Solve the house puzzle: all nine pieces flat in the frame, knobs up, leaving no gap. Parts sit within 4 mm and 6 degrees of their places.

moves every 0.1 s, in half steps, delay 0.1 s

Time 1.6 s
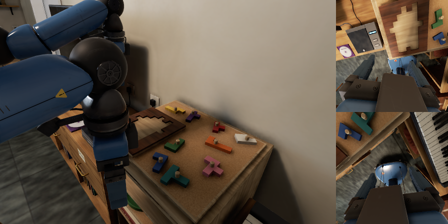C529 R478575313500600500533500406094e414527266 L459555407500600500533500406094e393522370

hold
R500498500 L496502495
R500496500 L489504487501500498500
R500494500 L479510473502500497500
R498494499 L465516458503500495500
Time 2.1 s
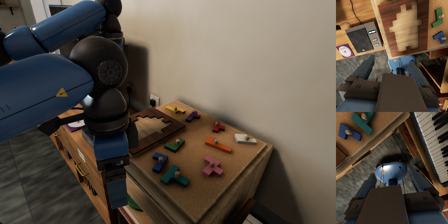C529 R478575313500600500533500406094e415527266 L458556405501600501533500406094e391523369

R498494499 L449518444502500492500
R498494499 L437516434503500490500
R498494499 L431510433503500490500
R498496499 L430504435503500490500
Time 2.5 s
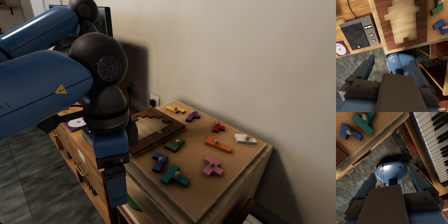C529 R478574313500600500533500406094e415527266 L446560392507600503533501406094e376529360

R500496500 L426496437502500492500
R500494500 L424490440502500492500
R500494500 L434486451501500491500
R500496500 L447486464
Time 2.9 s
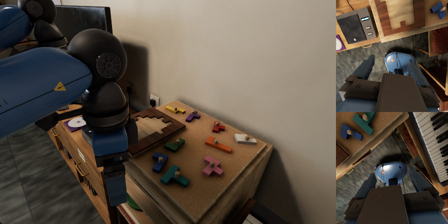C529 R478573313500600500533500406094e415527266 L430558378514599506533501406094e355532350

R499496502 L465490477499500497500
R500494500 L484494488
R502496501 L493498496
L498500499500502500500
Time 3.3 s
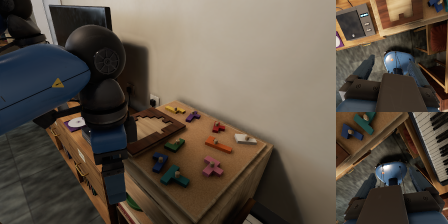C529 R478572313500600500533500406094e415527266 L423556373517598506533500406094e344531346

hold
L500500500500500500500
hold
hold
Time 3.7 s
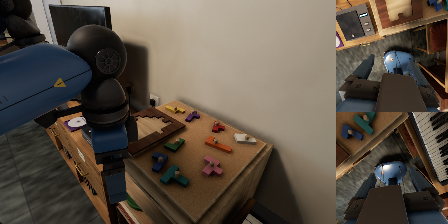C529 R478572313500600500533500406094e415527266 L423556373517598506533500405094e344531346

B500500501
B503499507
B508498518
B514497530
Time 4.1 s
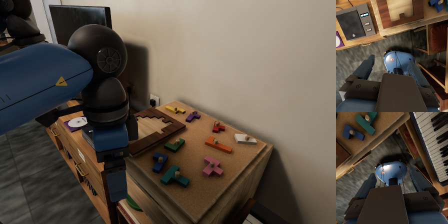C529 R478572315500600500534500406094e416527266 L422556374517598506534500406094e344531346

B519496541
B524495550
B528495559
B531495566
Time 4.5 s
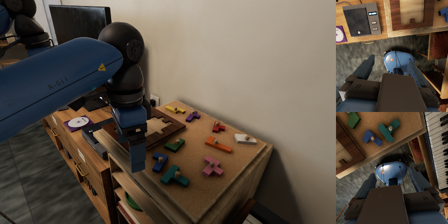C529 R483572333500600500547500412094e426527275 L420556384516598508547500412094e345531345

B532495571
B534494573
B534494575
B534494575
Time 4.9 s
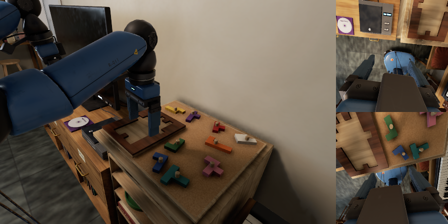C529 R486572364500600500565500424094e443527294 L413556400514598512565500424094e349531345

B533495572
B531495566
B527495560
B524495553
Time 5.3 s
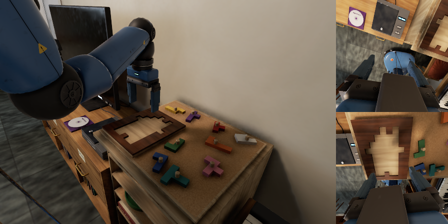C529 R482572393500600500580500440094e455527317 L403557413511598514580500440094e352531346

B520496544
B515497533
B509498521
B504499509
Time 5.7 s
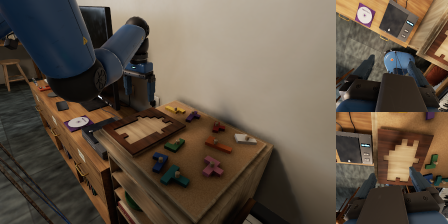C529 R477572410500600500587500450094e460527332 L396557419509598515587500450094e354531346

hold
hold
R499502497 L499502497
R500514500e500514500 L500514500e500514500
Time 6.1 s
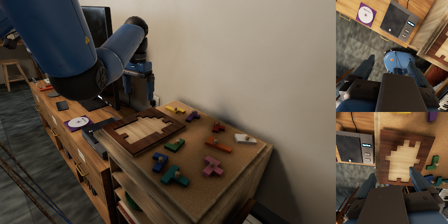C529 R476572410500600500587500451094e460527333 L395557419509598516587500451094e354531346

R501532503e500532500 L501532503e500532500
R501544503e500542500 L501544503e500542500
R500548500e500542500 L500548500e499542497
R500546500e500542500 L498546499e499540497
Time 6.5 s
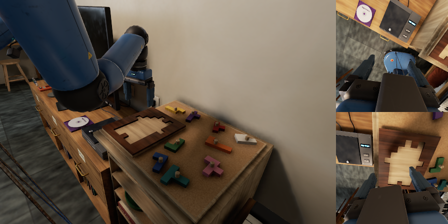C529 R476580411500600500587500451094e460533333 L395564419509598516587500451094e354536346

R498540499e500540500 L499540497e500540500
R499528497e501538503 L501528498e502540504
Re501524503 Le503526507
hold
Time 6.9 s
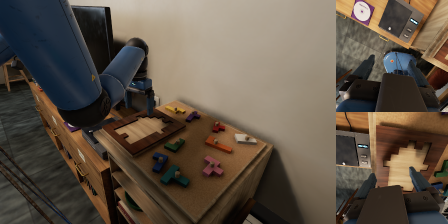C529 R476588410500600500587500451094e460542333 L395572419509598516587500451094e354545346

hold
R500502500
hold
R501498498500500500460
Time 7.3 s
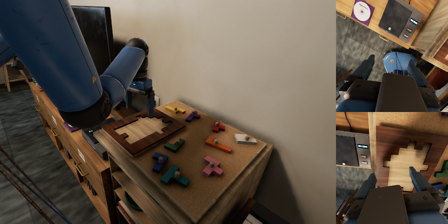C529 R476587411500600500587500451094e460543333 L395572419509598516587500451094e354546346

R511492493500500500460
R526486488500500500460
R552486475500500500460
R575490464500500500460
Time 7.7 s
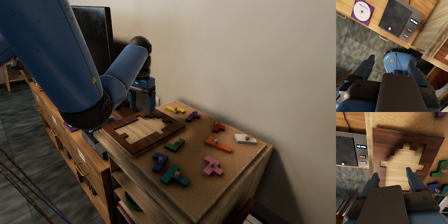C529 R480585409500600500587500451070e461543333 L395572419509598516587500451094e354546346

R596496453500500500467
R608502448
R612508446 L500500500
R612514446
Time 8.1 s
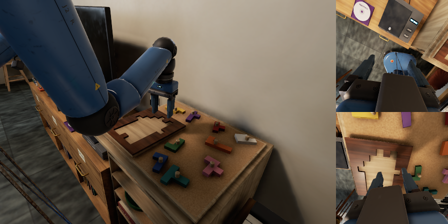C529 R502585398499600500587501451050e466544329 L395572419509598516587500451094e354546346

R612516446
R612516446
R612516446
R608518448
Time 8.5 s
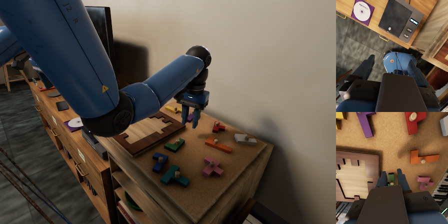C529 R527589386499600500587501451030e473543327 L395572419509598516587500451094e354546346

R591516457
R568512468
R541508482
R520502491
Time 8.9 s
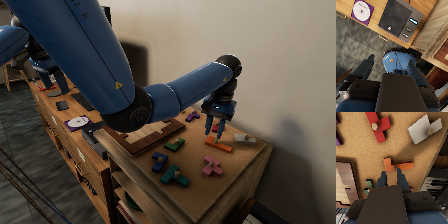C529 R546592377499600500587501451030e483540328 L395572419509598516587500451094e354546346

R507500497
hold
hold
hold
hold
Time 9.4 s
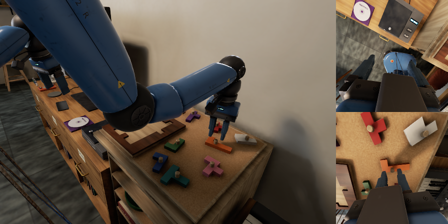C529 R547592377500600500587500451030e484540328 L395572419509598516587500451094e354546346

hold
hold
R499498502
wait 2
R500500500
hold
R500506500
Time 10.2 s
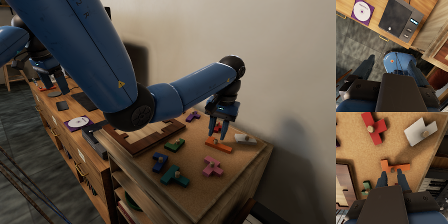C529 R547592377500600500587500451030e484540328 L395572419509598516587500451094e354546346

R501518498
R501526498
R499528497
R501522498
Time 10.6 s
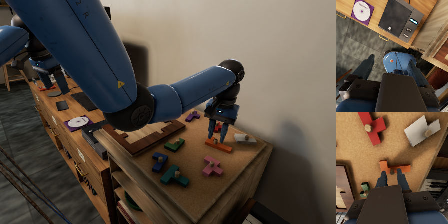C529 R547595377500600500587500451030e484540328 L395572419509598516587500451094e354546346

R500514500
R500506500500500500478
hold
R500500500
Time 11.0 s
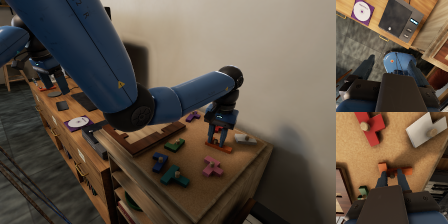C529 R547599377500600500587500451030e484540328 L395572419509598516587500451094e354546346

hold
hold
hold
R500484500
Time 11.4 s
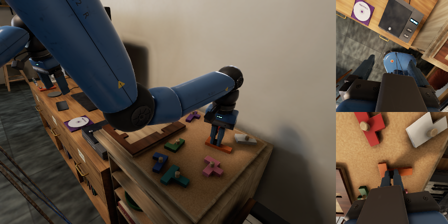C529 R547599377500600500587500451012e484540328 L395572419509598516587500451094e354546346

R500458500500500500495
R493444500500496500500
R481446500500490500500
R461460500500480500500
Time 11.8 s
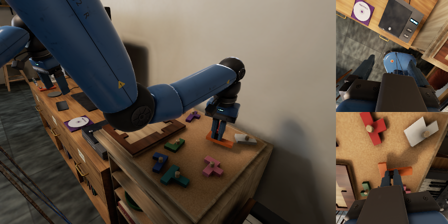C529 R546590377500600500588500453012e483540327 L395572419509598516587500451094e354546346

R436474501500466500500
R415484505500452500500
R399492505500444500500
R393498504499440502500
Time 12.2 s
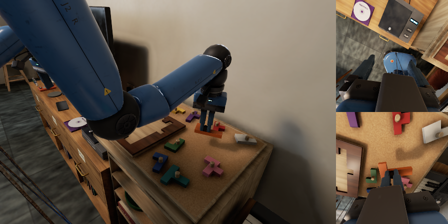C529 R533585377501600500597499476012e475543324 L395572419509598516587500451094e354546346

R390500504499440502500
R390502504500440500500
R390504504500438500500
R392506505501438503500
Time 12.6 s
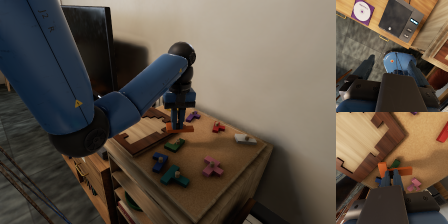C529 R506585378501600500596499528012e460547314 L395572419509598516587500451094e354546346

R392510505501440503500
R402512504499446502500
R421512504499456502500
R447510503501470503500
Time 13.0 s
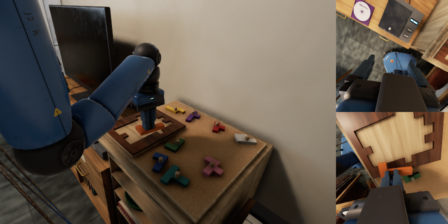C529 R486587379501600500578499562012e456547307 L395572419509598516587500451094e354546346

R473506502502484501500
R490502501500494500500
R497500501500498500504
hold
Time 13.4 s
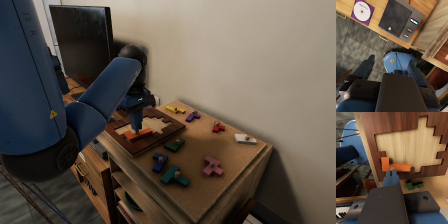C529 R478588379500600500568500574004e455547305 L395572419509598516587500451094e354546346

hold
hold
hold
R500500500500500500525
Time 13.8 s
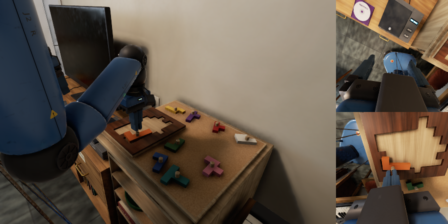C529 R478588379500600500567500574005e455547305 L395572419509598516587500451094e354546346

R500496500502500501500
R500494500505500503500
R503494499511500509500
R504494500513500513500
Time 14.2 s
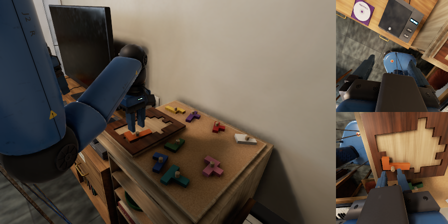C529 R478587379499600502567499574030e454547304 L395572419509598516587500451094e354546346

R504496500514500511500
R503498499513500510500
R502498501508500507500
hold
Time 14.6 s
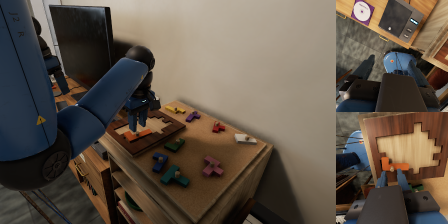C529 R479587379490599512567498574030e453547301 L395572419509598516587500451094e354546346

R500500500
hold
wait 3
R499500497
hold
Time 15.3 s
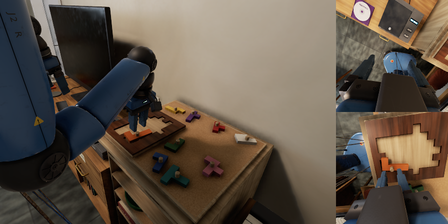C529 R479587379489599513568497574030e453547301 L395572419509598516587500451094e354546346

R501498498
hold
hold
hold
R499504502
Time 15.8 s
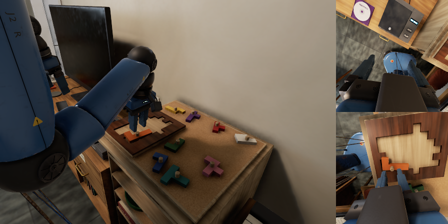C529 R479586379489599513568497574030e453547301 L395572419509598516587500451094e354546346

R499512502
R498522503
R495530504
R495530504
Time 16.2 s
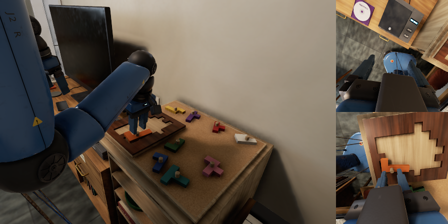C529 R478590380489599513568498574030e453547301 L395572419509598516587500451094e354546346

R497528505
R498520503
R499510502
R500504500
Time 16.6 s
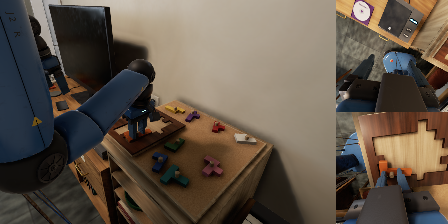C529 R478595381489599513568498574030e452547300 L395572419509598516587500451094e354546346

hold
hold
R500500500500500500478
hold
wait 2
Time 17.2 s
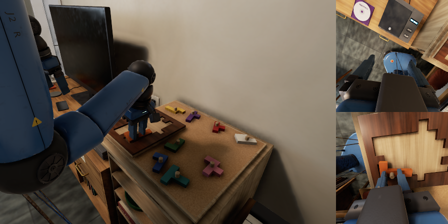C529 R478596381489599513568497574030e452547300 L395572419509598516587500451094e354546346

hold
hold
R498496499
R498478499
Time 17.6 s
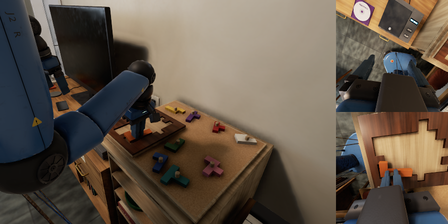C529 R478596381489599513568497574012e452547300 L395572419509598516587500451094e354546346

R500458500500500500495
R500456500498498499500
R499466497495496497500
R500482496489492491500
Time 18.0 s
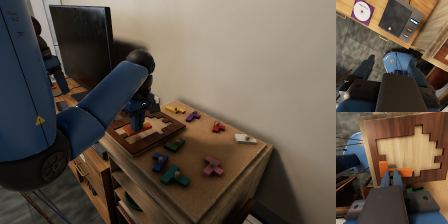C529 R478587380490599512566498575012e453547302 L395572419509598516587500451094e354546346

R500496496486488489500
R500504496486486489500
R500506496490488489500
R499506497493494491500
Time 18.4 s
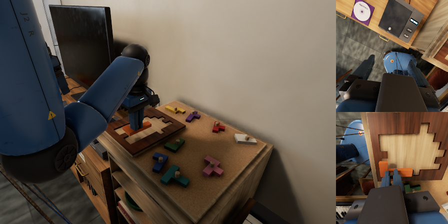C529 R478587379497600502560500580012e454547304 L395572419509598516587500451094e354546346

R499504497
R501500498498498499500
R500500500500498500500
hold
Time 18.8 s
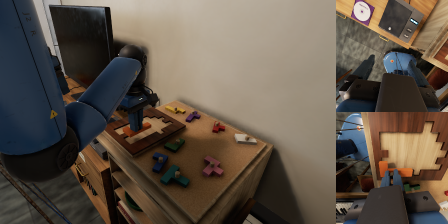C529 R478588379500600500558500582012e455547305 L395572419509598516587500451094e354546346

R500500500
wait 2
R500502500
R500506500
R500510500500502500500
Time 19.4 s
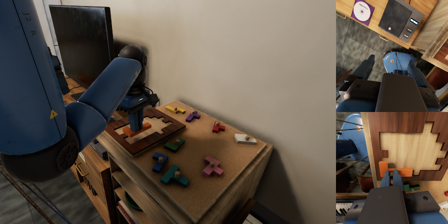C529 R478588379500600500558500582012e455547305 L395572419509598516587500451094e354546346

R500510500
R500510500
R500510500
R500510500
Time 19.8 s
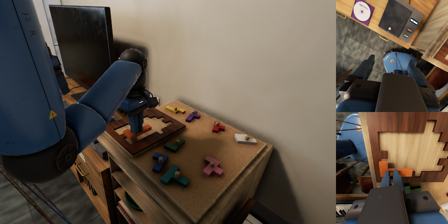C529 R478591379500600500558500581012e454547304 L395572419509598516587500451094e354546346

R501510498
R501510498
R500512500
R498512499
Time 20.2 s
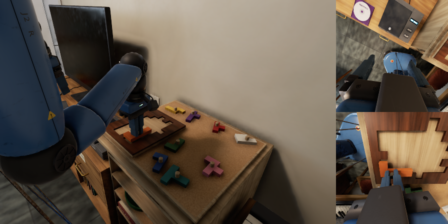C529 R478594379500600500558500581012e454547304 L395572419509598516587500451094e354546346

R498510499
R500508500500502500500
R500508500
hold
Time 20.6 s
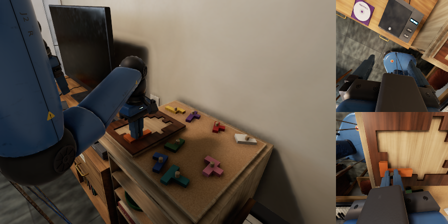C529 R478596379500600500559500581012e454547304 L395572419509598516587500451094e354546346

R498502499
hold
hold
R501500498500500500512
hold
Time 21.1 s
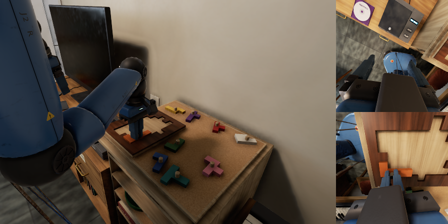C529 R478596379500600500559500581012e454547303 L395572419509598516587500451094e354546346

hold
hold
R500494500
R500472500
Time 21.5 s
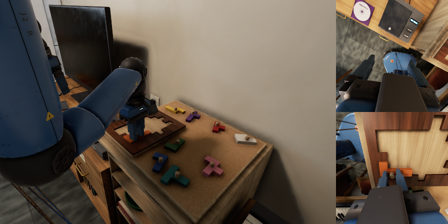C529 R478596379500600500559500581024e454547303 L395572419509598516587500451094e354546346

R502452501
R511450504
R527458509500502500506
R550470518
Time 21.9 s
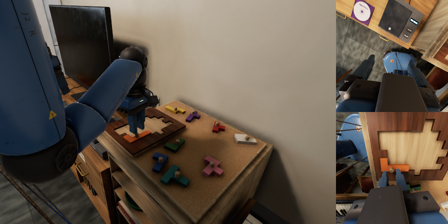C529 R479588379500600500559500581024e455547305 L395572419509598516587500451094e354546346

R573482525
R591492531
R601498534
R603498534
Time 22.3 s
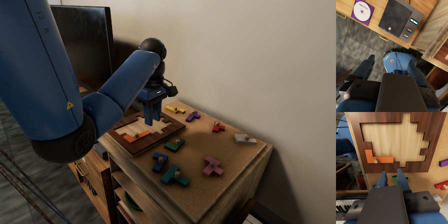C529 R494583384500600500560500580030e460547316 L395572419509598516587500451094e354546346

R603498534
R604500537
R604500537
R602504536
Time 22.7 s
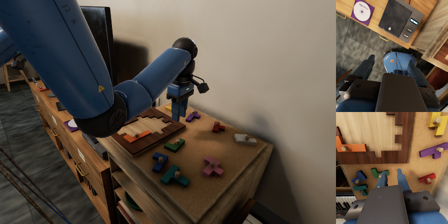C529 R517583392500600500560500580030e472542329 L395572419509598516587500451094e354546346

R602512536
R604522537
R601528534
R581530528
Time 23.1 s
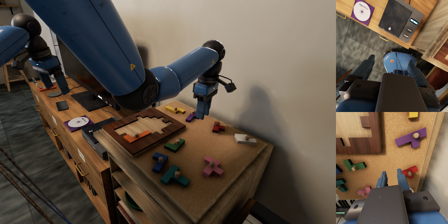C529 R540586400499600500560501580030e487533341 L395572419509598516587500451094e354546346

R560526520
R532518512
R515510506
hold
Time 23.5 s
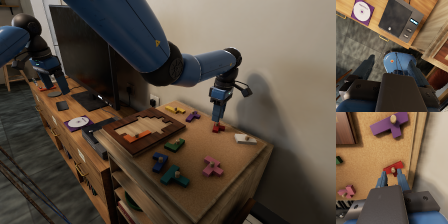C529 R554592405500600500560501580030e498523349 L395572419509598516587500451094e354546346

hold
hold
hold
hold
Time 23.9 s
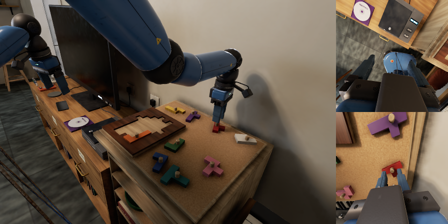C529 R555592405500600500560500580030e499523349 L395572419509598516587500451094e354546346

R500502500
R500510500
R500520500
R500524500
R498524499
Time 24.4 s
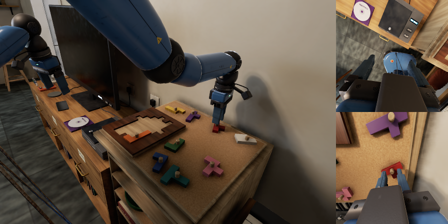C529 R555595405500600500560500580030e499522350 L395572419509598516587500451094e354546346

R498518499
R500510500500500500478
R500504500
hold
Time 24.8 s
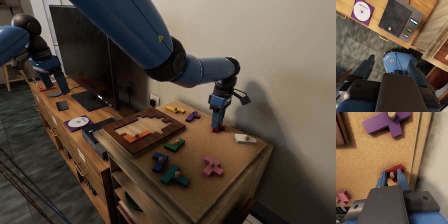C529 R554599405500600500560500580030e500522350 L395572419509598516587500451094e354546346

hold
hold
hold
R500494500500500500495
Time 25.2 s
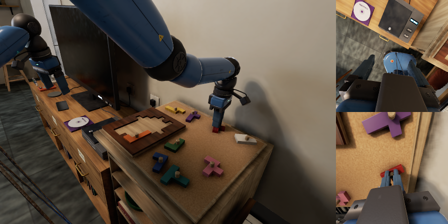C529 R555599405500600500560500580012e500521350 L395572419509598516587500451094e354546346

R500472500
R497448501
R487444502500494500500
R471452501500486500500
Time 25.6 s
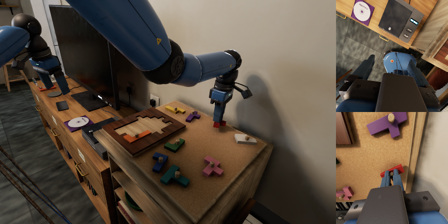C529 R554591405500600500559500580012e498523349 L395572419509598516587500451094e354546346

R446466505500472500500
R420480508499458502500
R401490510499446502500
R389496510500440500500
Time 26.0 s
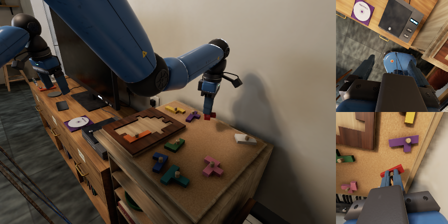C529 R540585407500600500537500593012e490529346 L395572419509598516587500451094e354546346

R384500510500438500500
R384504510499438502500
R383508512499438502500
R388512512499440502500
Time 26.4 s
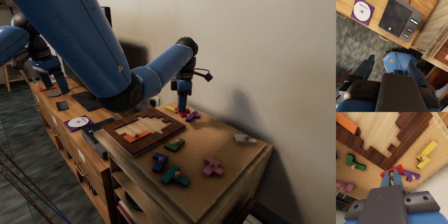C529 R515585409501600500490500599012e476537341 L395572419509598516587500451094e354546346

R408512510500450500500
R431510506502462501500
R459506503501478503500
R482504503499490502500
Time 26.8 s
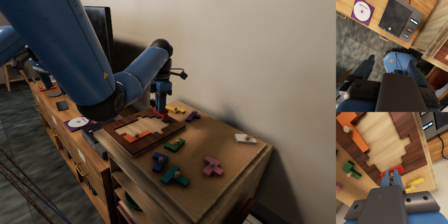C529 R495587411500600500455500590012e467541337 L395572419509598516587500451094e354546346

R495502501
hold
hold
hold
R500502500
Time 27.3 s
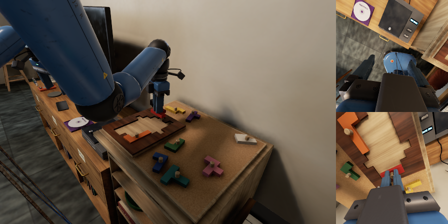C529 R495588411500600500454500589012e467541337 L395572419509598516587500451094e354546346

R500506500
R500510500
R501512498
R501512498
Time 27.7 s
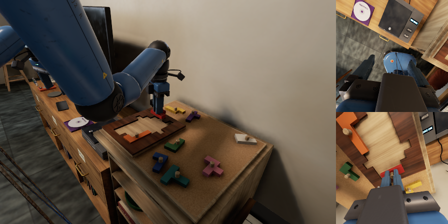C529 R495589411500600500454500589012e467541337 L395572419509598516587500451094e354546346

R500510500
R498510499
R500510500
R500510500
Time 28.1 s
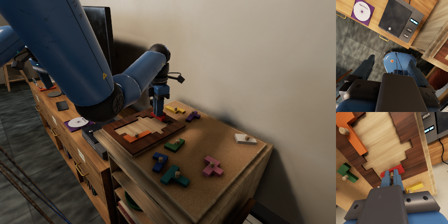C529 R495592411500600500454500589012e467541337 L395572419509598516587500451094e354546346

R500510500
R500510500
R500510500
R500510500
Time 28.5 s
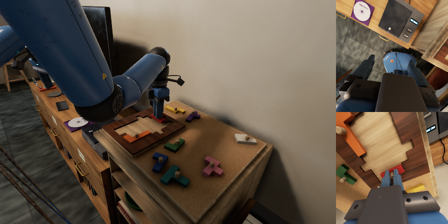C529 R495594411500600500454500589012e467541337 L395572419509598516587500451094e354546346

R500510500
hold
hold
R500500500500500500512
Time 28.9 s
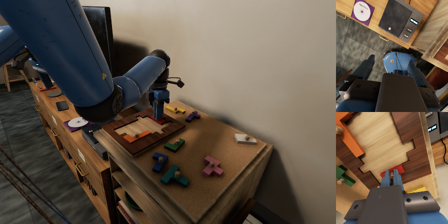C529 R495596411500600500454500589012e467541337 L395572419509598516587500451094e354546346

hold
hold
hold
R500496500
R500474500
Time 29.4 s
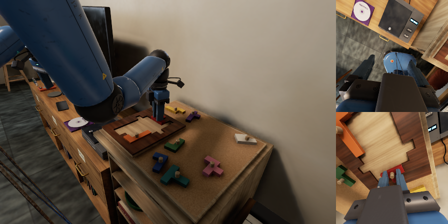C529 R495596411500600500454500589024e467541337 L395572419509598516587500451094e354546346

R501452498
R500450488500502500500
R502458473500504500506
R504470446500508500500
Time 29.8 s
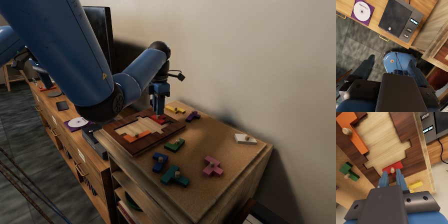C529 R495588410500600500455500589024e467541336 L395572419509598516587500451094e354546346

R506482424500510500500
R506492404500512500500
R509498391500516500500
R507504387500516500500
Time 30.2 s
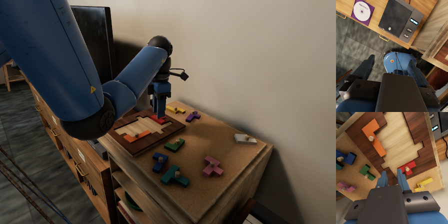C529 R496583394500600500462500592030e463545324 L395572419509598516587500451094e354546346

R507512387498514499500
R508522389497514501500
R508528393497516501500
R507530411498512499500
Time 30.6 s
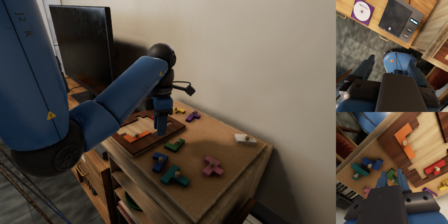C529 R498586369500600500473500596030e455547305 L395572419509598516587500451094e354546346

R505528433500508500500
R503520460500506500500
R501512479
hold
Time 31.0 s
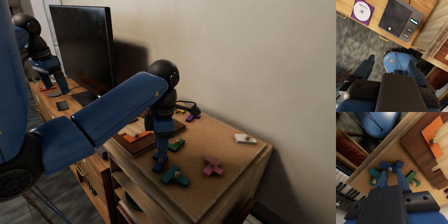C529 R499592353500600500480499598030e445546295 L395572419509598516587500451094e354546346

hold
hold
hold
R501512498
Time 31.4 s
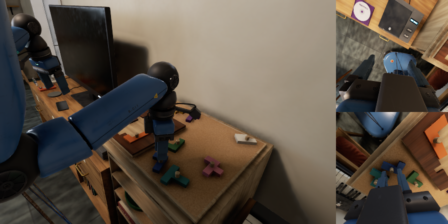C529 R499592353500600500480500598030e445546295 L395572419509598516587500451094e354546346

R501522498
R498526499
R500524500
R500518500
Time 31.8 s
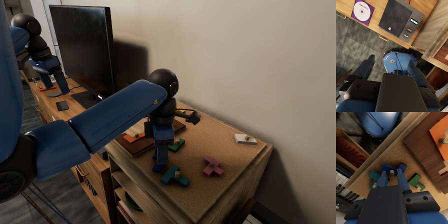C529 R499597353500600500480500598030e445546295 L395572419509598516587500451094e354546346

R500510500500502500478
hold
R500502500
R500500500
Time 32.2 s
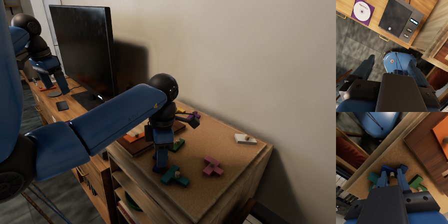C529 R499599353500600500481500598023e445546295 L395572419509598516587500451094e354546346

hold
hold
R500494500
R500472500500500500495
R499448502
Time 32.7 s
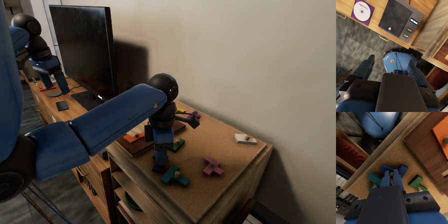C529 R499599353500600500481500598012e445546295 L395572419509598516587500451094e354546346

R495444504500510500500
R492452509500522500500
R484466519500544500500
R476480528500564500500
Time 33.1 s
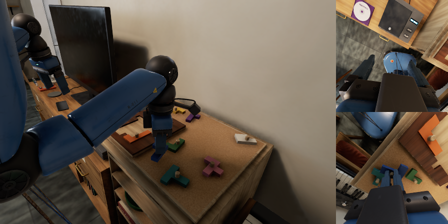C529 R498588354500600500489500599012e446547296 L395572419509598516587500451094e354546346

R471490534500580500500
R467494539499590502500
R466498541501594503500
R466500541502596501500
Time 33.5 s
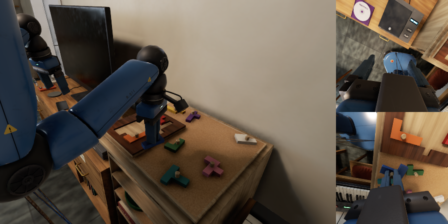C529 R492585361500600499546500589012e449547297 L395572419509598516587500451094e354546346

R465500539500596500500
R465500539500596500500
R465500539502596501500
R465500539502596501500
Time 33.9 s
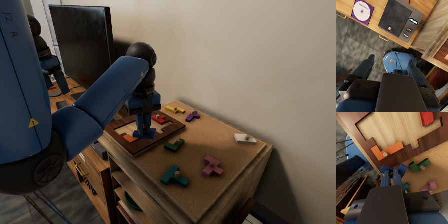C529 R484585370500600500594500535012e452547300 L395572419509598516587500451094e354546346

R466498541500596500500
R466498541500596500500
R466500538502596501500
R466500538502596501500
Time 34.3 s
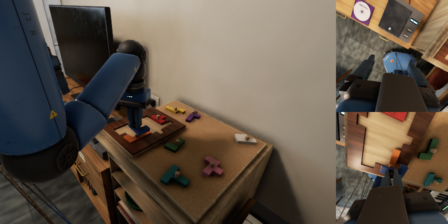C529 R477585379501600500593499463012e455547305 L395572419509598516587500451094e354546346

R466502541502596501500
R466504541502596501500
R465506539500596500500
R466508538499594502500
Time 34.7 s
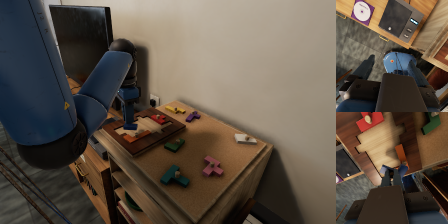C529 R469585388500600500544500410012e456547312 L395572419509598516587500451094e354546346

R472510532502578501500
R479510523502558501500
R489506514500536500500
R496502507500516500500
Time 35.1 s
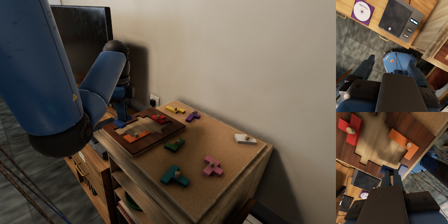C529 R462588395500600500487500401012e456547317 L395572419509598516587500451094e354546346

R497500501502506501500
hold
R500500500
hold
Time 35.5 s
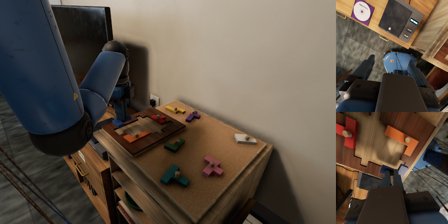C529 R462588396500600500479500402012e456547318 L395572419509598516587500451094e354546346

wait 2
R501502498
R501506498
R500510500
R500510500
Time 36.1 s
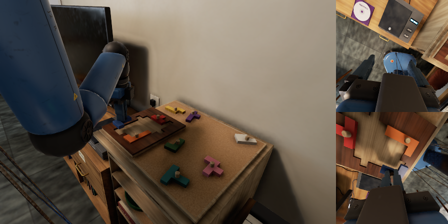C529 R462589396500600500479500402012e456547318 L395572419509598516587500451094e354546346

R500510500
R500512500
R501512498
R501510498
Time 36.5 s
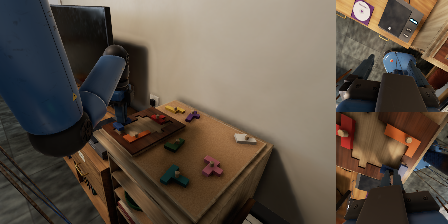C529 R462592396500600500479500402012e456547317 L395572419509598516587500451094e354546346

R500510500
R498510499
R498510499
R500510500
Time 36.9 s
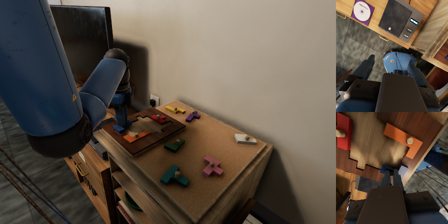C529 R462594396500600500479500402012e456547317 L395572419509598516587500451094e354546346

R500510500
R498508499500498500500
hold
R500500500
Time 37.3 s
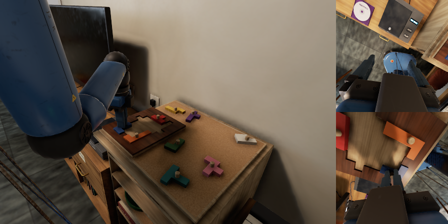C529 R462596396500600500480500402012e456547316 L395572419509598516587500451094e354546346

hold
hold
R500500500500500500512
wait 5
R500492500
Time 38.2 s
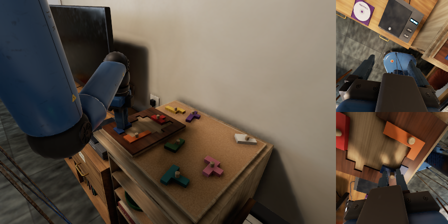C529 R462596396500600500480500402024e456547316 L395572419509598516587500451094e354546346

R500470500
R503452499500502500500
R512450496500504500500
R528460489498508499506
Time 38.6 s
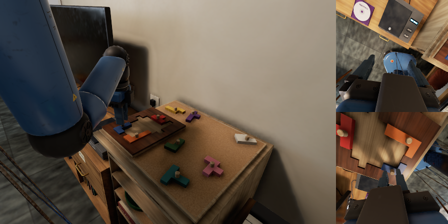C529 R462590396500600501479500402024e456547317 L395572419509598516587500451094e354546346

R550472479498512499500
R571484470500518500500
R587494464500522500500
R596498460500524500500
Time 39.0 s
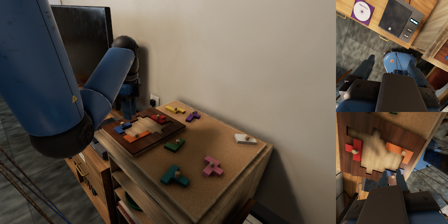C529 R475584390500600500468500405030e457547315 L395572419509598516587500451094e354546346

R599504459500526500500
R599514459498526499500
R601524460499526497500
R594528463499524497500
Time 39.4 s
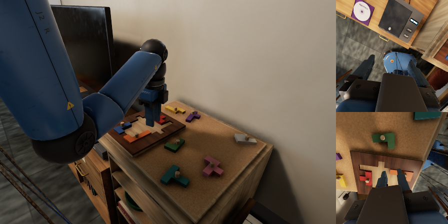C529 R494585382499600500452500412030e459547314 L395572419509598516587500451094e354546346

R577530469498520499500
R557526478498516499500
R533518487501508498500
R515510495501504498500
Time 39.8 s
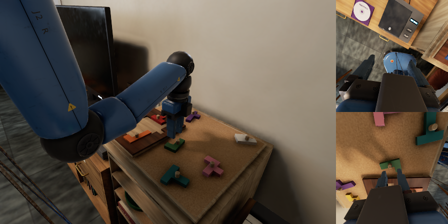C529 R512591376499600500439499421030e462547315 L395572419509598516587500451094e354546346

R504504498
hold
hold
R500510500
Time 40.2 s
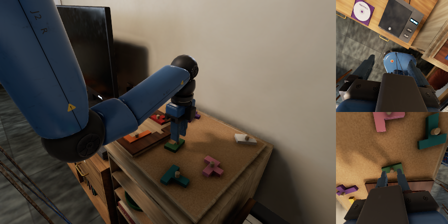C529 R513592375500600500437500422030e463547315 L395572419509598516587500451094e354546346

R500522500
R498526499
R500524500
R500518500
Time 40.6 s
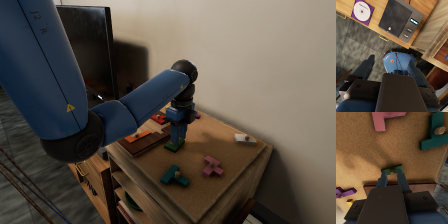C529 R513596375500600500438500422030e462547314 L395572419509598516587500451094e354546346

R500510500500500500478
hold
hold
hold
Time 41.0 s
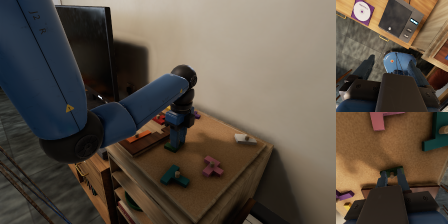C529 R513599375500600500438500422030e462547314 L395572419509598516587500451094e354546346

hold
hold
R500496500
R500472500
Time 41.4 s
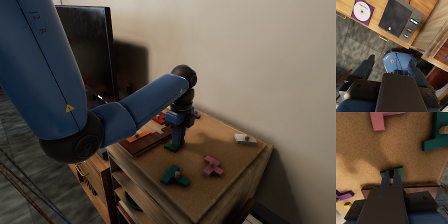C529 R513599375500600500438500422012e462547314 L395572419509598516587500451094e354546346

R498448503500500500495
R492446516500504500500
R486456536500508500500
R474472571500516500500
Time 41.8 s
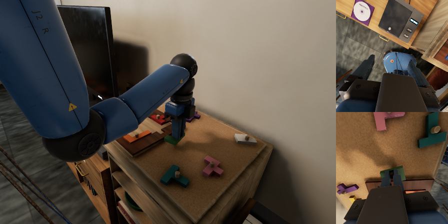C529 R513590376500600500437500423012e463546315 L395572419509598516587500451094e354546346

R464490600500524500500
R463500601500524500500
R468506585502520501500
R479506555502514501500
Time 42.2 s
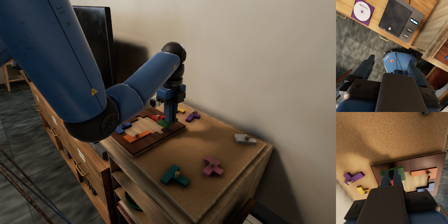C529 R506587395500600499426500433012e467544327 L395572419509598516587500451094e354546346

R490502524
R496500507
R500500500500502500500
hold
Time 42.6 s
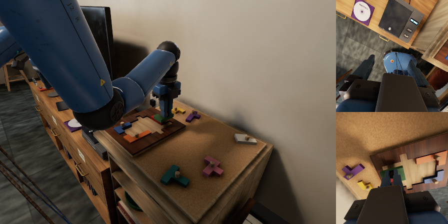C529 R503588403500600500422500438012e468542332 L395572419509598516587500451094e354546346

R500500500500500500500
hold
hold
hold
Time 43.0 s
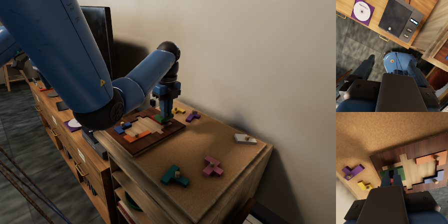C529 R503588403500600500421500438012e468542332 L395572419509598516587500451094e354546346

R500504500
R500508500
R500510500
R500510500
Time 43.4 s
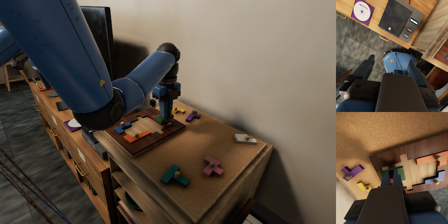C529 R503589403500600500421500438012e468542332 L395572419509598516587500451094e354546346

R500510500
R500512500
R498512499
R499510497
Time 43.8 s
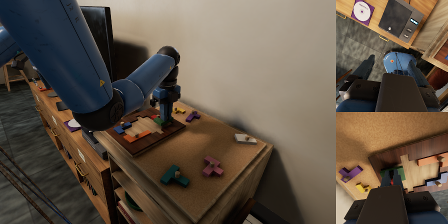C529 R503592403500600500421500438012e468542332 L395572419509598516587500451094e354546346

R500510500
R500510500
R500510500
R500510500
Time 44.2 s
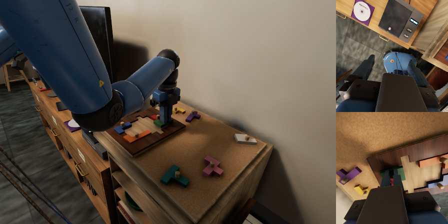C529 R503595403500600500421500438012e467543331 L395572419509598516587500451094e354546346

R500510500
R502506501
hold
R500500500
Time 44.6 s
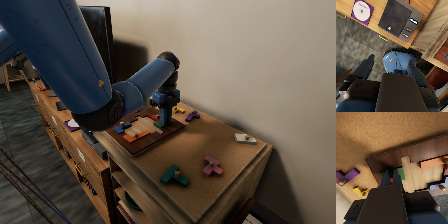C529 R503596403500600500421500438012e467543331 L395572419509598516587500451094e354546346

hold
R500500500500500500512
hold
hold
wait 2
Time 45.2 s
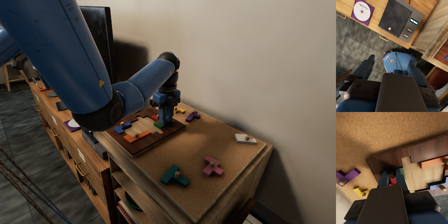C529 R503596403500600500421500438024e468543331 L395572419509598516587500451094e354546346

R498484499
R498460499
R503450507
R508452519500500500506
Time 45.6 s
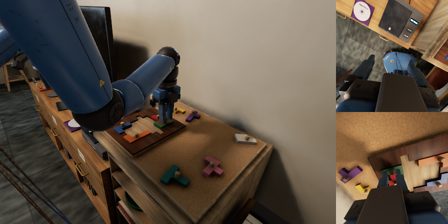C529 R503591403500600500421500438024e468543331 L395572419509598516587500451094e354546346

R515468541
R523486567500502500500
R531504588500504500500
R535520600500506500500
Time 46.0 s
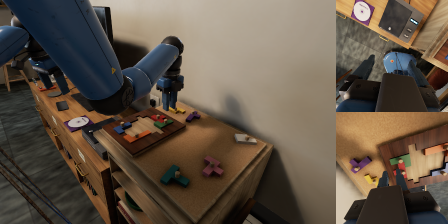C529 R508586417500600500420500440030e474536345 L395572419509598516587500451094e354546346

R532526594
R527526576
R519522551503502499500
R510514527
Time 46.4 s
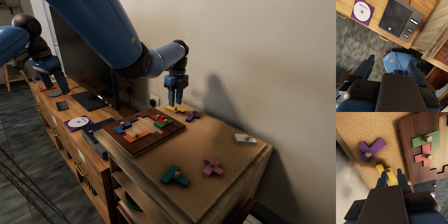C529 R513591433500600499419499441030e480525360 L395572419509598516587500451094e354546346

R504508509
R501502503
hold
hold
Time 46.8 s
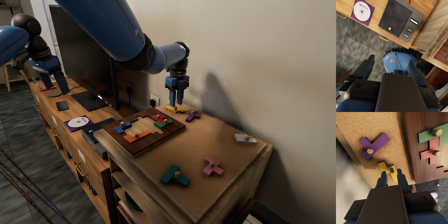C529 R514592436500600500419500442030e481521364 L395572419509598516587500451094e354546346

hold
hold
R501510498
R501522498500502500500
R500526500
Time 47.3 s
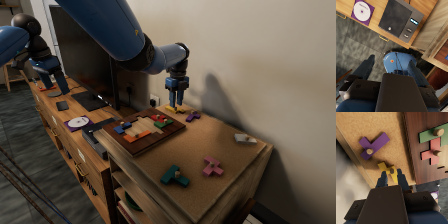C529 R514594435500600500419500442030e481521364 L395572419509598516587500451094e354546346

R500524500
R500518500
R500510500500500500478
hold
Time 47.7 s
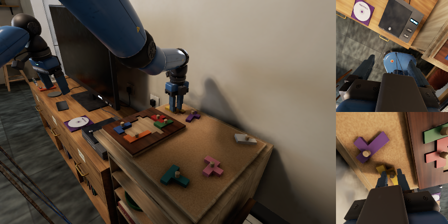C529 R514599436500600500418500442030e482519365 L395572419509598516587500451094e354546346

hold
hold
R500500500
hold
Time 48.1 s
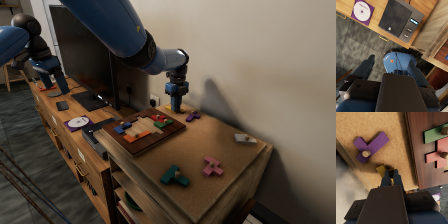C529 R514599435500600500418500442012e482519365 L395572419509598516587500451094e354546346

R500496500
R500472500500500500495
R500448500500498500500
R495442497500490500500
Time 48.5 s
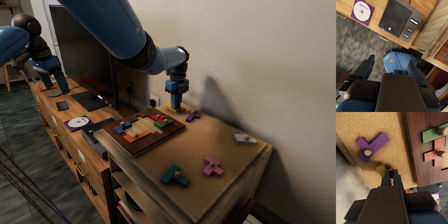C529 R514595436500600501418500442012e482520364 L395572419509598516587500451094e354546346

R491452492500478500500
R485466491500458500500
R478480487498438499500
R471490483498422499500
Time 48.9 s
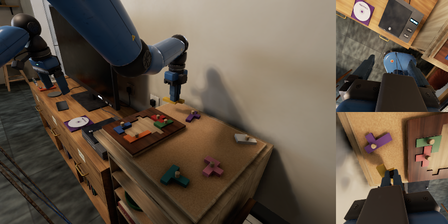C529 R512585434500600501435501424012e480524361 L395572419509598516587500451094e354546346

R468496479499412502500
R468498479499408502500
R468500479500408500500
R467500478500408500500
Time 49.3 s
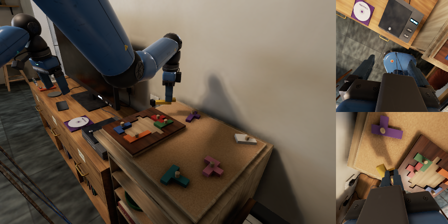C529 R505585430500600500497500400012e475529356 L395572419509598516587500451094e354546346

R467500478500408500500
R468500479500408500500
R467500480500408500500
R466500479498408499500
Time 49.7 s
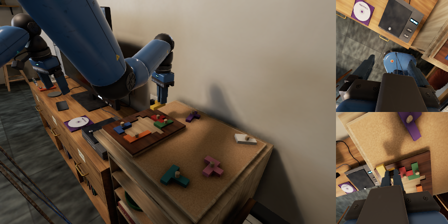C529 R497585425500600501563500422012e471534350 L395572419509598516587500451094e354546346

R468500479498408499500
R468502479499408502500
R467504478499408502500
R467508480500408500500
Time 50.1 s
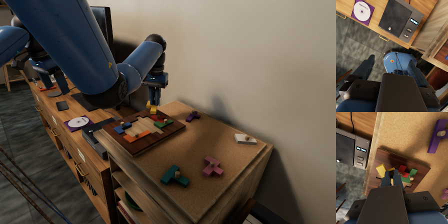C529 R490585420500600500598500482012e467537345 L395572419509598516587500451094e354546346

R469510482500412500500
R474510482500426500500
R480508486500444500500
R488508493500466500500
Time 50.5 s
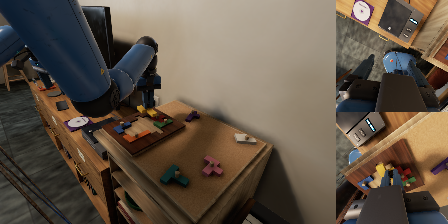C529 R483587416500600500589500546012e463540339 L395572419509598516587500451094e354546346

R495504497500484500500
hold
hold
R500498500500500500500
hold
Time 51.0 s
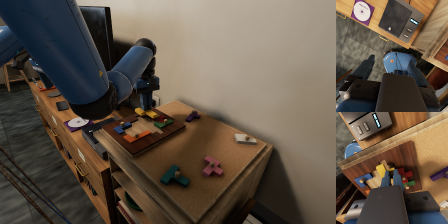C529 R483588415500600500585500552012e463541339 L395572419509598516587500451094e354546346

hold
R500500500
hold
R500504500
R500508500
R500512500
R500512500
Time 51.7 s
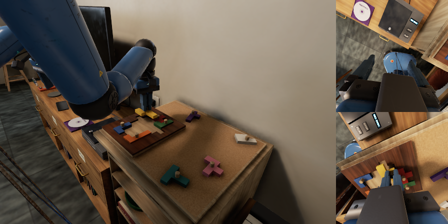C529 R483589415500600500585500552012e463541339 L395572419509598516587500451094e354546346

R500510500
R500510500
R500510500
R500510500
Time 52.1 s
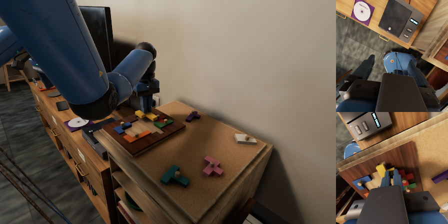C529 R483592415500600500585500552012e463541338 L395572419509598516587500451094e354546346

R500512500
R500512500
R500510500
R498510499500498500500
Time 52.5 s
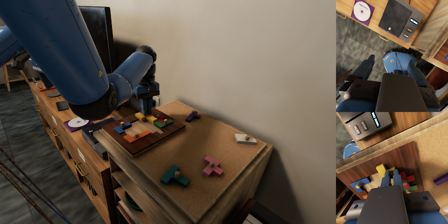C529 R483594416500600500585500552012e463541338 L395572419509598516587500451094e354546346

R498510499
R500506500
hold
hold
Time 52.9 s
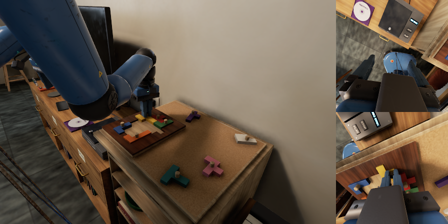C529 R483596415500600500585500553012e463541338 L395572419509598516587500451094e354546346

R500500500500500500512
hold
hold
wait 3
R500494500
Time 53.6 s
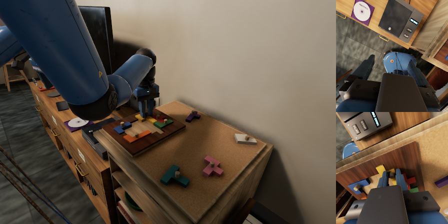C529 R483596415500600500585500553024e463541338 L395572419509598516587500451094e354546346

R500472500
R503452499
R512450503
R526458506500500500506
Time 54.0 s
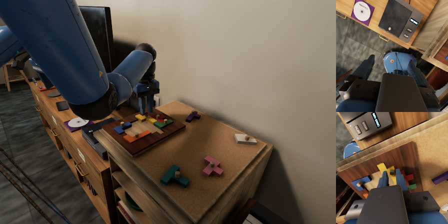C529 R483591415500600500585500553024e463541339 L395572419509598516587500451094e354546346

R547472512
R567484517
R585492521
R595496524
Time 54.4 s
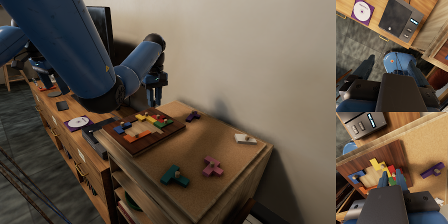C529 R493584418500600500585500553027e467538343 L395572419509598516587500451094e354546346

R598504524
R598512524
R596520522
R592526522
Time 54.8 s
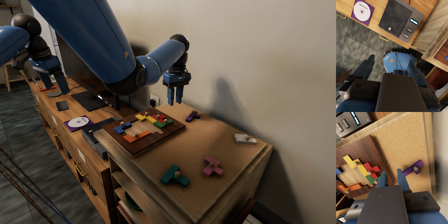C529 R514585423500600500585500553030e478530352 L395572419509598516587500451094e354546346

R577530520
R556528515
R533518508
R514508504
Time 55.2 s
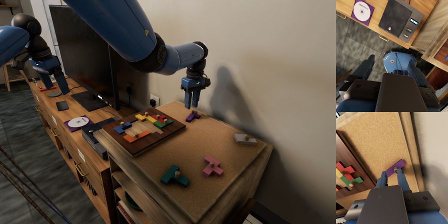C529 R532592428500600499585501553030e491518362 L395572419509598516587500451094e354546346

hold
R500500500
hold
hold
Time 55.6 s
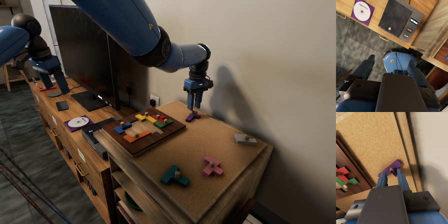C529 R533592428500600500585500553030e491517362 L395572419509598516587500451094e354546346

hold
R500502500
R498510499
R498518499
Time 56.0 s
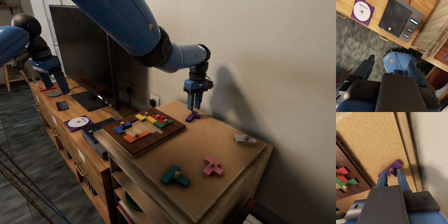C529 R533593428500600500585500553030e491517362 L395572419509598516587500451094e354546346

R500524500
R502524501
R500518500
R500510500500502500478
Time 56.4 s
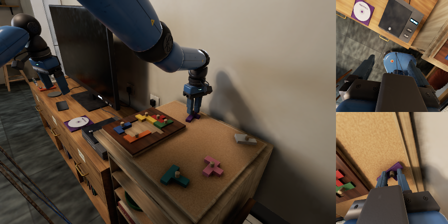C529 R533598428500600500585500553030e492515364 L395572419509598516587500451094e354546346

hold
hold
hold
hold
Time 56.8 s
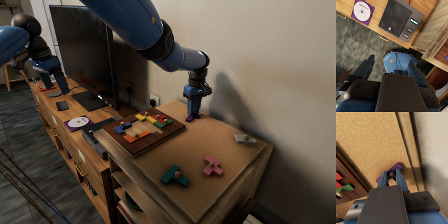C529 R533599428500600500585500552017e493514365 L395572419509598516587500451094e354546346

hold
R500496500
R500472500500500500495
R498448499
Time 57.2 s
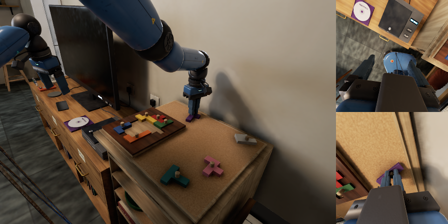C529 R533598428500600500585500552012e492514364 L395572419509598516587500451094e354546346

R492442493500508500500
R483452485500520500500
R470466475499540502500
R458480465499560502500
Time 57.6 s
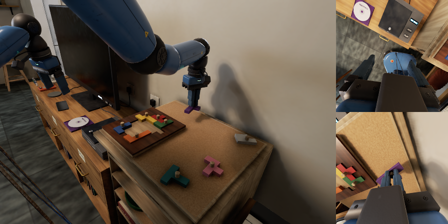C529 R530586425500600500593500537012e487523357 L395572419509598516587500451094e354546346

R447492457500574500500
R439496450500582500500
R437498446499586502500
R437500446499588502500
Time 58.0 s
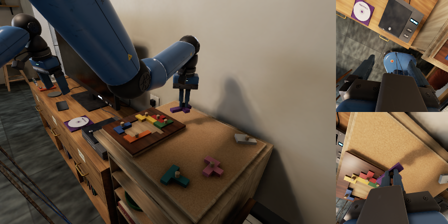C529 R519584416500600500599500486012e480532348 L395572419509598516587500451094e354546346

R436504448499588502500
R437506449499586502500
R439508447500586500500
R439510450500584500500
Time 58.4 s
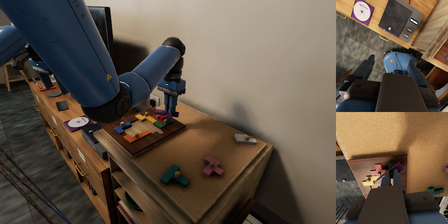C529 R505585404500600500569500427012e470541336 L395572419509598516587500451094e354546346

R451512457499572502500
R463510469499554502500
R478506482500532500500
R491504492500516500500
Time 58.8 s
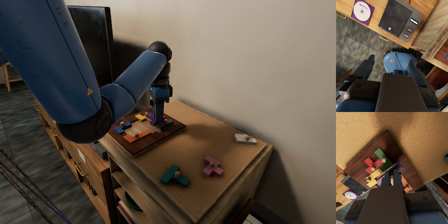C529 R495587395500600500527500404012e463545325 L395572419509598516587500451094e354546346

R497502498
hold
R500500500
hold
hold
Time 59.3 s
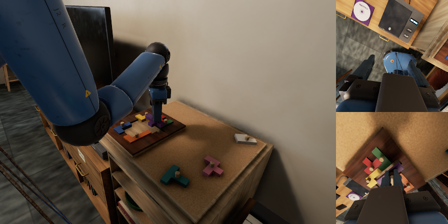C529 R494588395500600500523500403012e463545323 L395572419509598516587500451094e354546346

R500500500
R500504500
R500508500
R498510499
R498512499
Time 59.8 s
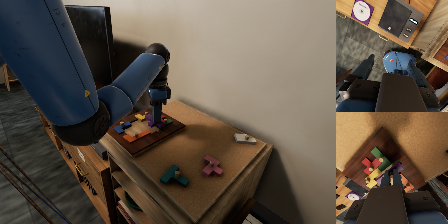C529 R494589395500600500523500403012e463545323 L395572419509598516587500451094e354546346

R500512500
R500510500
R500510500
R500510500
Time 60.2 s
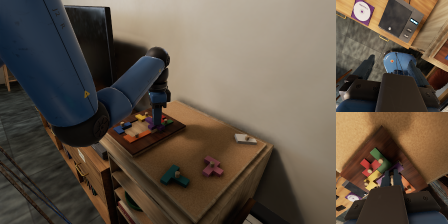C529 R494592395500600500523500403012e462545323 L395572419509598516587500451094e354546346

R500510500
R500510500
R500510500
R500510500
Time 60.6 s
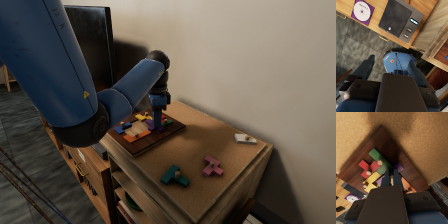C529 R494594395500600500523500403012e462545322 L395572419509598516587500451094e354546346

R501510498
R501506498
hold
hold
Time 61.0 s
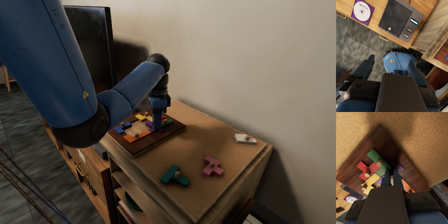C529 R494596395500600500523500403012e462546322 L395572419509598516587500451094e354546346

R500500500500500500512
hold
hold
hold
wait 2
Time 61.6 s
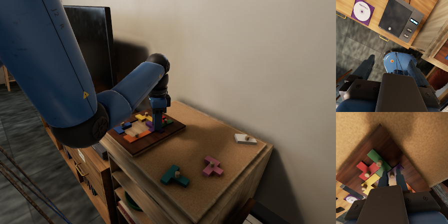C529 R494596395500600500523500403024e462546322 L395572419509598516587500451094e354546346

R500492500
R500470500
R502452497500502500500
R510450487500504500500
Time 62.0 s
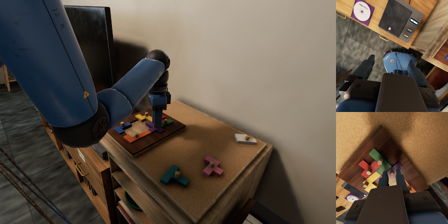C529 R494592395500600500522500403024e462545322 L395572419509598516587500451094e354546346

R524458475500506500506
R543472456500512500500
R560486438500518500500
R572494422500522500500
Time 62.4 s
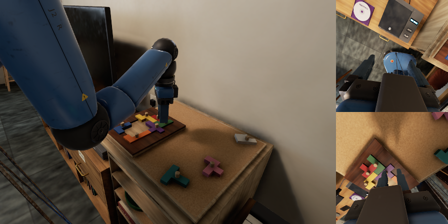C529 R502584387500600501515501401030e463546321 L395572419509598516587500451094e354546346

R580498413500522500500
R583504412498524499500
R583514412498524499500
R583524412498524499500
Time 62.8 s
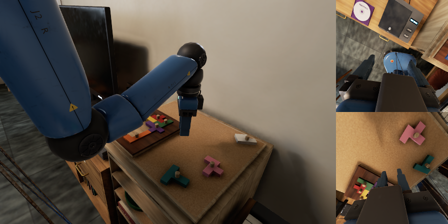C529 R519584369500600501497501400030e464546315 L395572419509598516587500451094e354546346

R580530417498524499500
R566530432498518499500
R549528450498512499500
R526518471498508499500
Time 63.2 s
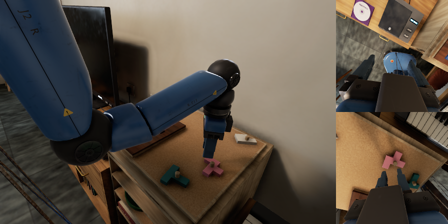C529 R535590352499600500482500402030e467546313 L395572419509598516587500451094e354546346

R512510488
hold
R500500500
hold
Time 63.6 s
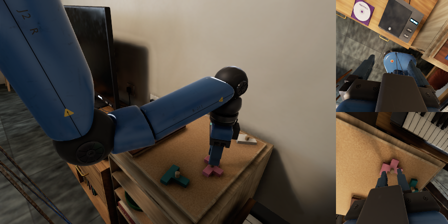C529 R538592350500600500479500402030e468546312 L395572419509598516587500451094e354546346

hold
R500510500
R498522499
R498526499500502500500
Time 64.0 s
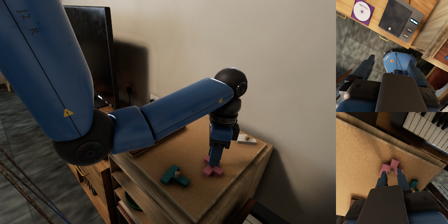C529 R538594349500600500479500402030e468546312 L395572419509598516587500451094e354546346

R500524500
R500518500
R500510500501500498478
R500504500
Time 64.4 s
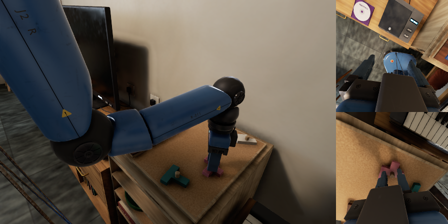C529 R538599349500600500479500402030e468546312 L395572419509598516587500451094e354546346

hold
hold
hold
hold
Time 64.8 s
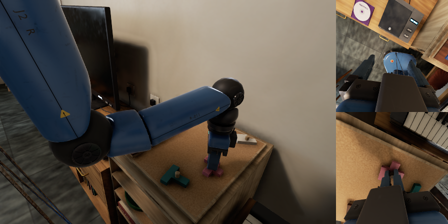C529 R538599349500600500479500402012e467546312 L395572419509598516587500451094e354546346

R500494500
R500472500500500500495
R499448502500498500500
R491444507499494502500
R481452516499486502500
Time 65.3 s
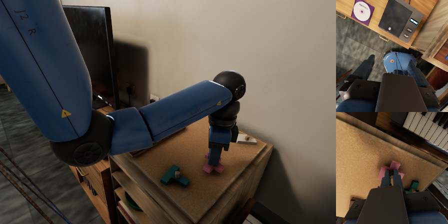C529 R538593350501600500479500402012e468546312 L395572419509598516587500451094e354546346

R463466534500472500500
R445480549500460500500
R431490561500452500500
R423494570502444501500
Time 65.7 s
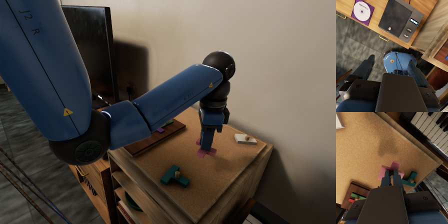C529 R530585357500600500499500400012e466546313 L395572419509598516587500451094e354546346

R421498574501442503500
R421500574501442503500
R421500574502442501500
R422500572502440501500
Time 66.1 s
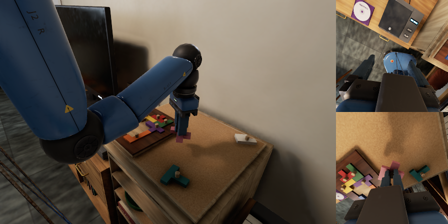C529 R512585373500600500542500409012e462547314 L395572419509598516587500451094e354546346

R420502571502440501500
R419504573500442500500
R420508576500442500500
R424510573501444503500
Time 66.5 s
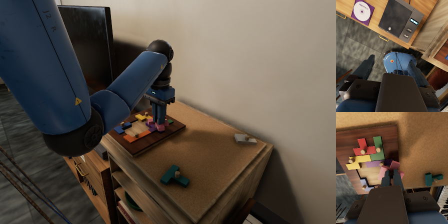C529 R494585388501600499578499437012e461546319 L395572419509598516587500451094e354546346

R436510560501452503500
R453510544502464501500
R472508527502478501500
R487504513502490501500
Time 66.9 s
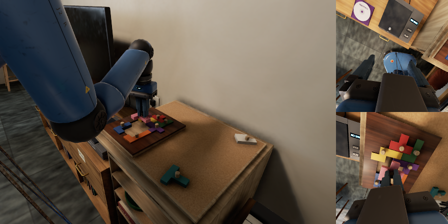C529 R480587401500600499595500469012e460545326 L395572419509598516587500451094e354546346

R497500505
hold
hold
R500500500
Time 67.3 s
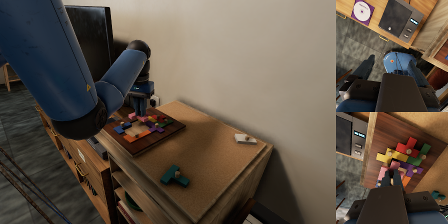C529 R478588403500600500596500473012e460545327 L395572419509598516587500451094e354546346

R500504500
R500508500
R499510497
R499512497
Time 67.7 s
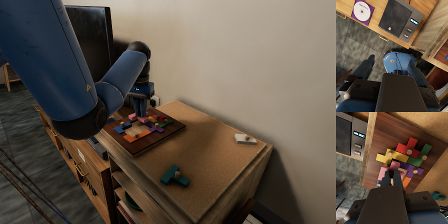C529 R478589403500600500596500473012e460545327 L395572419509598516587500451094e354546346

R500512500
R500510500
R500510500
R500510500
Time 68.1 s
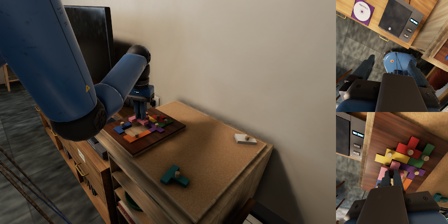C529 R478592403500600500596500473012e460545326 L395572419509598516587500451094e354546346

R500510500
R500510500
R500510500
R500510500500502500500
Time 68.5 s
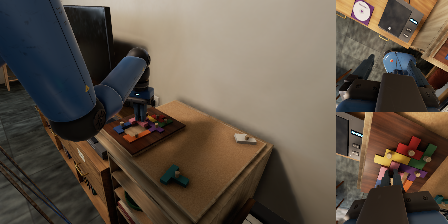C529 R478595403500600500596500473012e460545326 L395572419509598516587500451094e354546346

R500510500
R500506500
R500502500
hold
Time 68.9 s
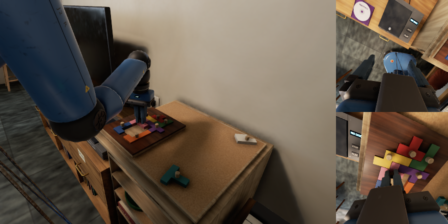C529 R478596403500600500596500472012e460545326 L395572419509598516587500451094e354546346

hold
R500500500500500500512
hold
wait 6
R500492500
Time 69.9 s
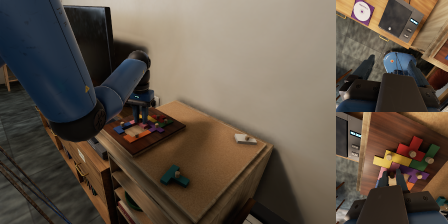C529 R478596403500600500596500472024e460545326 L395572419509598516587500451094e354546346

R500470500
R503450499
R514450497
R533460492500502500506
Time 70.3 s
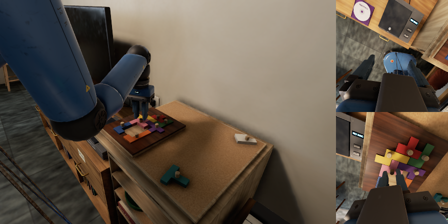C529 R479590403500600500596500472024e460545327 L395572419509598516587500451094e354546346

R561472488
R582484484
R601492479
R612498476
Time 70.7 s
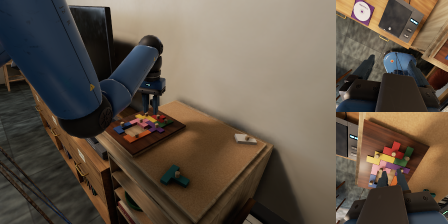C529 R491584401500600500596501471030e463544328 L395572419509598516587500451094e354546346

R617500476
R617498476
R615498475
R615500475
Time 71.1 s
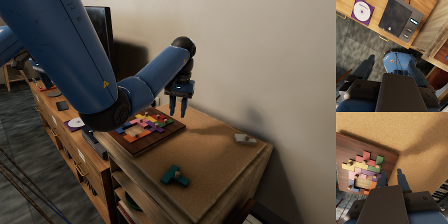C529 R516583396499600500596501471030e473542331 L395572419509598516587500451094e354546346

R617500476
R617502476499502497500
R617506476
R617512476
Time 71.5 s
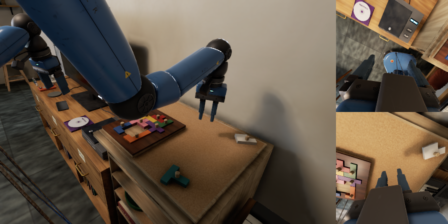C529 R542583390499600500596501471030e486536335 L395572419509598516587500451094e354546346

R614522477
R608528479
R589530483
R563526489
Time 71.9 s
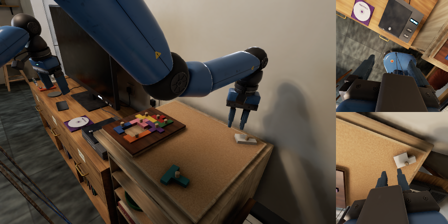C529 R568588385499600500596501470030e503526339 L395572419509598516587500451094e354546346

R535518493
R515508498
R504502500
R500500500500502500500
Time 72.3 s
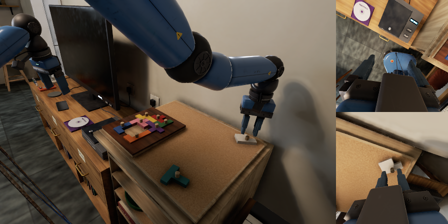C529 R577592383500600500596500471030e511518341 L395572419509598516587500451094e354546346

hold
hold
R500510500
R500520500
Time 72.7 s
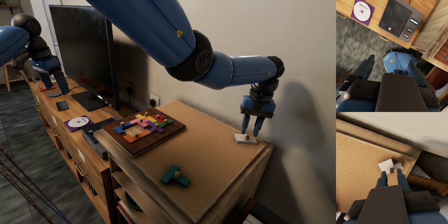C529 R577592383500600500595500470030e511518341 L395572419509598516587500451094e354546346

R499524502
R499524502
R500518500
R500510500500500500478
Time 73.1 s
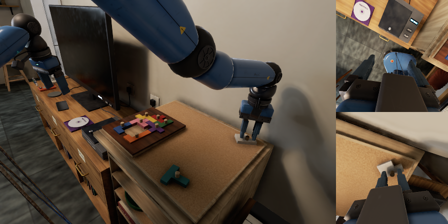C529 R577598384500600500595500470030e513516342 L395572419509598516587500451094e354546346

R500504500
hold
hold
hold
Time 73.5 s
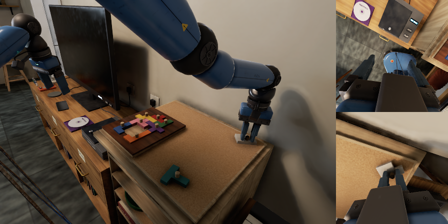C529 R577599384500600500595500470014e513515343 L395572419509598516587500451094e354546346

hold
R500494500
R500472500500500500495
R498448499
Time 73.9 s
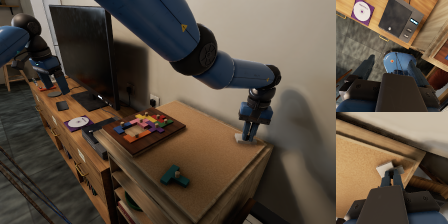C529 R577598384500600500595500470012e513515343 L395572419509598516587500451094e354546346

R487444499500502500500
R472450500500504500500
R448466501499510502500
R424480503499514502500
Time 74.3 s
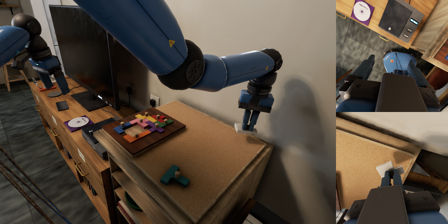C529 R571586384500600500594500466012e505525339 L395572419509598516587500451094e354546346

R404492505500518500500
R390498504500520500500
R386500504499522502500
R388500505499522502500
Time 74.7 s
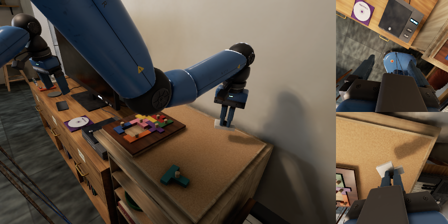C529 R551585384501600500589499454012e492534335 L395572419509598516587500451094e354546346

R388502505499520502500
R388502505501520503500
R386502507502522501500
R386502507500522500500
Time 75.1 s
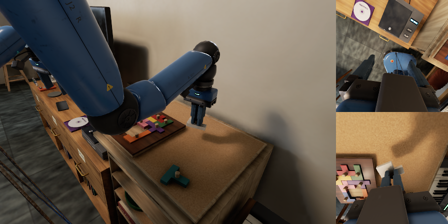C529 R527584385500600500580500440012e476542328 L395572419509598516587500451094e354546346

R388502505499522502500
R388502505501522503500
R388502505501520503500
R388504505499520502500
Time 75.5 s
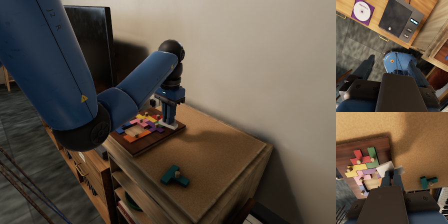C529 R502585386500600500569500428012e464546320 L395572419509598516587500451094e354546346

R388510505499522502500
R392512505502522501500
R411512505502518501500
R432512504499512502500
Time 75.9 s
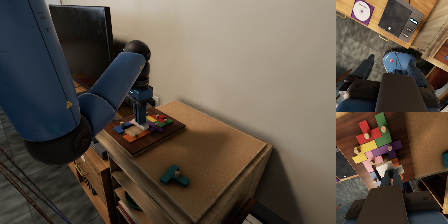C529 R476587387501600500556500417012e456547312 L395572419509598516587500451094e354546346

R459508503499508502500
R480506502
hold
hold
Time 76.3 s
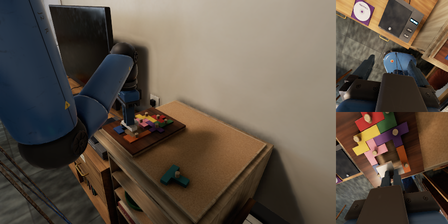C529 R470588388500600500553500415012e456547311 L395572419509598516587500451094e354546346

hold
R500502500
R500506500
R500510500
R500510500
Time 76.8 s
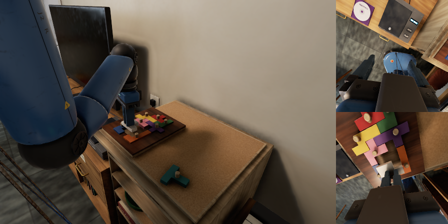C529 R470589388500600500553500415012e456547311 L395572419509598516587500451094e354546346

R500510500
R500510500
R500510500
R500510500
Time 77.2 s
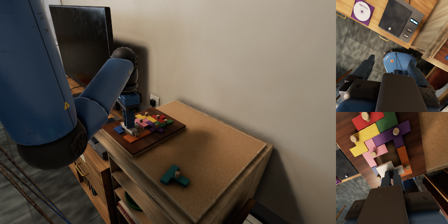C529 R470591388500600500553500415012e456547311 L395572419509598516587500451094e354546346

R501512498
R500512500
R500510500
R500508500
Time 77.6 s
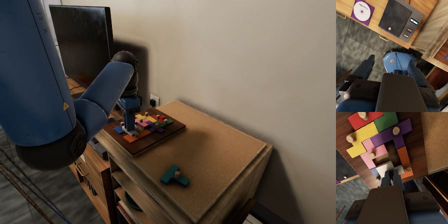C529 R470594388500600500553500415012e456547310 L395572419509598516587500451094e354546346

R498510499
R498510499
hold
hold
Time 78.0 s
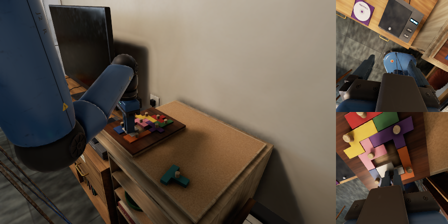C529 R470596387500600500553500415012e455547310 L395572419509598516587500451094e354546346

R500500500500500500512
hold
hold
hold
R500496500
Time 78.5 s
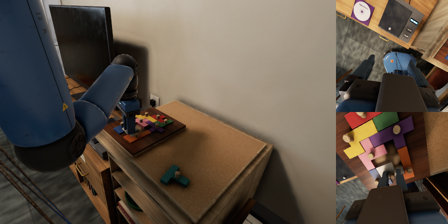C529 R470596387500600500553500415024e455547310 L395572419509598516587500451094e354546346

R500474500
R501452498
R508450491500496500500
R519458476500492500506
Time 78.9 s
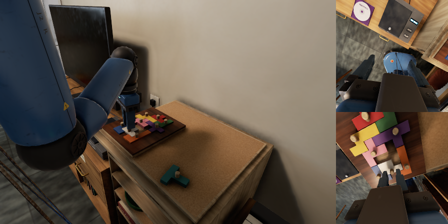C529 R470589387500600500553500415024e456547310 L395572419509598516587500451094e354546346

R536470456500486500500
R554482437500480500500
R569492420500474500500
R576498408498470499500
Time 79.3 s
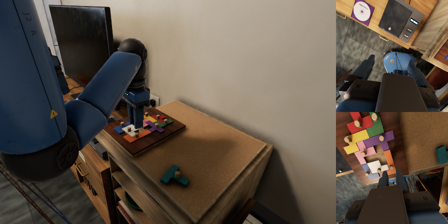C529 R480584376500600501564501423027e455547305 L395572419509598516587500451094e354546346

R578504405498470499500
R580510406498470499500
R580522406498470499500
R578530409499470497500
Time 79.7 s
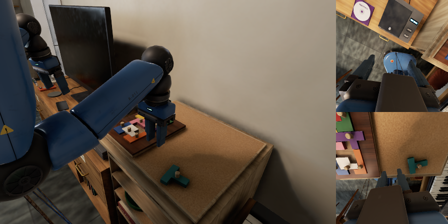C529 R497585355499600500580501440030e448547297 L395572419509598516587500451094e354546346

R565532422499476497500
R548530443498482499500
R529522466498488499500
R516512484
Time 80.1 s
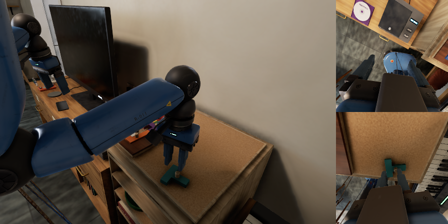C529 R510591340499600501589501454030e444547298 L395572419509598516587500451094e354546346

R506504494499498497500
hold
R500500500
hold
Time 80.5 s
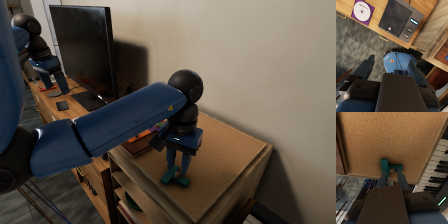C529 R511592339500600500589500455030e443547298 L395572419509598516587500451094e354546346

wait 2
R500510500
R500522500
R500526500
R500524500
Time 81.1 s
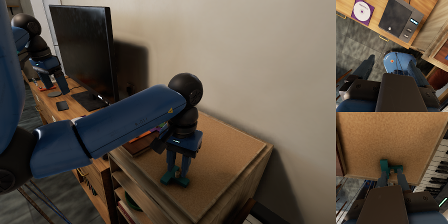C529 R511595339500600500589500455030e443546298 L395572419509598516587500451094e354546346

R500516500
R500510500500500500478
hold
hold
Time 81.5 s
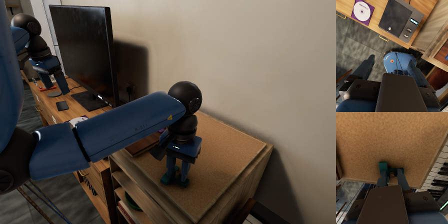C529 R511599339500600500589500455030e443546298 L395572419509598516587500451094e354546346

R500500500
hold
hold
R500496500500500500495
R500472500
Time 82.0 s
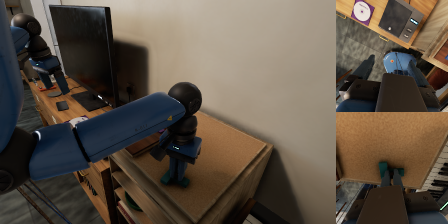C529 R511599339500600500589500455012e443546298 L395572419509598516587500451094e354546346

R500448500
R494444506499490502500
R491452515499476502500
R483466532500454500500
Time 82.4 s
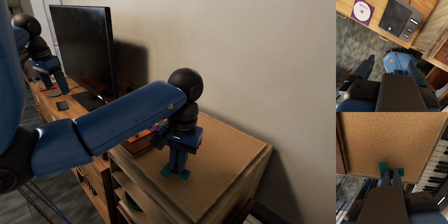C529 R511590340500600500591500458012e444547299 L395572419509598516587500451094e354546346

R475480546500434500500
R466490557500418500500
R462494564502406501500
R461498565502402501500
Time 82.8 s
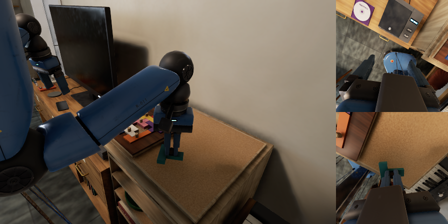C529 R506585349500600499600500505012e447547299 L395572419509598516587500451094e354546346

R463500566500402500500
R463500566500402500500
R461500565502402501500
R462500564501402503500
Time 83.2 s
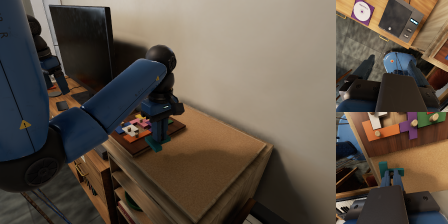C529 R497585364501600499569500572012e452547302 L395572419509598516587500451094e354546346

R463500566500400500500
R463500566502402501500
R461502565502402501500
R461506565500402500500
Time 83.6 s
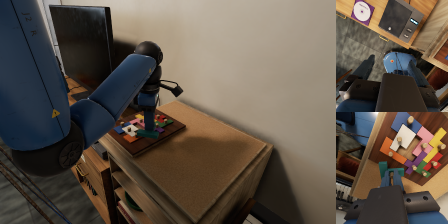C529 R488585379500600500500500600012e456547309 L395572419509598516587500451094e354546346

R462510564500404500500
R471510553502420501500
R479508539502442501500
R487506522502464501500
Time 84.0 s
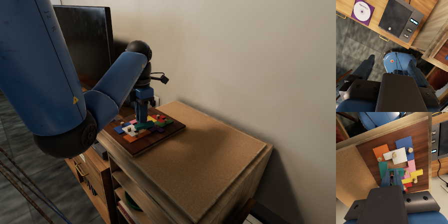C529 R480587392501600500435501576012e458547317 L395572419509598516587500451094e354546346

R494504510500482500500
hold
hold
hold
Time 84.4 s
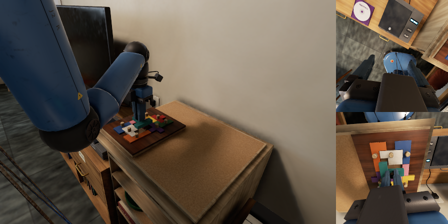C529 R478588395500600500423500563012e458546320 L395572419509598516587500451094e354546346

R498502499
R498506499
R498510499500498500500
R501510498
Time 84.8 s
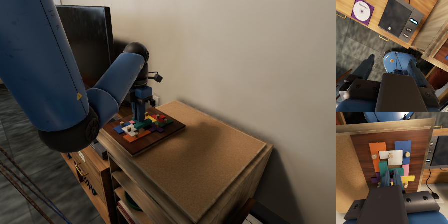C529 R478589395500600500423501563012e458546320 L395572419509598516587500451094e354546346

R501510498
R500510500
R498510499
R500510500
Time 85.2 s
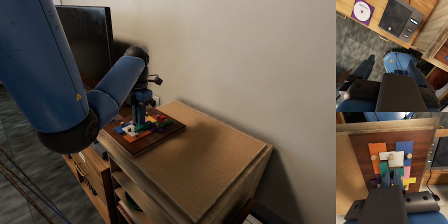C529 R478592395500600500422500563012e458546319 L395572419509598516587500451094e354546346

R500510500
R500510500
R500510500
R500510500
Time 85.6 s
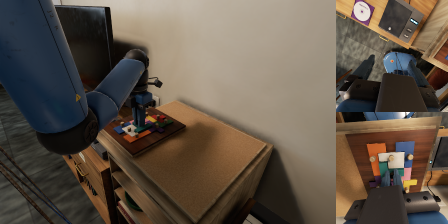C529 R478594395500600500422500563012e458546319 L395572419509598516587500451094e354546346

R500510500
R500508500
R500504500
hold
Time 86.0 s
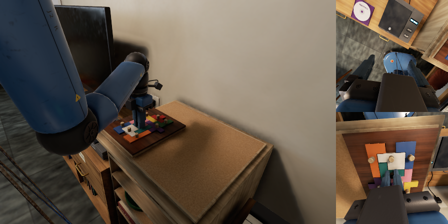C529 R478596395500600500422500563012e458546318 L395572419509598516587500451094e354546346

hold
R500500500500500500512
hold
hold
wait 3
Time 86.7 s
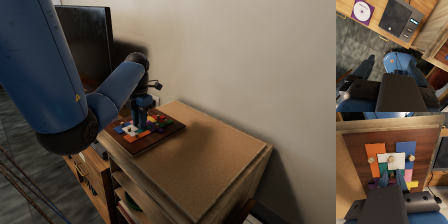C529 R478596395500600500422500563024e458546318 L395572419509598516587500451094e354546346

R500490500
R500462500
R497438501
R485438505
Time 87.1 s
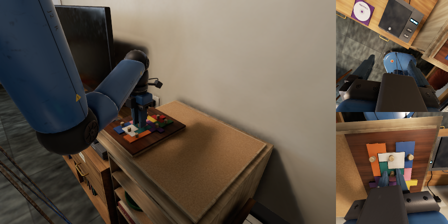C529 R478590395500600500422500563024e458546319 L395572419509598516587500451094e354546346

R467450513500500500536
R442466523
R419480531
R402490532
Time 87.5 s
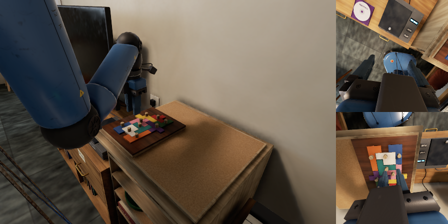C529 R468581399501600500422500563039e457545324 L395572419509598516587500451094e354546346

R396496529
R413498520
R436500513
R464500506
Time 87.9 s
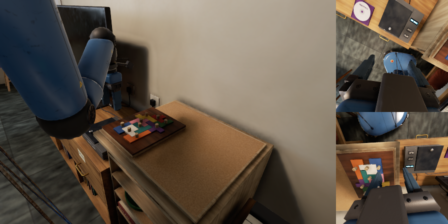C529 R450580404501600500422501563060e453545328 L395572419509598516587500451094e354546346

R485500502
hold
hold
hold
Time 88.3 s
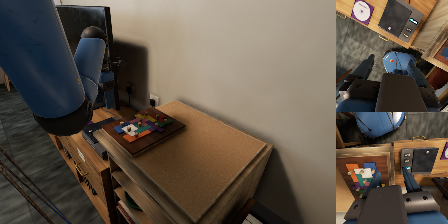C529 R445580405501600500422500563060e452544329 L395572419509598516587500451094e354546346

hold
hold
hold
hold
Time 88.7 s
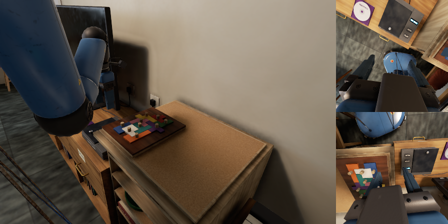C529 R445580405500600500422500563060e452544329 L395572419509598516587500451094e354546346

hold
hold
hold
hold
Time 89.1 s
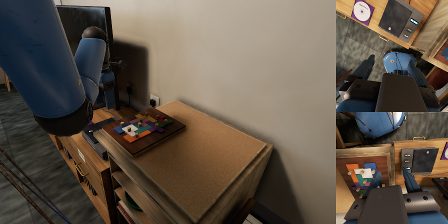C529 R445580405500600500422500563060e452544329 L395572419509598516587500451094e354546346

done
